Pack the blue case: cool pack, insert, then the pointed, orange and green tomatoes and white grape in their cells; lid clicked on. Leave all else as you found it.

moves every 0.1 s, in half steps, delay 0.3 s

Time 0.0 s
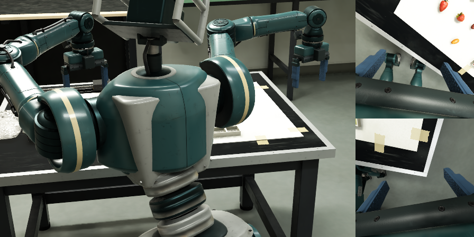C523 R604642648499600500585501553110e531596635 L427636623500600500584500554110e390593559

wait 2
B498498502
B496496504
B494494507
B492492508
B491489510
B489487512
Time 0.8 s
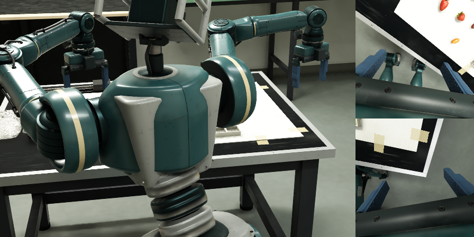C523 R605642648499600500585501553110e532596635 L427636622500600500584500554110e391593558

B487486515
B485484516
B484482518
B483481520
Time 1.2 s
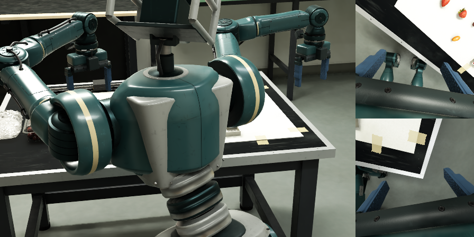C523 R607642651499600500583501556110e534596635 L430636619500600500582500557110e395593554

B481479522
B479477523
B477475524
B476473526
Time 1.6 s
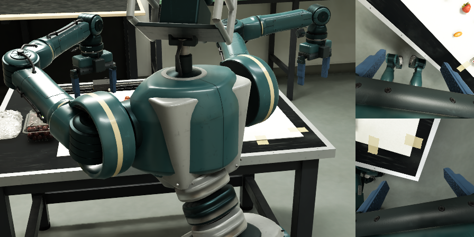C523 R610642656500600500579501561110e538596636 L435636613500600500578500562110e404593547

B475472528
B474470530
B473469531
B472468532
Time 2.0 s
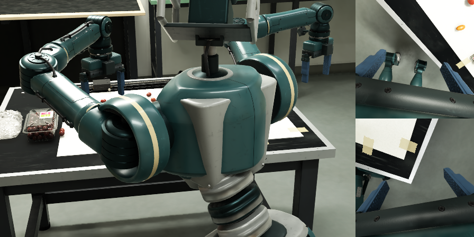C523 R614642663500600500574501567110e543596637 L443636606500600500573500568110e417593538

B471467533
B469465535
B468464536
B468463536
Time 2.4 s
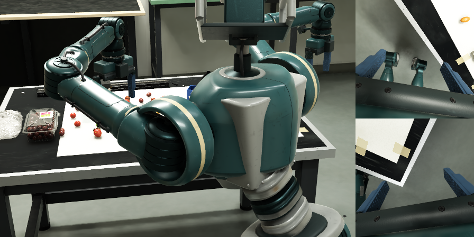C523 R617642671500600499567501574110e550596639 L453636599500600500566500575110e433593528

B467462537
B466461538
B466461539
B466461540
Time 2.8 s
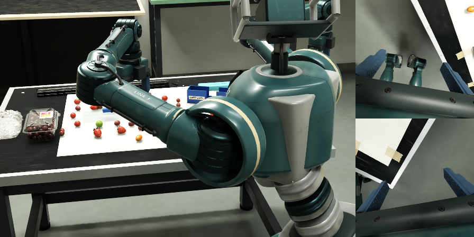C523 R621642682500600499559501581110e557596642 L466636592500600500558500582110e453593519

B465460540
B465459540
B464459540
B464459541
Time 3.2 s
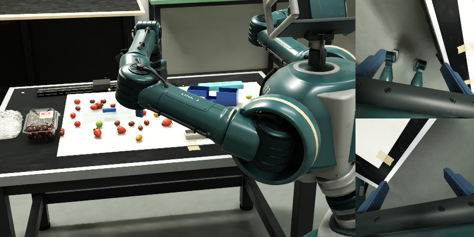C523 R623642692500600499550501587110e564596646 L478636586500600500549500587110e476593512

B464459541
B465459540
B465459540
B465459540
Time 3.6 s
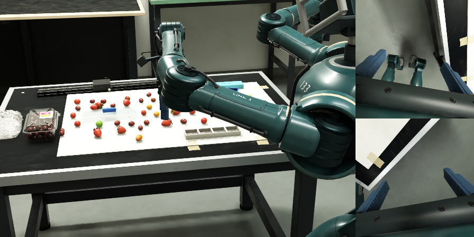C523 R624642706500600499537501593110e572596652 L496636580500600500536500593110e501593507

B465460540
B465460539
B466461539
B466462538
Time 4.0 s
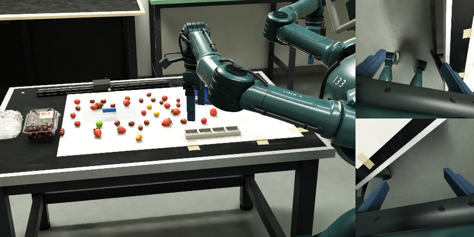C523 R623642719500600499525501597110e578596658 L512636578500600500524500597110e526593506

B467462537
B468463537
B469464536
B470466534
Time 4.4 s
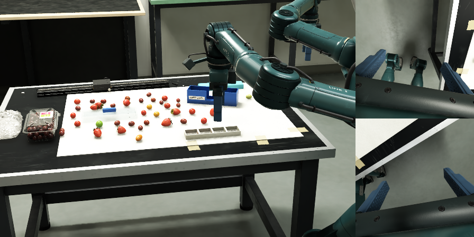C523 R621642730500600499513501599110e584596665 L527636577500600500512500599110e551593507

B470467533
B471468532
B473469531
B474470530
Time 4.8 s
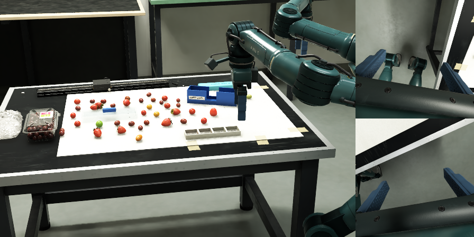C523 R618642741500600499502501600110e588596672 L542636578500600500501500600110e573593512

B475472528
B476474526
B478475525
B479477523
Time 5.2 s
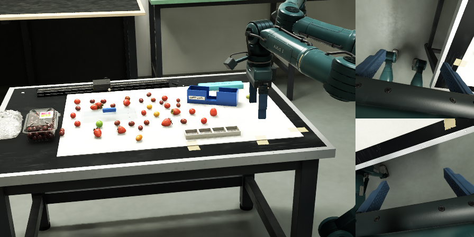C523 R614642748500600499494501600110e591596678 L552636580500600500493500600110e591593517

B481479521
B483480520
B484482518
B485484516
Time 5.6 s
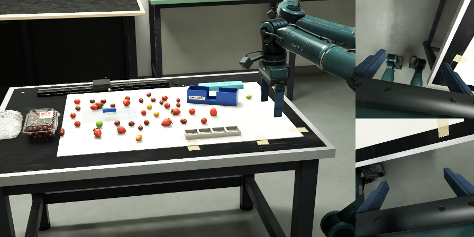C523 R611642756500600499485501599110e593596683 L563636583500600500484500599110e606593523

B487486514
B489488512
B491490510
B493492508
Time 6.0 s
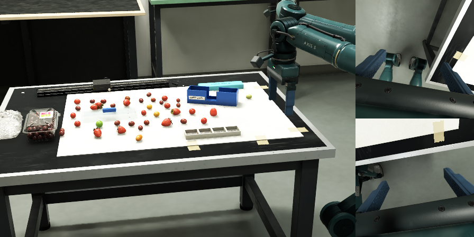C523 R608642760500600499480501598110e595596687 L570636585500600500479500598110e616593528

B495494506
B496496504
hold
B499498502
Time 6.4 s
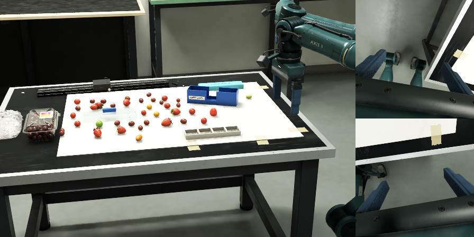C523 R606642763500600499477501597110e595596689 L573636587500600500476500597110e622593531

B498494506
B495487511
B492481516
B490476521
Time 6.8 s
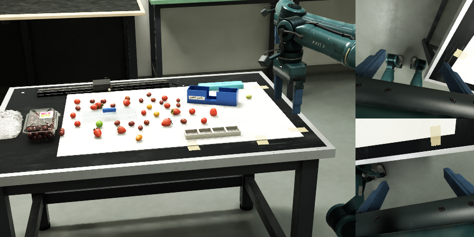C523 R605642763500600499476501597110e595596690 L574636587500600500475500597110e623593532

B489472525
B488469528
B487467529
B487465530
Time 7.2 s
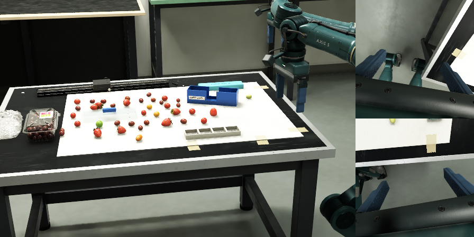C523 R599642768500600499471501596110e593596693 L577636590500600500470500595110e628593537

B487466530
B487467529
B488470526
B490474523
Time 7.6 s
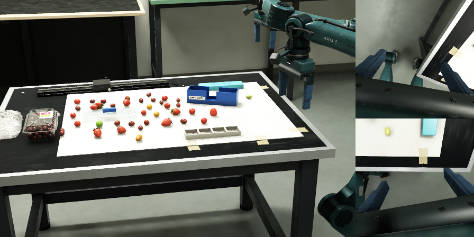C523 R586642775500600499462501593110e588596700 L581636595500600500461500592110e637593547

B492479519
B494484515
B496489509
B498495504
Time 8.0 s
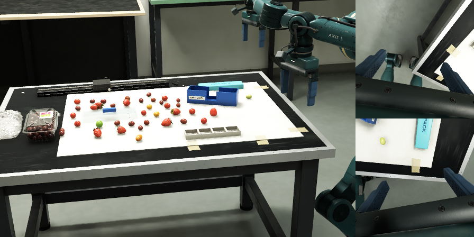C523 R576642780500600499455501589110e582596705 L584636600500600500454500589110e644593557

hold
hold
hold
hold
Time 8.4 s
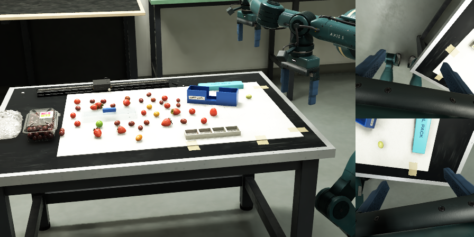C523 R572642781500600499453501588110e580596707 L585636602500600500452500588110e647593561

hold
R493514500500504500496
R483530501500508500488
R471550500500512500500
R462568499500516500489
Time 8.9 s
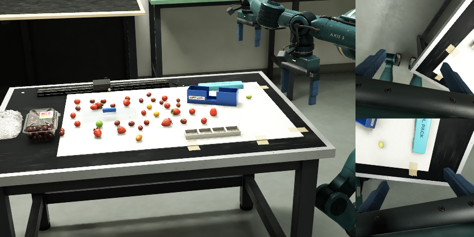C523 R572642781500600499453501588110e580596707 L585636602500600500452500588110e647593561

R457580500500520500500
R452584500502522501488
R452586500501522503500
R452586500499522502491
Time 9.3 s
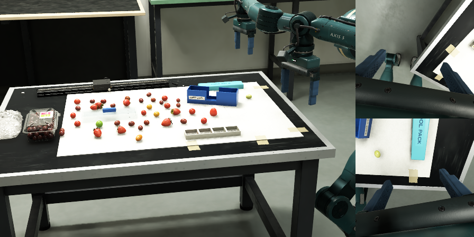C523 R568650781500600499460501591094e579601707 L585636602500600500452500588110e647593561

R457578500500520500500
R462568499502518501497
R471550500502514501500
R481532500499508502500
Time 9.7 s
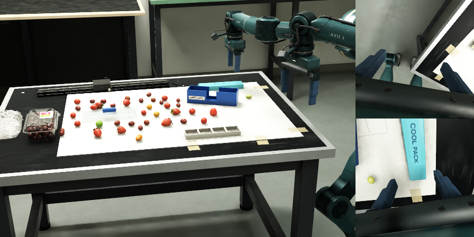C523 R556672781500600499478501597069e579611710 L585636602500600500452500588110e647593561

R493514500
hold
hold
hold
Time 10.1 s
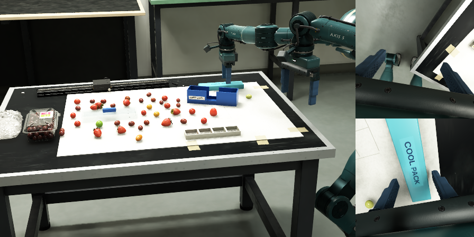C523 R550683781500600500488500599066e579617713 L585636602500600500452500588110e647593561

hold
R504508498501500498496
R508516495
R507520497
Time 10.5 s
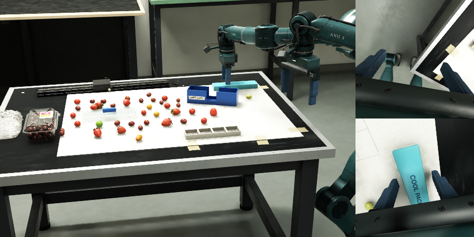C523 R550684781500600500488500599066e579618713 L585636602500600500452500588110e647593561

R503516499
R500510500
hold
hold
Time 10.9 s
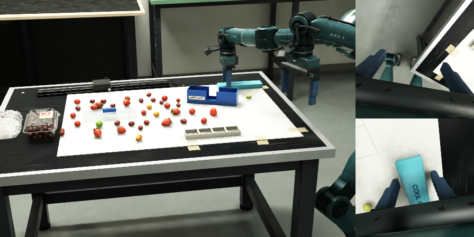C523 R551686781501600500488500599062e579619712 L585636602500600500452500588110e647593561

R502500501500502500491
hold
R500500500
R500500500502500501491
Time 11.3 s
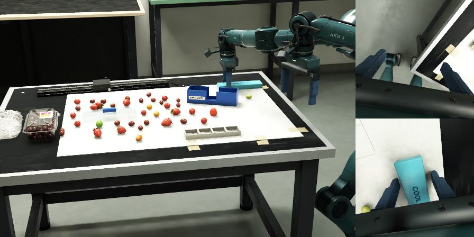C523 R551688781501600500488500599062e579620713 L585636602500600500452500588110e647593561

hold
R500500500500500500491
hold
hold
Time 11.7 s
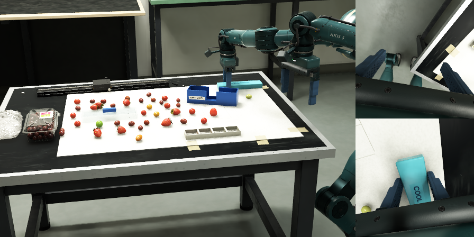C523 R551688781501600500489500599050e579620712 L585636602500600500452500588110e647593561

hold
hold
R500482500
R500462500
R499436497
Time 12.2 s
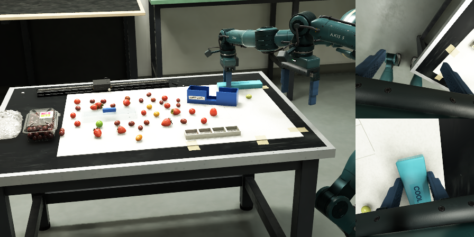C523 R551688781500600500489500599049e579620712 L585636602500600500452500588110e647593561

R497418493501502498500
R487422472501510498500
R472442448498520499500
R459472428498528499500
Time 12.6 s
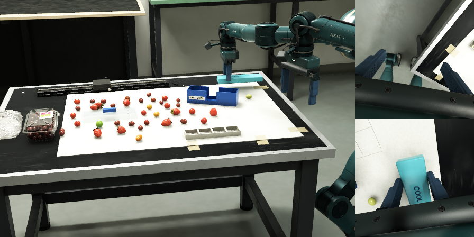C523 R551678781500600501489499599049e579615711 L585636602500600500452500588110e647593561

R454496417500532500500
R457506420500530500500
R462506430500526500500
R473504449500520500500
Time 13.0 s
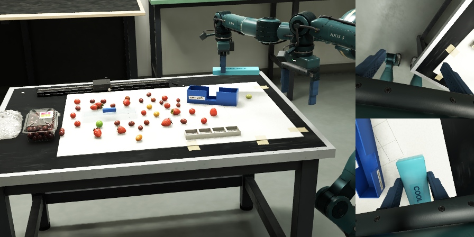C523 R543668768500600500507500600049e578609703 L585636602500600500452500588110e647593561

R483502467498512499500
R493500486
R498498496
R500498500500500500500
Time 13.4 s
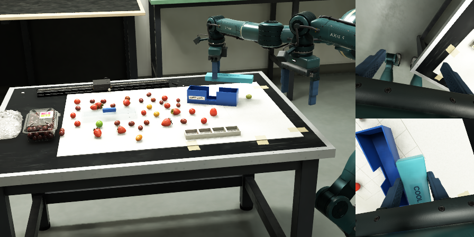C523 R536669755500600501525499597049e579610693 L585636602500600500452500588110e647593561

hold
R499500502
R491504511
R479512522
R468524534500498500500
R461534541
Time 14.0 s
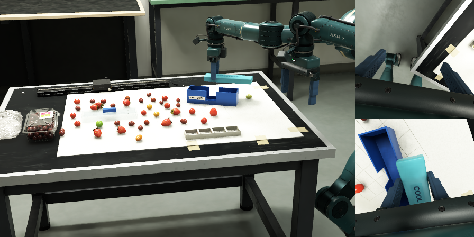C523 R535669754500600500526500597049e579610692 L585636602500600500452500588110e647593561

R464544536
R475552524
R485548512
R493540503
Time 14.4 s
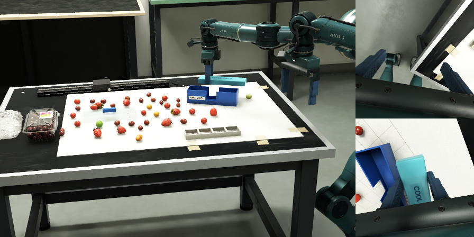C523 R529674761500600500525500597049e578614704 L585636602500600500452500588110e647593561

R498530499
R502522501500498500514
R502510501
hold
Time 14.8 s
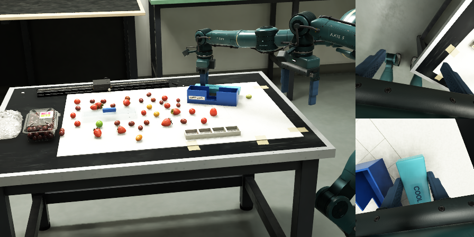C523 R525685764500600500525500597049e579620713 L585636602500600500452500588110e647593561

R501500498
hold
R515500495
R530500494
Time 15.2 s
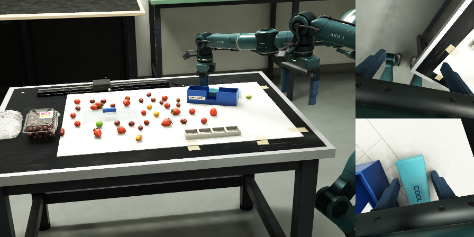C523 R525688764500600501524500597062e579622713 L585636602500600500452500588110e647593561

R541500488
R546500487
R543500490
R533500493
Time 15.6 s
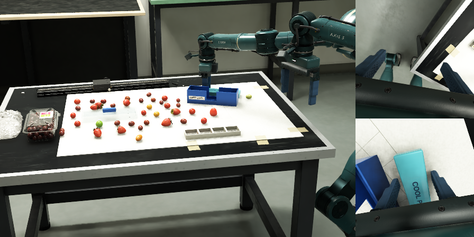C523 R528688763500600500524500597063e579621709 L585636602500600500452500588110e647593561

R517500496
hold
hold
R502500501501500498491
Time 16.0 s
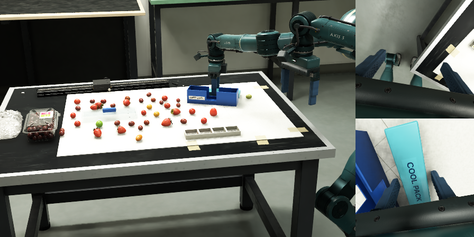C523 R537688761500600500524500597063e578620699 L585636602500600500452500588110e647593561

hold
R500500500
R500500500500502500491
hold
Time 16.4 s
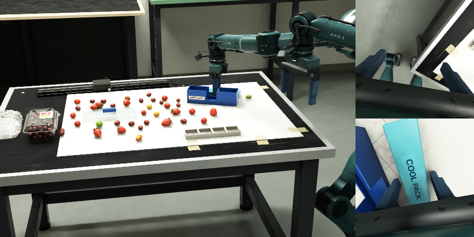C523 R538688761500600501524499597059e578620698 L585636602500600500452500588110e647593561

R500500500500500500491
hold
hold
hold
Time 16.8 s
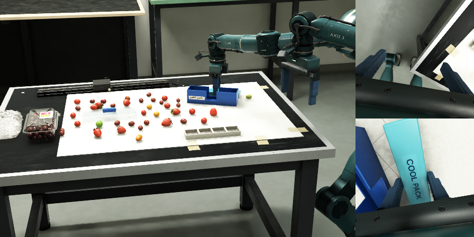C523 R538688761500600501524499597049e578620698 L585636602500600500452500588110e647593561

hold
R500484500
R499464502
R500438500
R499422494
R491426470
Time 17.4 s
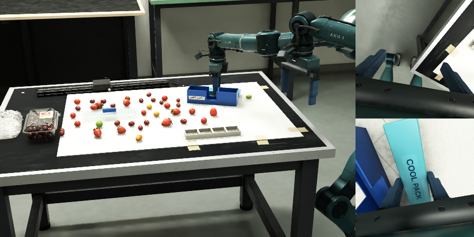C523 R538686761501600501524499597049e578619698 L585636602500600500452500588110e647593561

R486446445
R481478430500502500500
R479506429498502499500
R482514443
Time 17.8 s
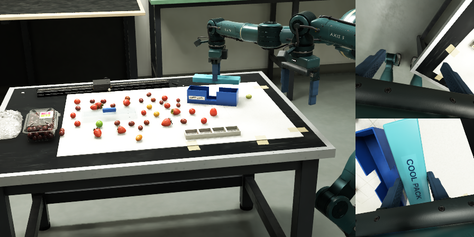C523 R537671756500600501524499597049e578612695 L585636602500600500452500588110e647593561

R489510462
R495504482
hold
hold
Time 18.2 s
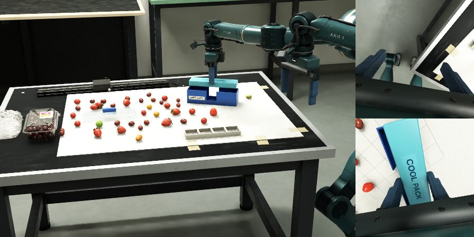C523 R533671743501600500525500597049e580611685 L585636602500600500452500588110e647593561

hold
R500502493
R499506487500498500500
R499510490
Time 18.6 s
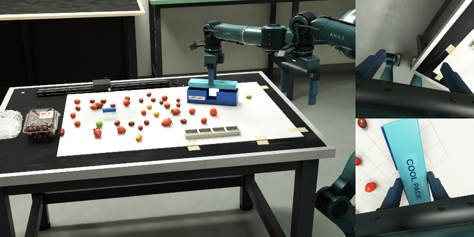C523 R532672742501600500525500597049e580611684 L585636602500600500452500588110e647593561

R499512497
R500520500
R500530500
R500536500
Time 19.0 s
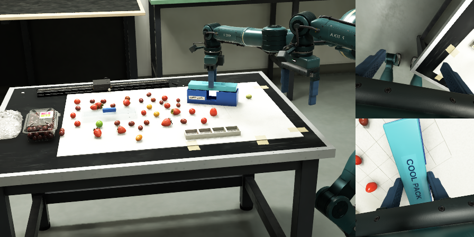C523 R532673740501600500524500597049e580612683 L585636602500600500452500588110e647593561

R500536500
R500532500
R501528498
R500520500
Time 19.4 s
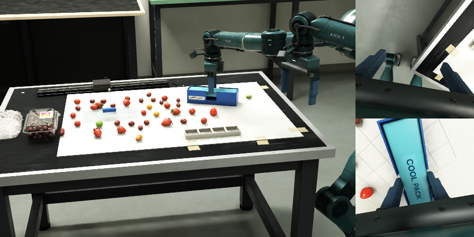C523 R532680740501600500524500597049e580615683 L585636602500600500452500588110e647593561

R500512500
hold
R500500500
hold
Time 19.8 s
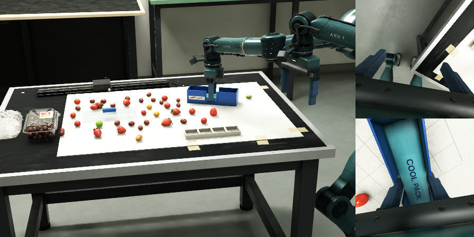C523 R532686740501600500524500597049e580619684 L585636602500600500452500588110e647593561

hold
R500500500500500500510
hold
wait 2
R502498501
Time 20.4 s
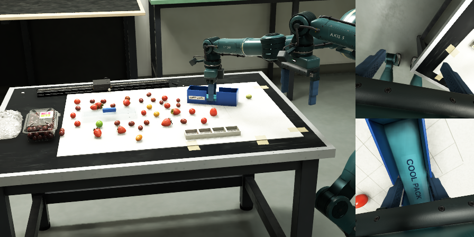C523 R532687740501600500524500597051e580619684 L585636602500600500452500588110e647593561

R502482501
R501460498
R500434493
R500418481500498500500
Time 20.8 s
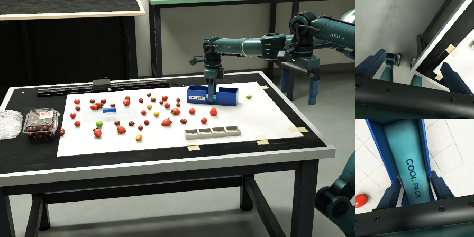C523 R532686740501600500524500597059e580619684 L585636602500600500452500588110e647593561

R501436443500492500500
R502466406500486500503
R501490381500482500500
R501502374500482500500
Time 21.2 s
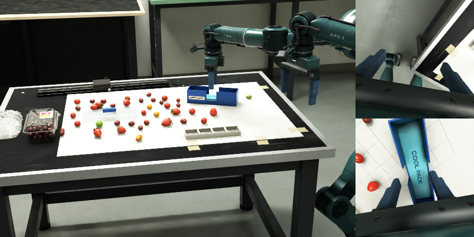C523 R532671736500600500523500597059e581612681 L585636602500600500452500588110e647593561

R502510372500482500500
R503512371500482500500
R503510371500482500500
R504512373498482499504
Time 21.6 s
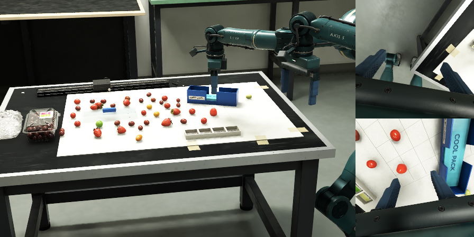C523 R532669714500600500512500599062e588610663 L585636602500600500452500588110e647593561

R504518376498482499500
R503524382500482500500
R501534403500486500500e524496478 Le500500500
R501542429498490499500e509470494
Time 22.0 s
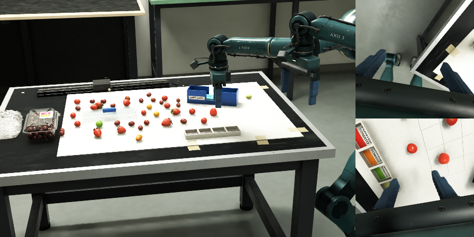C523 R533672685500600500498500600066e599611649 L585636602500600500452500588110e647593561

R499540461e498476503
R500534486499498502500e499496502
R501522498
hold
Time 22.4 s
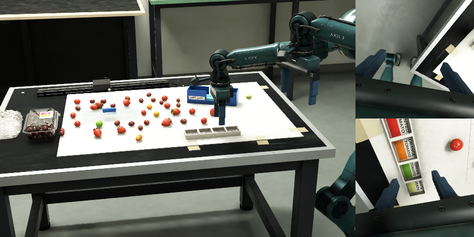C523 R533680663500600500486500599066e604610644 L585636602500600500452500588110e647593561

hold
hold
R489504498501500498497
R481510497501502498500
R477518499
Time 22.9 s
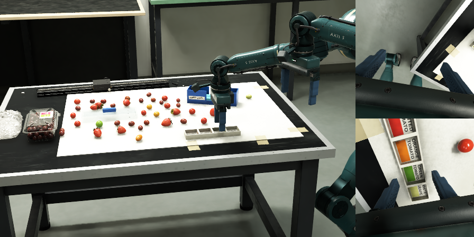C523 R533684662500600500486500599066e604609644 L585636602500600500452500588110e647593561

R478522497
R482522498
R487518498
hold
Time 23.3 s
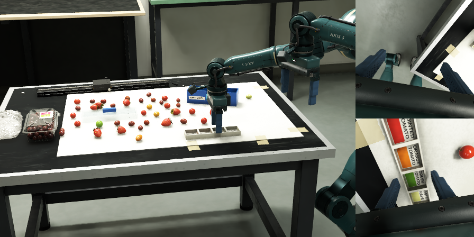C523 R530686662501600501487499599063e601612647 L585636602500600500452500588110e647593561

R498502499
R500500500498500499491
hold
R500500500500500500500
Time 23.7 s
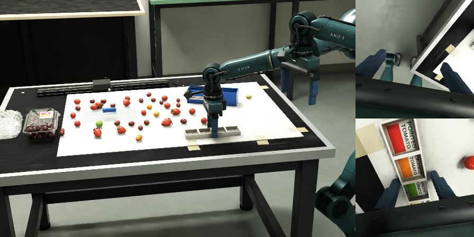C523 R527690662501600501487499599063e598615649 L585636602500600500452500588110e647593561

R501500498500500500491
hold
R500500500500500500491
hold
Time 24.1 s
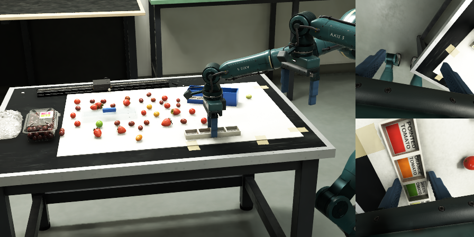C523 R527690662501600500487500599054e598615650 L585636602500600500452500588110e647593561

hold
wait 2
R500482500
R499460502
R500436507
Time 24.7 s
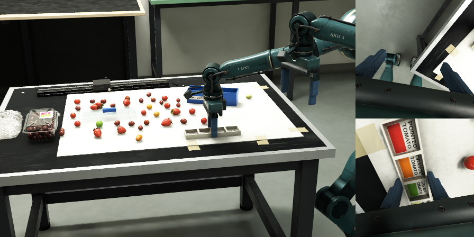C523 R527690662501600500487500599048e598615650 L585636602500600500452500588110e647593561

R501420517500502500500
R503428547500508500500
R506450583501512498500
R506474609501514498500
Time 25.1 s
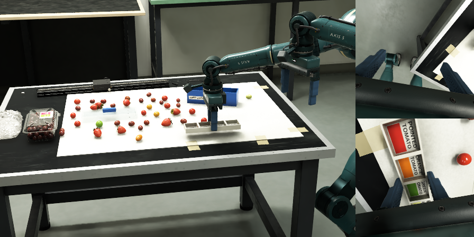C523 R527682662501600500487500599048e599610649 L585636602500600500452500588110e647593561

R505490620502516501500
R509502622502518501500e468490541
R509504622500518500500
R508506624500516500500
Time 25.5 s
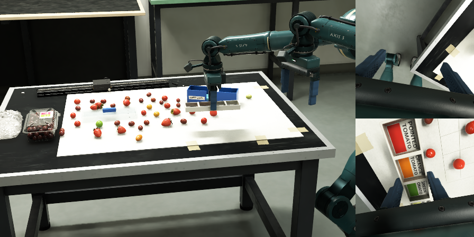C523 R528671675501600500493500600048e597604652 L585636602500600500452500588110e647593561

R508508624500516500500
R509508622500518500500
R508506620502518501500
R507506610503516499500
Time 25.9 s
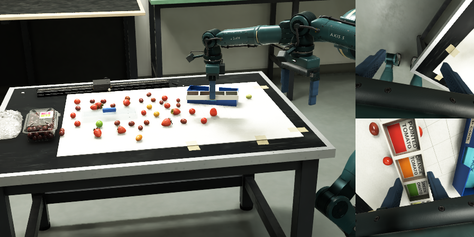C523 R530671702501600500507500600048e589602662 L585636602500600500452500588110e647593561

R507504593501512498500
R505504565500508500500
R503502540502506501500
R501500520
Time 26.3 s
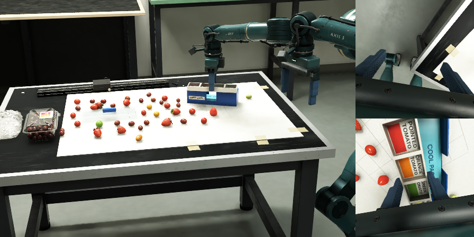C523 R532673732501600500521500598048e582604678 L585636602500600500452500588110e647593561

hold
hold
hold
hold
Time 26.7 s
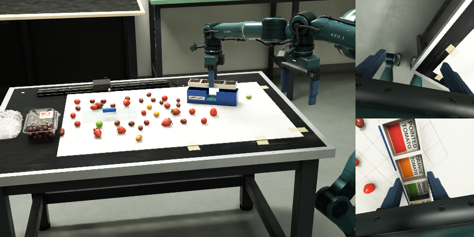C523 R533673742501600500526499597048e580605685 L585636602500600500452500588110e647593561

R500502493
R500506486
R499508487
R500508493499500502500
R501510496
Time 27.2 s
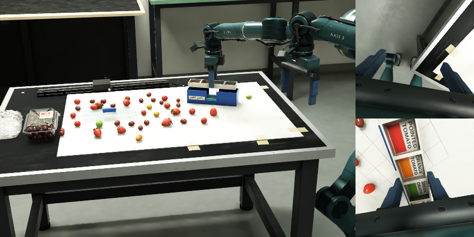C523 R533673741501600501526499597048e580605685 L585636602500600500452500588110e647593561

R501514498
R500520500
R499526502
R500526500
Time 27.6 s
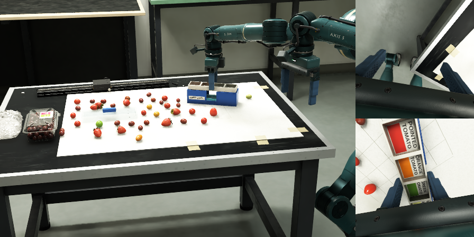C523 R533675740500600500526500597048e581606683 L585636602500600500452500588110e647593561

R500520500
R500516500
R500512500
R500506500
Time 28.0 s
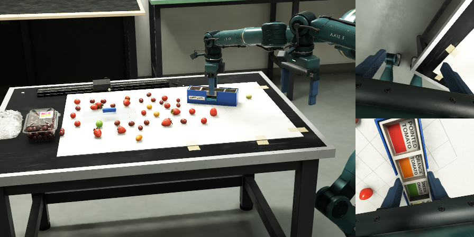C523 R533681740501600500526500597048e580609684 L585636602500600500452500588110e647593561

hold
hold
R500500500
R500502500500500500510
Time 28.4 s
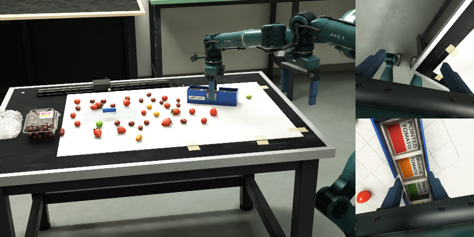C523 R533683740500600500526500597048e580610684 L585636602500600500452500588110e647593561

hold
hold
hold
R500496500
R500480500
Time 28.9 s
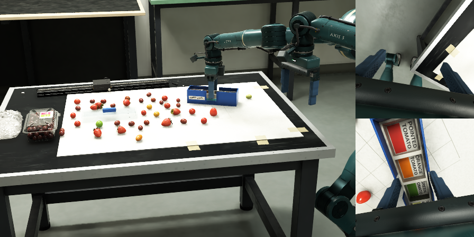C523 R533683740500600500526500597058e580610684 L585636602500600500452500588110e647593561

R499460497500498500500
R500442486500492500497
R499436468500484500500e512456474
R496458440500472500496
R495488416501460498491
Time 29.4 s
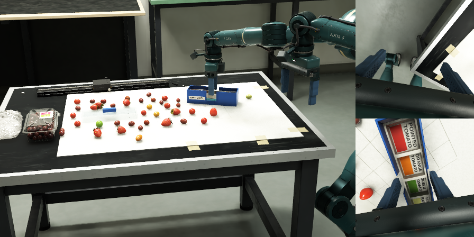C523 R533679739500600500525500597058e580608684 L585636602500600500452500588110e647593561

R495508401501452498494
R494518399500452500495
R495528409500456500500
R496536426500464500500
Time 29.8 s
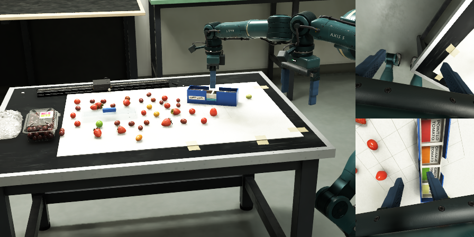C523 R532670727500600500504500600046e584602674 L585636602500600500452500588110e647593561

R496538455498478499500
R499532480
R501520496499498502500
hold
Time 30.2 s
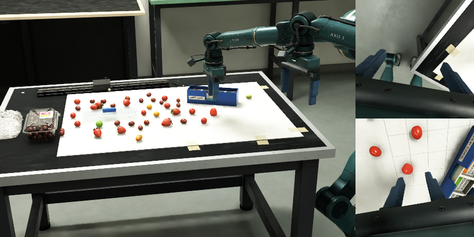C523 R531676707500600501471499596041e589604663 L585636602500600500452500588110e647593561

hold
hold
R501510498
R504522498
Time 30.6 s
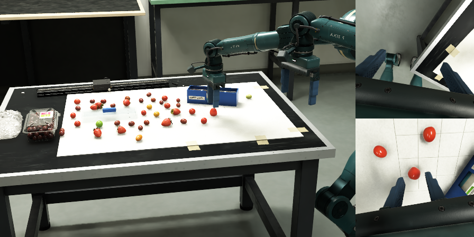C523 R531681705500600500467500594041e589606662 L585636602500600500452500588110e647593561

R503530499
R500532500
R500530500
R500524500
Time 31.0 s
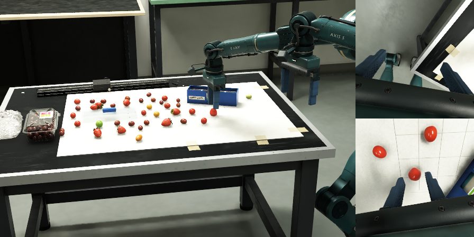C523 R531683704500600500467500595041e589607661 L585636602500600500452500588110e647593561

hold
hold
R500500500500500500497
hold
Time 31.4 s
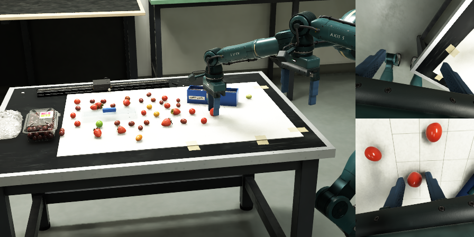C523 R531689705500600500467500595041e589611662 L585636602500600500452500588110e647593561

R500500500500500500497
hold
R500500500500500500497
hold
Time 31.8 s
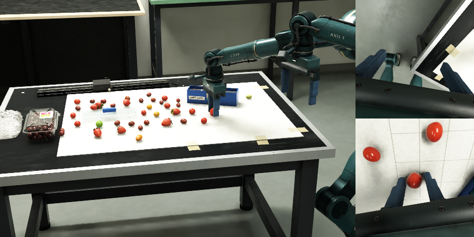C523 R531690705500600500467500595038e589611662 L585636602500600500452500588110e647593561

R500500500500500500497
hold
R500500500500500500497
hold
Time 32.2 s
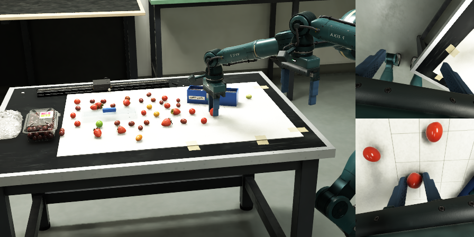C523 R531690705500600500467500595032e589611662 L585636602500600500452500588110e647593561

hold
hold
R500480500
R500458500
R498430503500496500500
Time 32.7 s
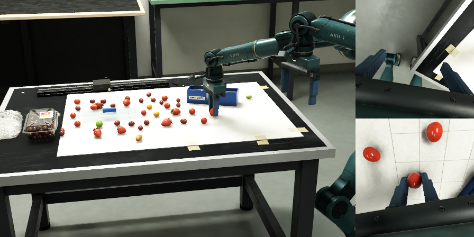C523 R531689705500600500467500595027e589611662 L585636602500600500452500588110e647593561

R495416516500490500500e498452511
R485434541501472498500e484462535
R475462567501454498500
R467488584500442500500
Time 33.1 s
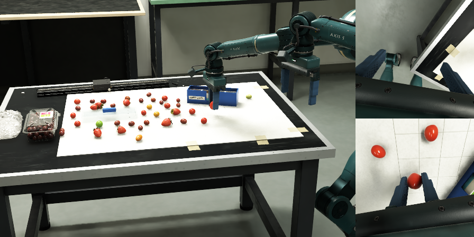C523 R531681705500600500466500594027e589606662 L585636602500600500452500588110e647593561

R467498588500438500500
R467502588502438501500
R468504586502438501500
R470504579502444501500
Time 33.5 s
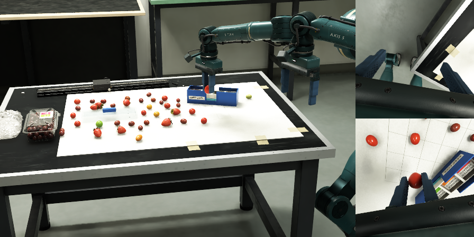C523 R526671718500600500439500579027e584601673 L585636602500600500452500588110e647593561

R474504566502452501500
R481502547499466502500
R488502530499480502500
R493500515502490501500
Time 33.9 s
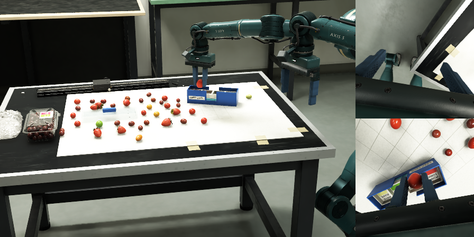C523 R519671737501600500410500543027e579605693 L585636602500600500452500588110e647593561

R498500503
hold
hold
R500510500
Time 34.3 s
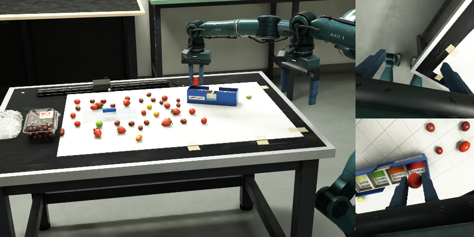C523 R516672744500600500403500526027e578607704 L585636602500600500452500588110e647593561

R501522498
R501526498
R498524499
R498522499
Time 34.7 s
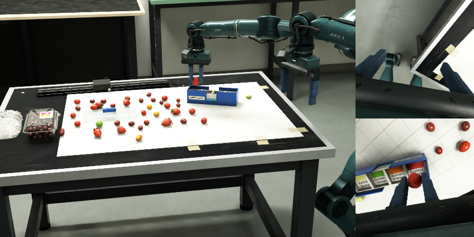C523 R516672744500600501403500526027e578608703 L585636602500600500452500588110e647593561

R500520500
R500514500498500499500
R500508500498500499507
hold
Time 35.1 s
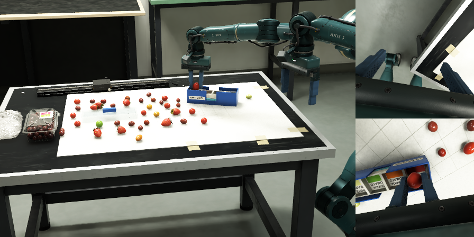C523 R516677744500600501403500526027e578611704 L585636602500600500452500588110e647593561

R500502500
hold
hold
hold
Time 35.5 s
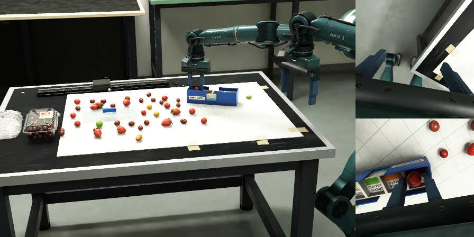C523 R516680744501600500403501526034e578612705 L585636602500600500452500588110e647593561

R500482500
R500464500
R500444500
R500434500
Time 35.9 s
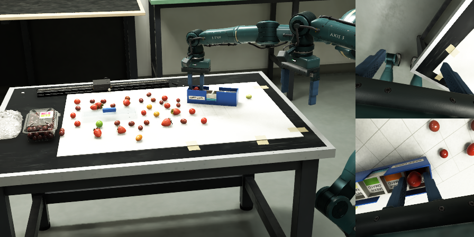C523 R516680744501600500403501526034e578612705 L585636602500600500452500588110e647593561

R501442498
R501462498
R499482502
hold
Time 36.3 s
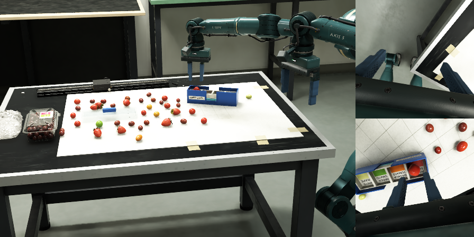C523 R516669744500600500403500526034e578606704 L585636602500600500452500588110e647593561

R502500501
hold
hold
hold
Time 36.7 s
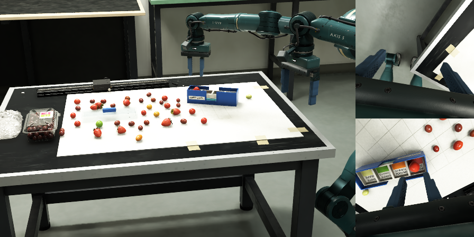C523 R516664744501600500403501526034e579603704 L585636602500600500452500588110e647593561

B501503499
B503506498
B505510496
B507515494
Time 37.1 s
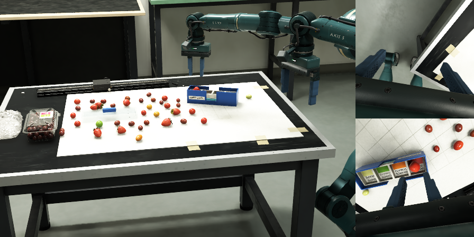C523 R516664744501600500403501526034e579603704 L585636602500600500452500588110e647593561

B508519493
B510522492
B511525491
B513529489
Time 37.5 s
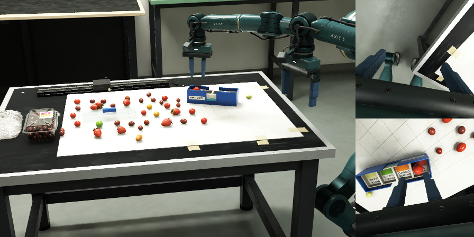C523 R517664741501600500404501527034e580603700 L585636598500600500453500588110e646593557

B514531488
B515533487
B516534487
B516536487
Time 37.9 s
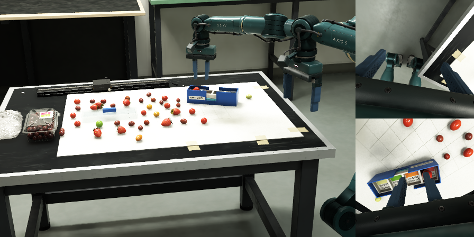C523 R520664734501600500404501530034e582603691 L584636590500600500456500590110e644593546

B516537486
B517537486
B517536486
B516535486
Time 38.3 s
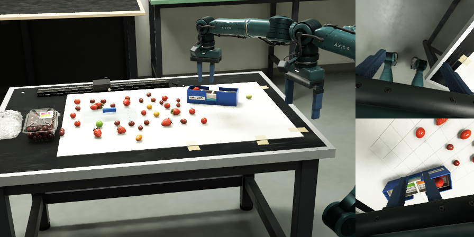C523 R525664723501600500406501534034e584603679 L582636575500600500460500592110e640593531

B516534487
B515533488
B514531489
B512528489
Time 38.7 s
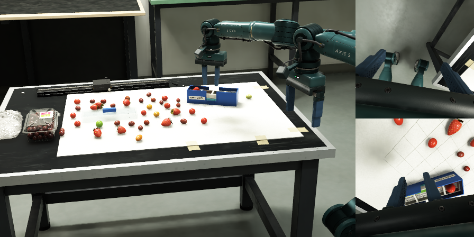C523 R529664714500600500407501538034e586603666 L580636564500600500463500593110e636593516

B511525490
B510521492
B508517494
B506514495
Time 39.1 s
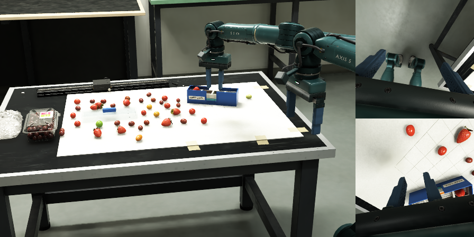C523 R532664704500600500409501541034e588603655 L578636552500600500467500594110e632593503

B504510496
B502506498
hold
hold
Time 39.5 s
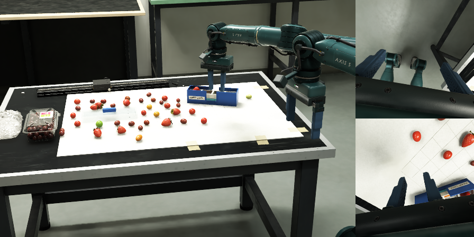C523 R534664699500600500410501543034e588603648 L576636547500600500469500595110e629593495

hold
hold
hold
B501500500
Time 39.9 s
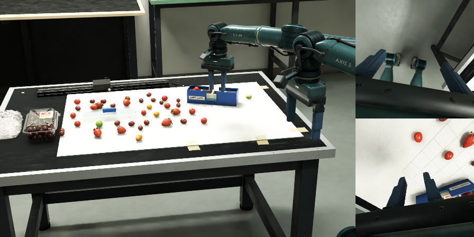C523 R534664698500600500410501543034e588603647 L576636546500600500469500595110e629593494

B505500498
B512501496
B519502493
B526503491
B533503489
B539503487
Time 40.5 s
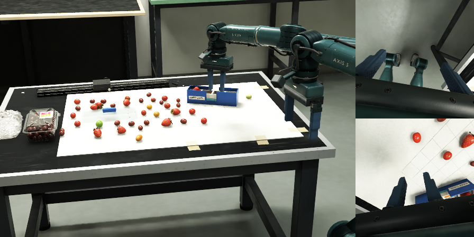C523 R533664698500600500410500544034e587603647 L574636546500600500470500595110e626593494

B544503485
B549503483
B554504481
B558505480
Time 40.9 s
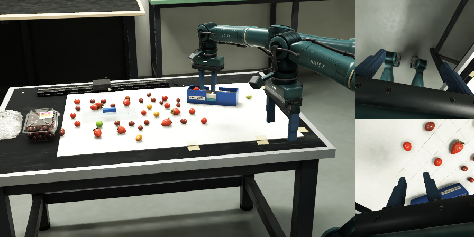C523 R524664698500600500411500547034e576603645 L560636544500600500473500596110e610593490

B562505479
B565504478
B567504477
B569505476
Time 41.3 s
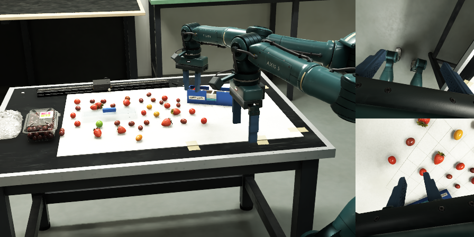C523 R509664699500600500414501552034e558603643 L536636543500600500478500598110e583593487

B570505475
B571505476
B570505476
B569505476
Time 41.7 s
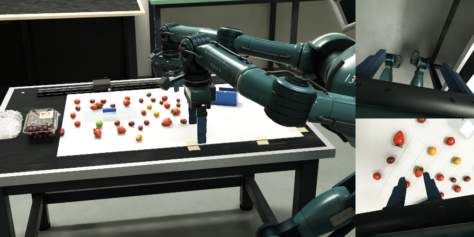C523 R492664701500600500418501557034e535603642 L509636544500600500484500599110e549593484

B567504477
B565504478
B562504479
B558504480
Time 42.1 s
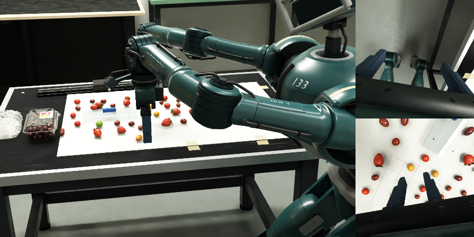C523 R472664704500600500422501563034e510603642 L478636546500600500492500600110e513593484

B553504481
B548504483
B544504485
B538503487
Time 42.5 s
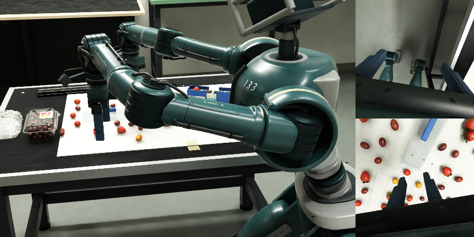C523 R452664710500600500427501569034e489603644 L446636552500600500499500600110e481593486

B532502489
B525502491
B518502494
B511501496
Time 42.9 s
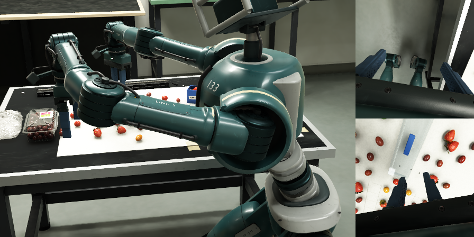C523 R440664714500600500431501572034e474603647 L426636556500600500504500600110e458593489

B505500498
hold
hold
hold
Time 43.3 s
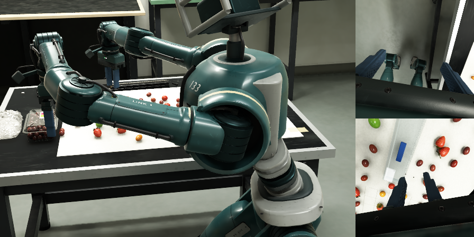C523 R435664716500600500432501573034e467603648 L418636558500600500506500600110e448593491

hold
R507502485500496500500
R515506467500492500500
R524508441500486500500
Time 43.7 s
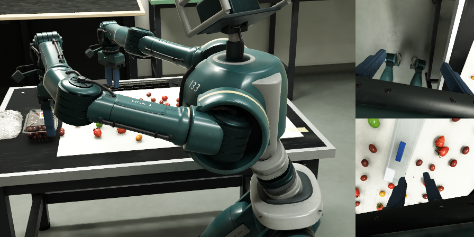C523 R436664716500600500432501573034e467603648 L418636559500600500506500600110e448593491

R533510424500482500500
R541512412501478498500
R544514407501476498503
R543514404500478500500
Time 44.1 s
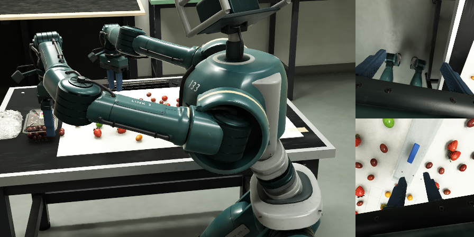C523 R440666706500600499426500568034e462600638 L418636559500600500506500600110e448593491

R543514404500478500500
R543516404499476497500
R542518406499476497500e506480418
R541524405498476499500
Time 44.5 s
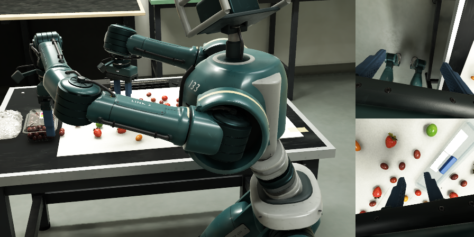C523 R449668685499600500416499554037e456594616 L418636559500600500506500600110e448593491

R541528407498478499500
R535536420500482500500e511492438
R526544438500486500500e510486466
R514542464498492499500e504494491
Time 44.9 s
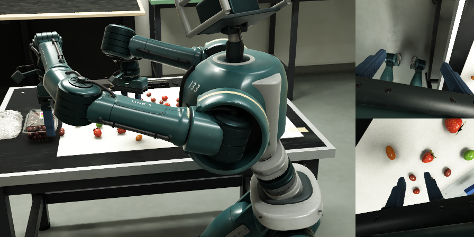C523 R458672667500600500408500540037e457590597 L418636559500600500506500600110e448593491

R506534487498496499500e497508505
R502522497
hold
hold
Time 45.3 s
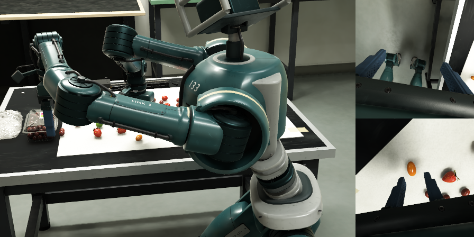C523 R464682653500600500404500530037e459588588 L418636559500600500506500600110e448593491

hold
R500510493500500500497
R501522484500500500496
R500530488
R501528496
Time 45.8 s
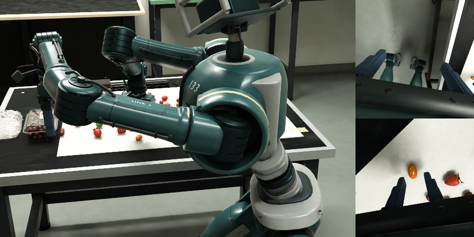C523 R464683653500600500404500529037e459589589 L418636559500600500506500600110e448593491

R500516500
R500504500
R500500500
R500500500500502500497
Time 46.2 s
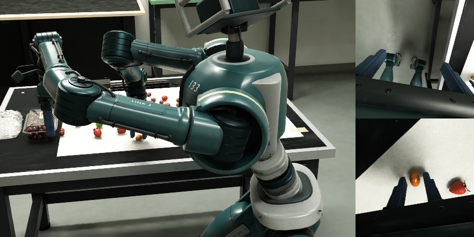C523 R464689651500600500404500529033e458593588 L418636559500600500506500600110e448593491

R500500500500502500496
R500500500500500500497
hold
R500500500500500500497
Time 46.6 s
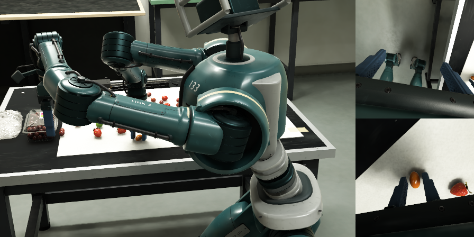C523 R464690651500600500405500530030e458593588 L418636559500600500506500600110e448593491

hold
R500500500500500500497
hold
R500500500500500500497
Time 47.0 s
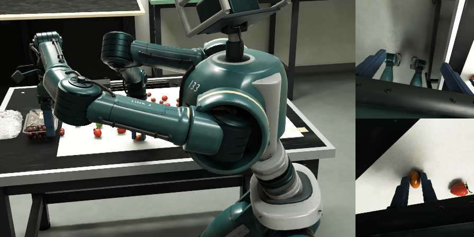C523 R464690651500600500405500530024e458593588 L418636559500600500506500600110e448593491

hold
hold
R500500500500500500497
hold
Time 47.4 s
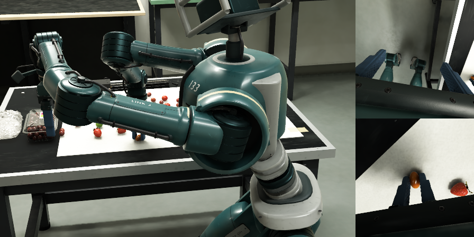C523 R464690651500600500405500530019e458593588 L418636559500600500506500600110e448593491

hold
R500482500
R501462503e509472497
R506438509e519440508
R515424521500500500500e523432512
R533434548e513452535
R552454574501498498500e502470566
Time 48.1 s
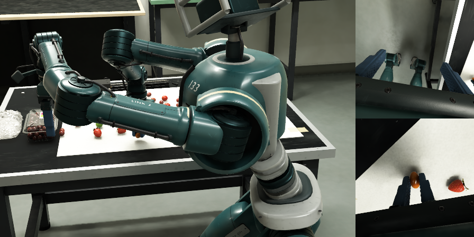C523 R464686651500600500405500530018e459590588 L418636559500600500506500600110e448593491

R563476591
R569490600
R571498603
R571502603500498500500
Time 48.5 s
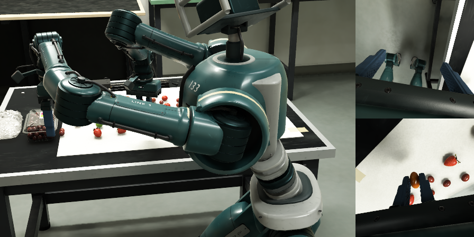C523 R471672661500600500404500529018e462579596 L418636559500600500506500600110e448593491

R572502602
R570502601503498499500
R569502602
R569502602
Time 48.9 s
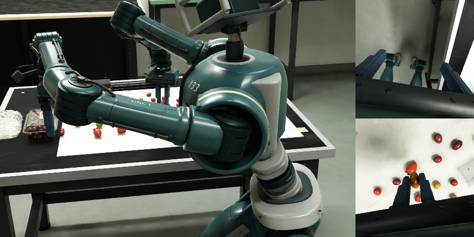C523 R486671683500600499404500528018e463579622 L418636559500600500506500600110e448593491

R570502601
R570502601501498498500
R569502602
R566500600
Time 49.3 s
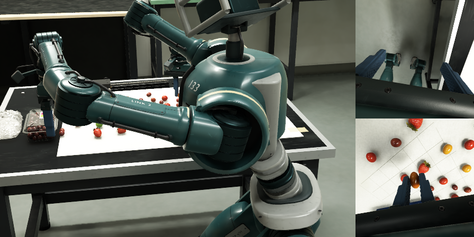C523 R502671705500600500404500527018e472583645 L418636559500600500506500600110e448593491

R559500589
R551502576502498501500
R536502555
R521500533
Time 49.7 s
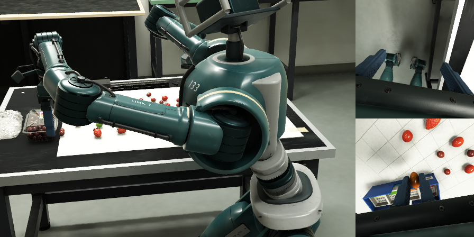C523 R517671728501600499404501526018e486591665 L418636559500600500506500600110e448593491

R508498517
hold
hold
hold
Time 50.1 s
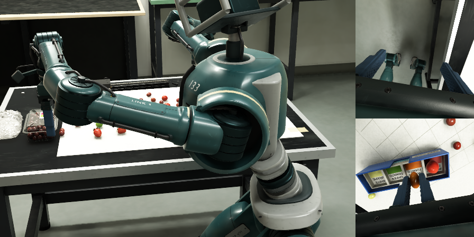C523 R526672740500600499403501526018e498597674 L418636559500600500506500600110e448593491

hold
R499510494
R498520489
R498526492
R499526497
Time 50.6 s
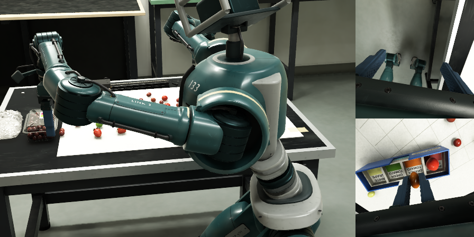C523 R526672741500600500403500526018e499597674 L418636559500600500506500600110e448593491

R501522498497500501500
R499518497
R498514499500500500500
R500510500500500500506
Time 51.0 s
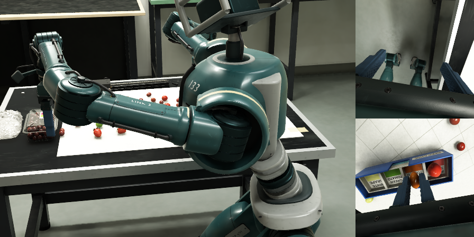C523 R526676740500600500403500525018e498598674 L418636559500600500506500600110e448593491

hold
hold
R500500500
hold
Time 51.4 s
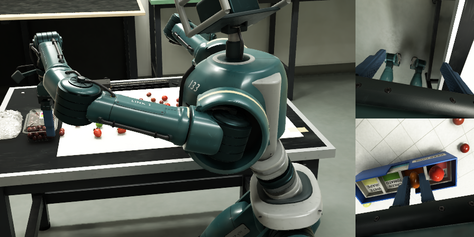C523 R526680739500600499403500525023e499600674 L418636559500600500506500600110e448593491

hold
R500482500
R497462498
R474450485
R446450470500500500503
R418466454
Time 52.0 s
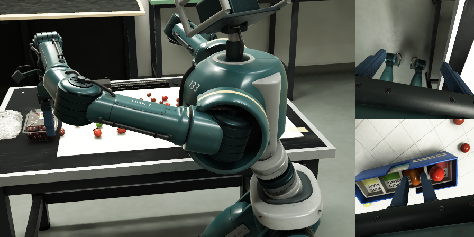C523 R526680739500600499403500525024e499599674 L418636559500600500506500600110e448593491

R399486442500498500500
R391500436
R389506435500500500503e434482429
R388508434
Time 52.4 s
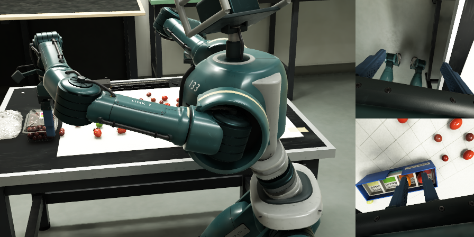C523 R515669733500600499403500526027e488592667 L418636559500600500506500600110e448593491

R387506436
R388506437
R389506435500498500503
R389506435
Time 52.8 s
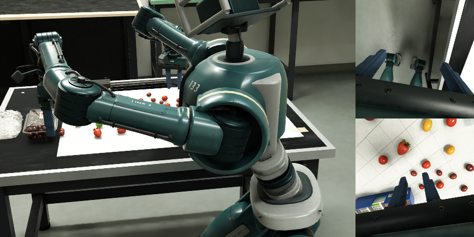C523 R494670721500600500403500525030e473588651 L418636559500600500506500600110e448593491

R388506434499500502500
R388506434
R389508435499498502504
R391512436
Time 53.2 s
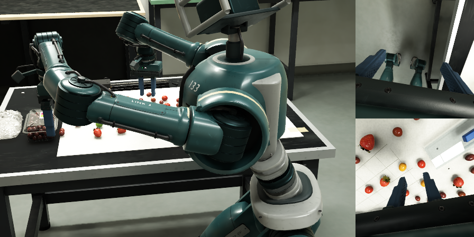C523 R466671705501600501403500524033e463590634 L418636559500600500506500600110e448593491

R394516439
R409526446
R428534456
R457536474
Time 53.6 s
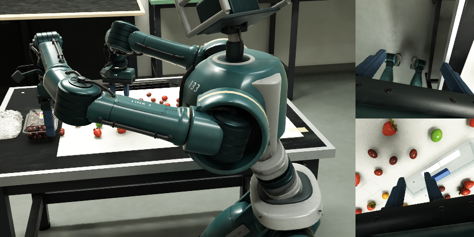C523 R441673691500600500403500524037e457594621 L418636559500600500506500600110e448593491

R482532491
R496520499
hold
hold
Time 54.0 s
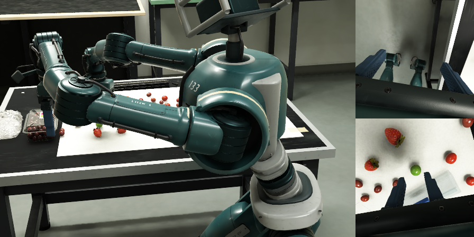C523 R426680681500600501403500524037e455601616 L418636559500600500506500600110e448593491

hold
hold
R502514501
R502528501
R502534501
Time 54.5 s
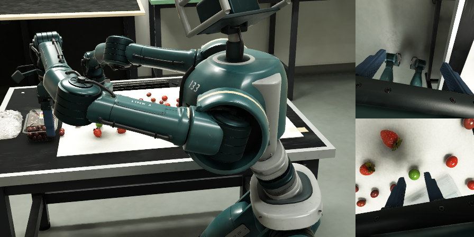C523 R425682681500600500403500524037e455602616 L418636559500600500506500600110e448593491

R500528500e499512509
R500516500e500504507
hold
R500500500
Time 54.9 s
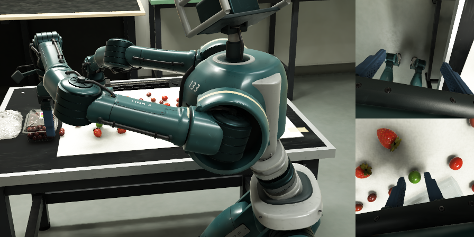C523 R425687681500600500403500524037e455605617 L418636559500600500506500600110e448593491

R500500500500500500497
R500500500500500500496
hold
R500500500500500500497
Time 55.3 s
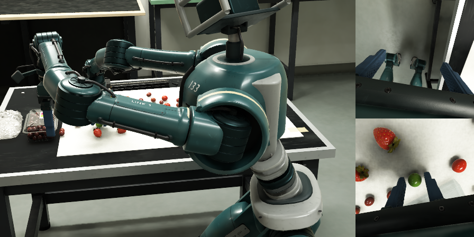C523 R425689681500600500403500524037e455605618 L418636559500600500506500600110e448593491

hold
R500500500500500500497
hold
R500500500500500500497
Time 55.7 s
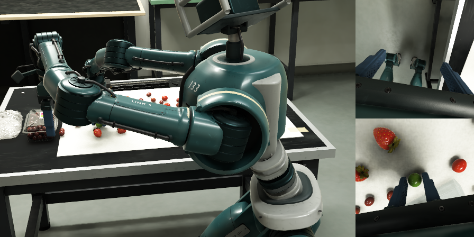C523 R425689681500600500403500524030e455606618 L418636559500600500506500600110e448593491

hold
R500500500500500500497
hold
hold
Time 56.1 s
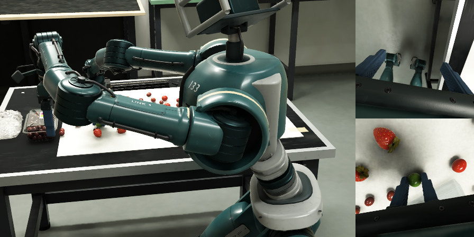C523 R425689681500600500403500524025e455606618 L418636559500600500506500600110e448593491

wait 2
R500482500
R502460501
R511436505
R524426511
R552436527
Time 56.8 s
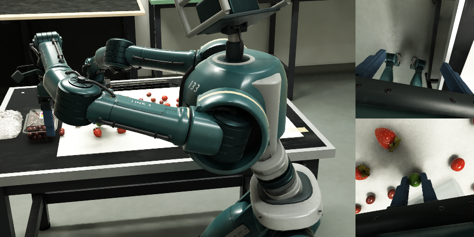C523 R425687681500600500403500524024e455605618 L418636559500600500506500600110e448593491

R583456542
R600478551
R608492554
R612498556499502497500e519478551
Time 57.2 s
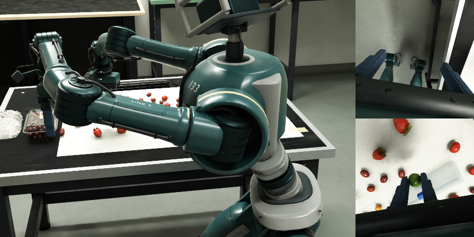C523 R432674684500600501403499523024e456595617 L418636559500600500506500600110e448593491

R613500557
R613502557
R612502556
R612502556
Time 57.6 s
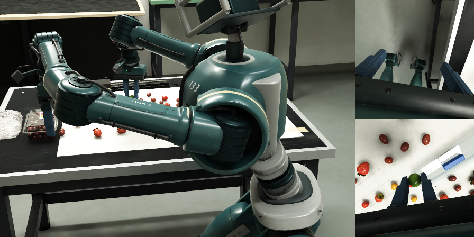C523 R458671697500600500403500524024e460589626 L418636559500600500506500600110e448593491

R612502556
R612502556
R612500556
R613500554
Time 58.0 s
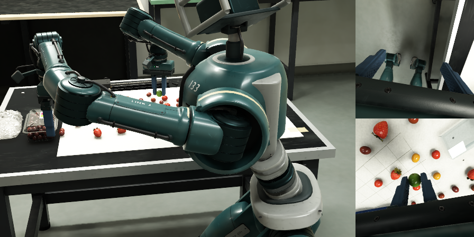C523 R483671709500600499403500524024e467587640 L418636559500600500506500600110e448593491

R613502554501502498500
R612502556
R608502554
R598502547
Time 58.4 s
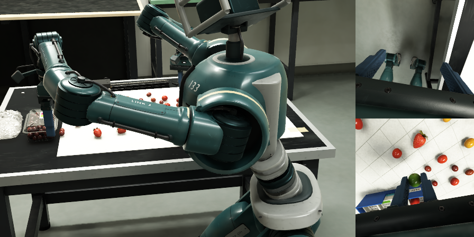C523 R508671721500600499403500524024e478588656 L418636559500600500506500600110e448593491

R584502540
R561500530
R538500518
R518500509
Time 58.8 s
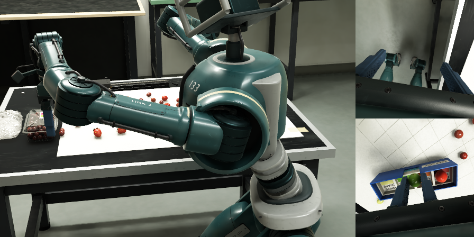C523 R528672732500600499403500525024e494592670 L418636559500600500506500600110e448593491

hold
hold
hold
R500510500
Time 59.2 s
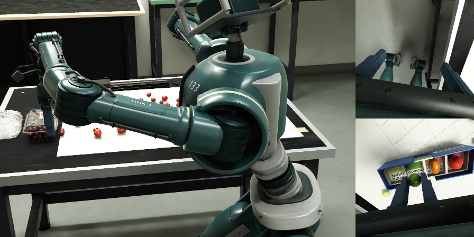C523 R538672736500600499403500525024e501595674 L418636559500600500506500600110e448593491

R500522500
R500526500
R500524500
R500520500
R500518500
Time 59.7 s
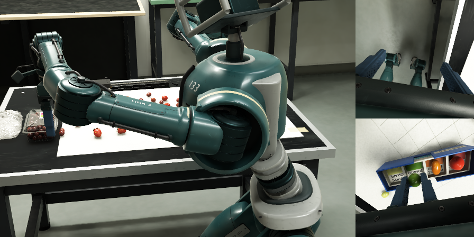C523 R538673736500600500403500525024e502596675 L418636559500600500506500600110e448593491

R500514500
R500510500500500500506
hold
hold
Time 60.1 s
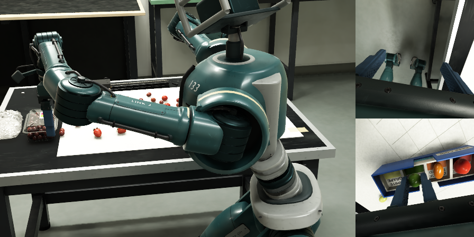C523 R538679736500600500403500525024e502597676 L418636559500600500506500600110e448593491

hold
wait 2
R500482500
R502464501500502500500
R514456504500512500500
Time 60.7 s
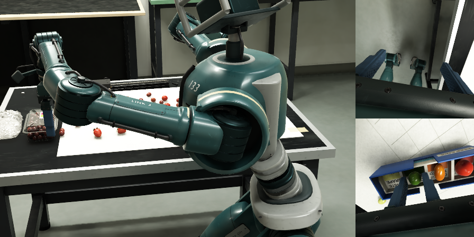C523 R538680736500600500403500525030e503598676 L418636559500600500506500600110e448593491

R527456510500522500503
R541472515499532502500
R552490519499542502500
R563504524500550500500
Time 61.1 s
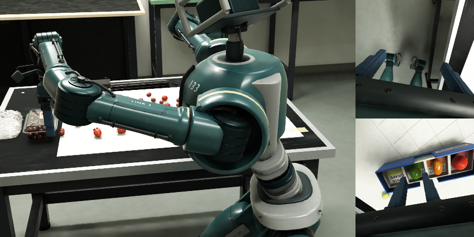C523 R539674737500600500404500529030e502596675 L418636559500600500506500600110e448593491

R571510527500556500504
R575518527500560500500
R574526526502558501500
R561538523502550501500
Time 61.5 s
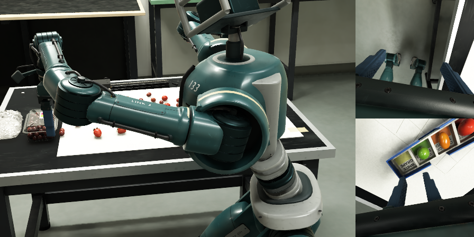C523 R548670740500600499415500553033e512599679 L418636559500600500506500600110e448593491

R547546519500538500500
R526544512501522498500
R509534504503508499500
R500518500
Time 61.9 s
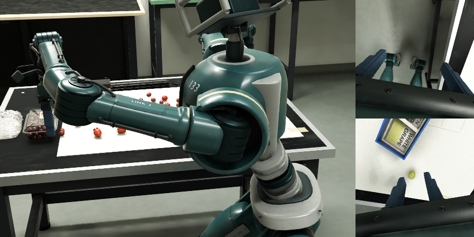C523 R566676747500600499449500586037e529609683 L418636559500600500506500600110e448593491

hold
R499500502
hold
hold
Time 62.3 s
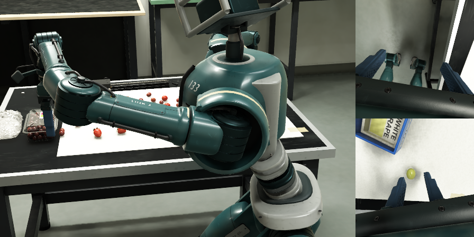C523 R569683748500600500458500591037e536613682 L418636559500600500506500600110e448593491

R503512492500500500497
R503524485500500500496
R501528491500500500497
R499526497
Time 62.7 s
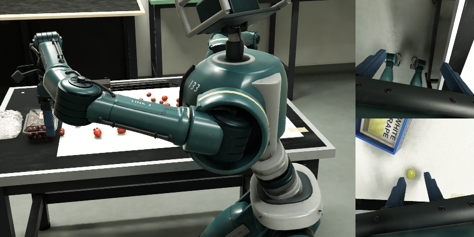C523 R569683748500600500458500591037e536613682 L418636559500600500506500600110e448593491

hold
R500504500
hold
R500500500500500500497
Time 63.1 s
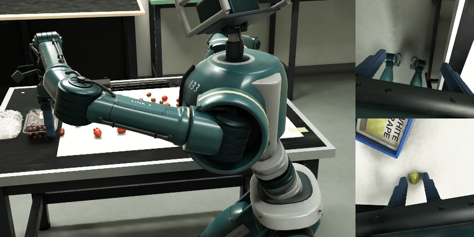C523 R570689746500600500458500591031e535613682 L418636559500600500506500600110e448593491

R500500500500500500496
R500500500500500500497
hold
R500500500500500500497
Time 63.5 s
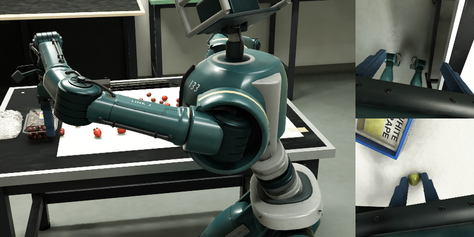C523 R570690746500600500458500591028e536613682 L418636559500600500506500600110e448593491

hold
R500500500500500500497
hold
R500500500500500500497
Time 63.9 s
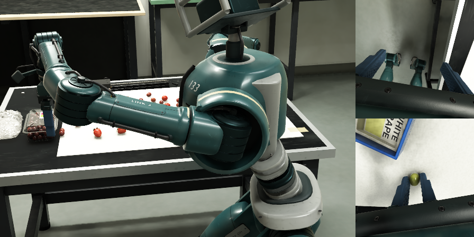C523 R570690746500600500458500591022e536613682 L418636559500600500506500600110e448593491

hold
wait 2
R500484500
R500464500
R497440498500498500500
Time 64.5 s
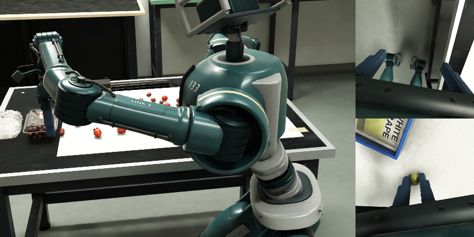C523 R570690746500600500458500591019e536613682 L418636559500600500506500600110e448593491

R493426496498492499500
R483432489498478499500
R473450483500464500500
R463474476500454500500
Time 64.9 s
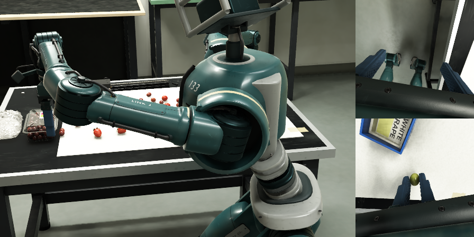C523 R569680746500600500457500590019e532611683 L418636559500600500506500600110e448593491

R458494473498446499500
R456502472498442499500
R456504472500444500500
R458504473500448500500
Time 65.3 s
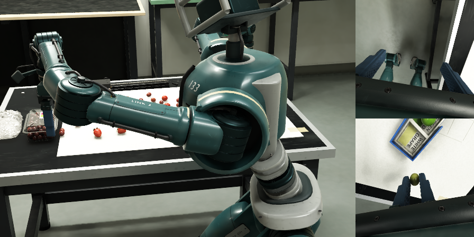C523 R563671742500600500432500574019e521604681 L418636559500600500506500600110e448593491

R463502476498452499500
R472502484500464500500
R482502488500478500500
R492500495500490500500
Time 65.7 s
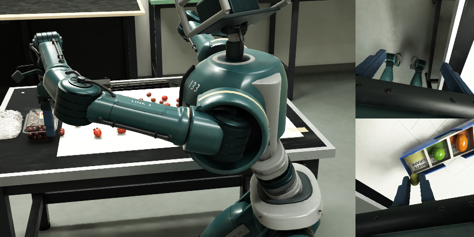C523 R553671735500600500408500540019e510598678 L418636559500600500506500600110e448593491

hold
R500500500
hold
R500502500
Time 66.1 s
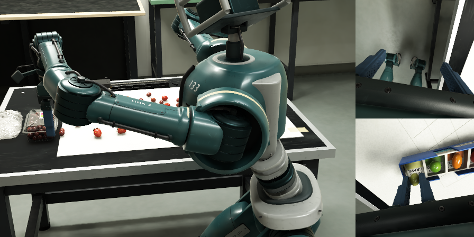C523 R550672733500600500403500526019e505595676 L418636559500600500506500600110e448593491

R498510499
R499520497498500499500
R501526498
R500526500
R500522500
R500518500
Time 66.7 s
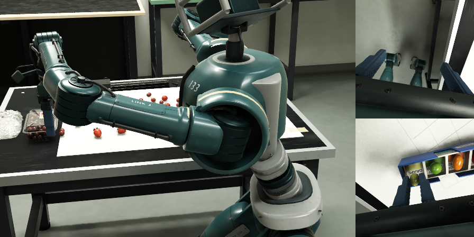C523 R549674733500600499403500526019e506596676 L418636559500600500506500600110e448593491

R499514502
R499510502499500502506
hold
hold
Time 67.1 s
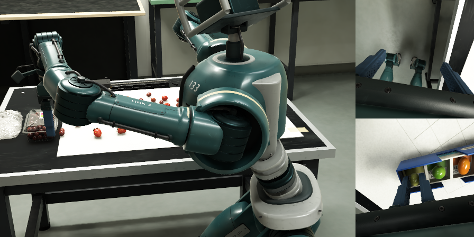C523 R550679733500600499403501526019e507598677 L418636559500600500506500600110e448593491

hold
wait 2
R501482498
R497462498
R471450493500508500500
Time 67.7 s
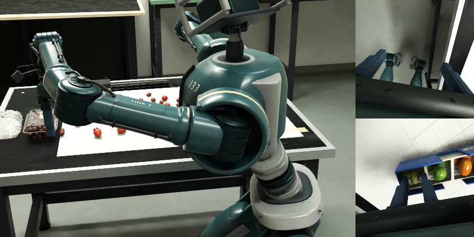C523 R549680733500600499403500526025e507599678 L418636559500600500506500600110e448593491

R440450485500516500503
R408466476500526500500
R388486470500532500500
R378500468500536500500
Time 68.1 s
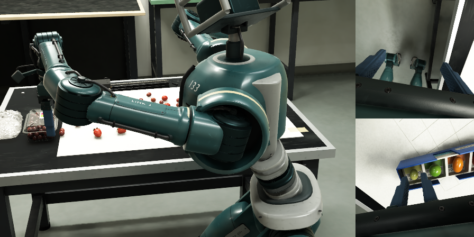C523 R547673732500600499404500528025e504596676 L418636559500600500506500600110e448593491

R374506466500536500503
R374506466499536502500
R375506469499536502500
R375506469499536502500
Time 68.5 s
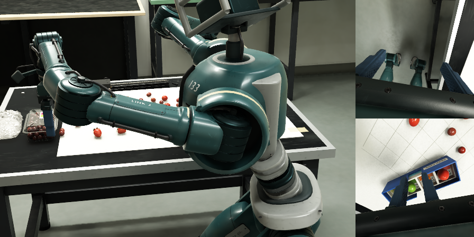C523 R524669726500600500413500550028e487591665 L418636559500600500506500600110e448593491

R374506466499536502503
R374506466500536500500
R374506466500536500500
R374506466499536502500
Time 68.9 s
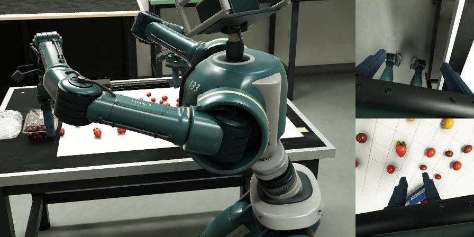C523 R500670720500600500428500569031e472593652 L418636559500600500506500600110e448593491

R376506467499536502503
R377510465499536502500
R379512466499536502500
R391514470499532502500
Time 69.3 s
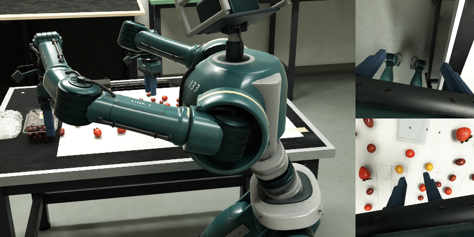C523 R472672713500600500449500586034e463597639 L418636559500600500506500600110e448593491

R411518476500526500500
R443524485500516500500
R474524493499508502500
R491514499
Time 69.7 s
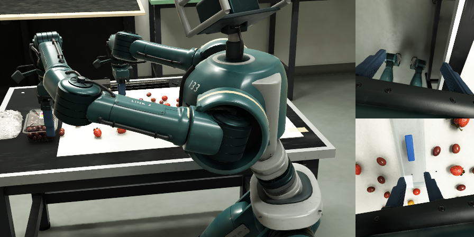C523 R445674706500600500474500597037e459604633 L418636559500600500506500600110e448593491

hold
R500500500
hold
R500498500
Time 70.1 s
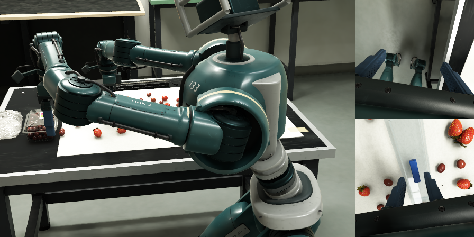C523 R434679703500600500485500599037e459608634 L418636559500600500506500600110e448593491

R500486500
R500472500
R500458500
R503452502
R515456503
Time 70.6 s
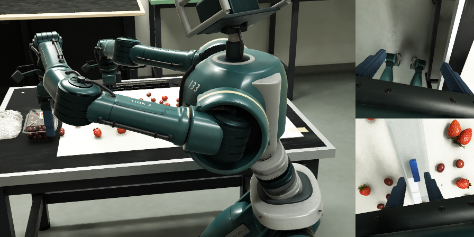C523 R434677703500600500484500599037e459607634 L418636559500600500506500600110e448593491

R524468504
R527482506
R526494505
R515500503
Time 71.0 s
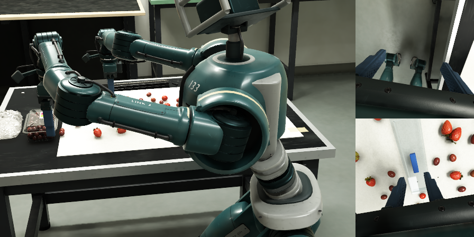C523 R436667703500600500484500599037e459602633 L418636559500600500506500600110e448593491

hold
hold
R494514498
R487530498500502500500
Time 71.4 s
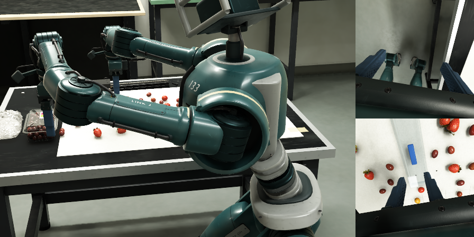C523 R440666704500600500484500599037e459600632 L418636559500600500506500600110e448593491

R481546500
R477552499
R479546499
R487530498
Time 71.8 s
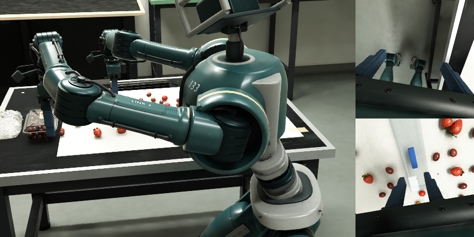C523 R439669704500600499485500599037e459602632 L418636559500600500506500600110e448593491

R494514498
hold
hold
hold
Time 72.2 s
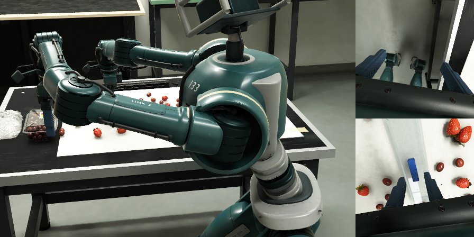C523 R435679703500600500485500599037e459608634 L418636559500600500506500600110e448593491

R493512500500502500489
R486522500
R488528500
R494526498
R496514499
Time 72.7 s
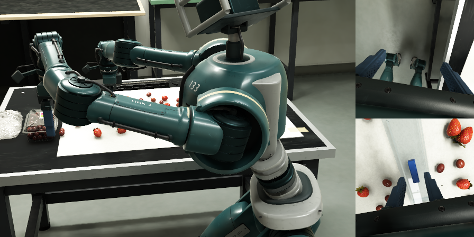C523 R434680703500600500486500599034e459609634 L418636559500600500506500600110e448593491

hold
R500500500
R502500501502500501474
R500500500
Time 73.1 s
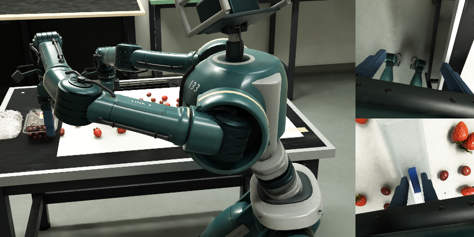C523 R432685703500600500486500599026e459613635 L418636559500600500506500600110e448593491

R500500500500500500500
R500500500
hold
hold
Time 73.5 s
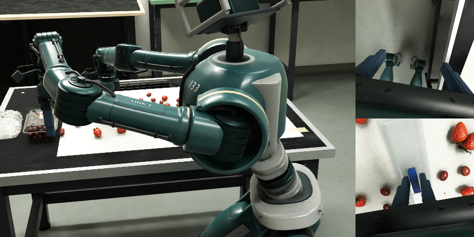C523 R432685703500600501486499599016e459612635 L418636559500600500506500600110e448593491

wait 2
R500482500
R502462501e501472496
R506436502e499460497
R516420505500502500500e502452494
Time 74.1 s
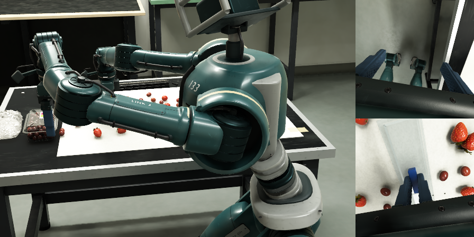C523 R432684703500600500486500599013e459612635 L418636559500600500506500600110e448593491

R542428516500506500500e506450499
R574448526501508498500e507462504
R597470534498510499500e512472515
R611486539498512499500e515480524
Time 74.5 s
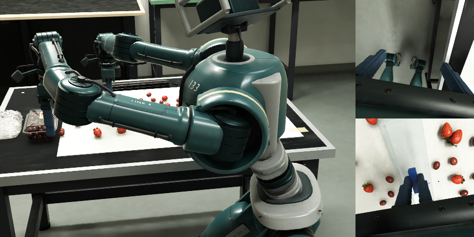C523 R435670704499600500487499599013e459604634 L418636559500600500506500600110e448593491

R616498542500514500500e518486531
R616502542501514498500e521492537
R614504541501512498500e527490544
R614504541500512500500e532494550
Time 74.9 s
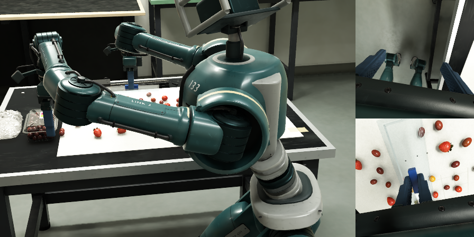C523 R453664711500600500495500600013e462597637 L418636559500600500506500600110e448593491

R616504542500514500500e536500555
R617504540498514499500e542502556
R615504539500512500500e548502558
R614504541501512498500e554504559
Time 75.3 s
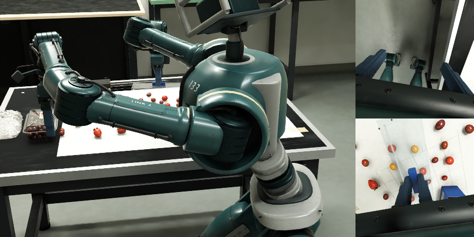C523 R482665721499600500506500600013e468595647 L418636559500600500506500600110e448593491

R614504541501514498500
R613504540500514500500
R600504534500512500500
R584504528500510500500
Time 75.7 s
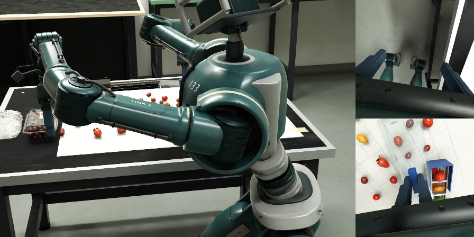C523 R505666728500600499515501599013e479596660 L418636559500600500506500600110e448593491

R561502520
R539500513501504498500
R517500506
hold
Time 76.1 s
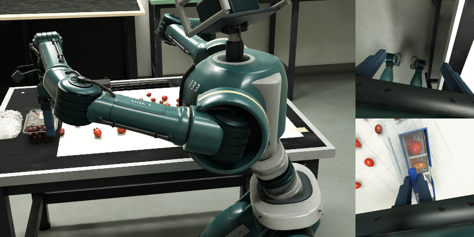C523 R527667736500600499524501597013e493598671 L418636559500600500506500600110e448593491

hold
R500506500
R500512500
R502512501
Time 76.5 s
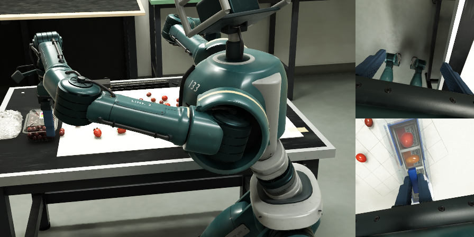C523 R532668738500600499525501597013e496599673 L418636559500600500506500600110e448593491

R500510500
R500510500
R500512500501500498500
R499518502
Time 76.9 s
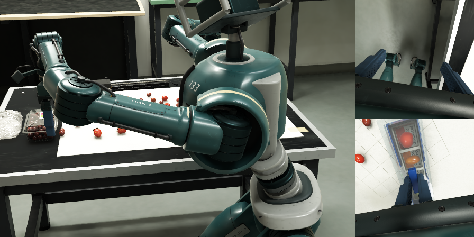C523 R532670738500600499525501597013e497600674 L418636559500600500506500600110e448593491

R499522502
R500522500
R502526501
hold
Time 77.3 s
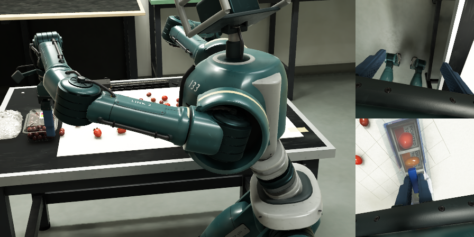C523 R532672738501600500525500597013e497601674 L418636559500600500506500600110e448593491

hold
R503514499
R503504499
R503496499
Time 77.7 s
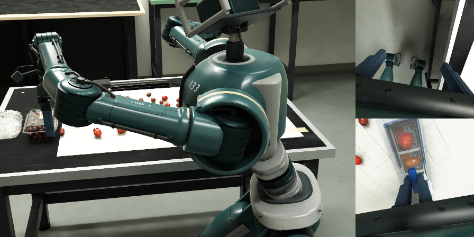C523 R532672738502600500525499597013e497602674 L418636558500600500506500600110e448593491

R503490499
hold
R500492500
hold
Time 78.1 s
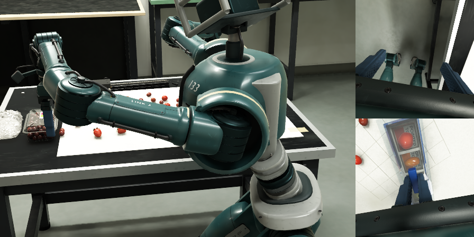C523 R532672738501600500525500597013e496601673 L418636559500600500506500600110e448593491

hold
R498500499
R498504499
R500504500
hold
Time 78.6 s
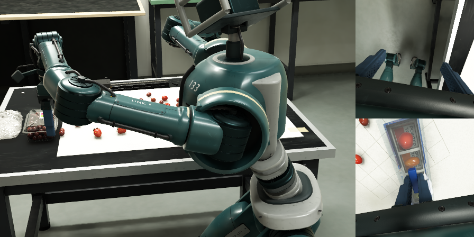C523 R532671738501600500525500597013e496601673 L418636559500600500506500600110e448593491

hold
hold
R500502500499500502517
hold
hold
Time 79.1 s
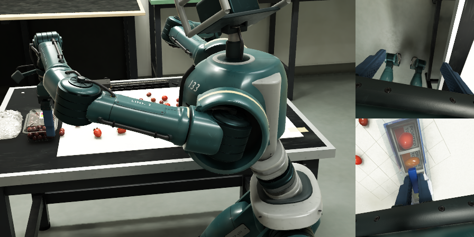C523 R532672738501600500525500597013e496601674 L418636559500600500506500600110e448593491

R500500500
hold
hold
R500490500500500500504
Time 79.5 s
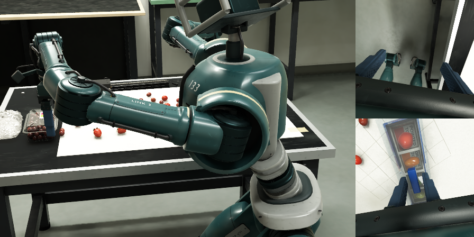C523 R532672738501600499525501597030e497601674 L418636559500600500506500600110e448593491

R500472500
R499448490500500500514
R500428471
R498424451500500500521
R500436433
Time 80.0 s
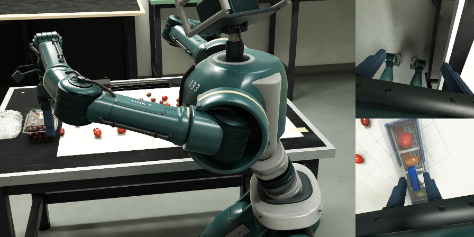C523 R532669738501600499525501597034e497600674 L418636559500600500506500600110e448593491

R500454433500500500513
R499470450
R500484471
R500496488
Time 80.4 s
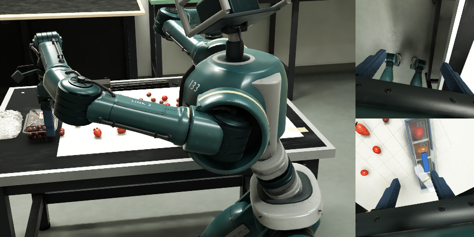C523 R532654728500600500526500597064e489592667 L418636559500600500506500600110e448593491

hold
hold
hold
hold
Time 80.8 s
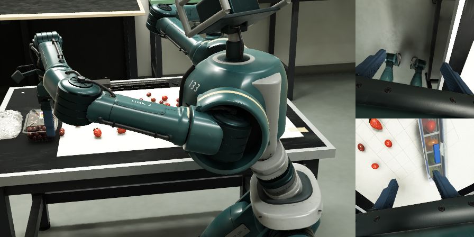C523 R532650721500600500526500597070e484589662 L418636559500600500506500600110e448593491

hold
hold
hold
hold
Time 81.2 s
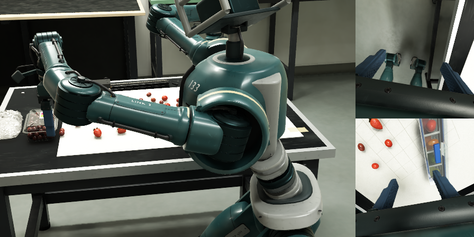C523 R532650720500600500526500597070e485589662 L418636559500600500506500600110e448593491

hold
hold
hold
hold
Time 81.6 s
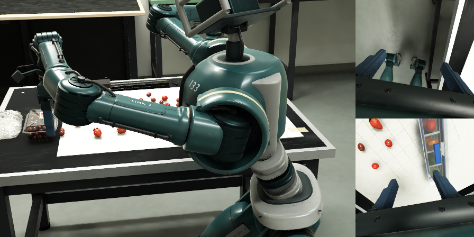C523 R532650721500600500526500597070e485589662 L418636559500600500506500600110e448593491

done
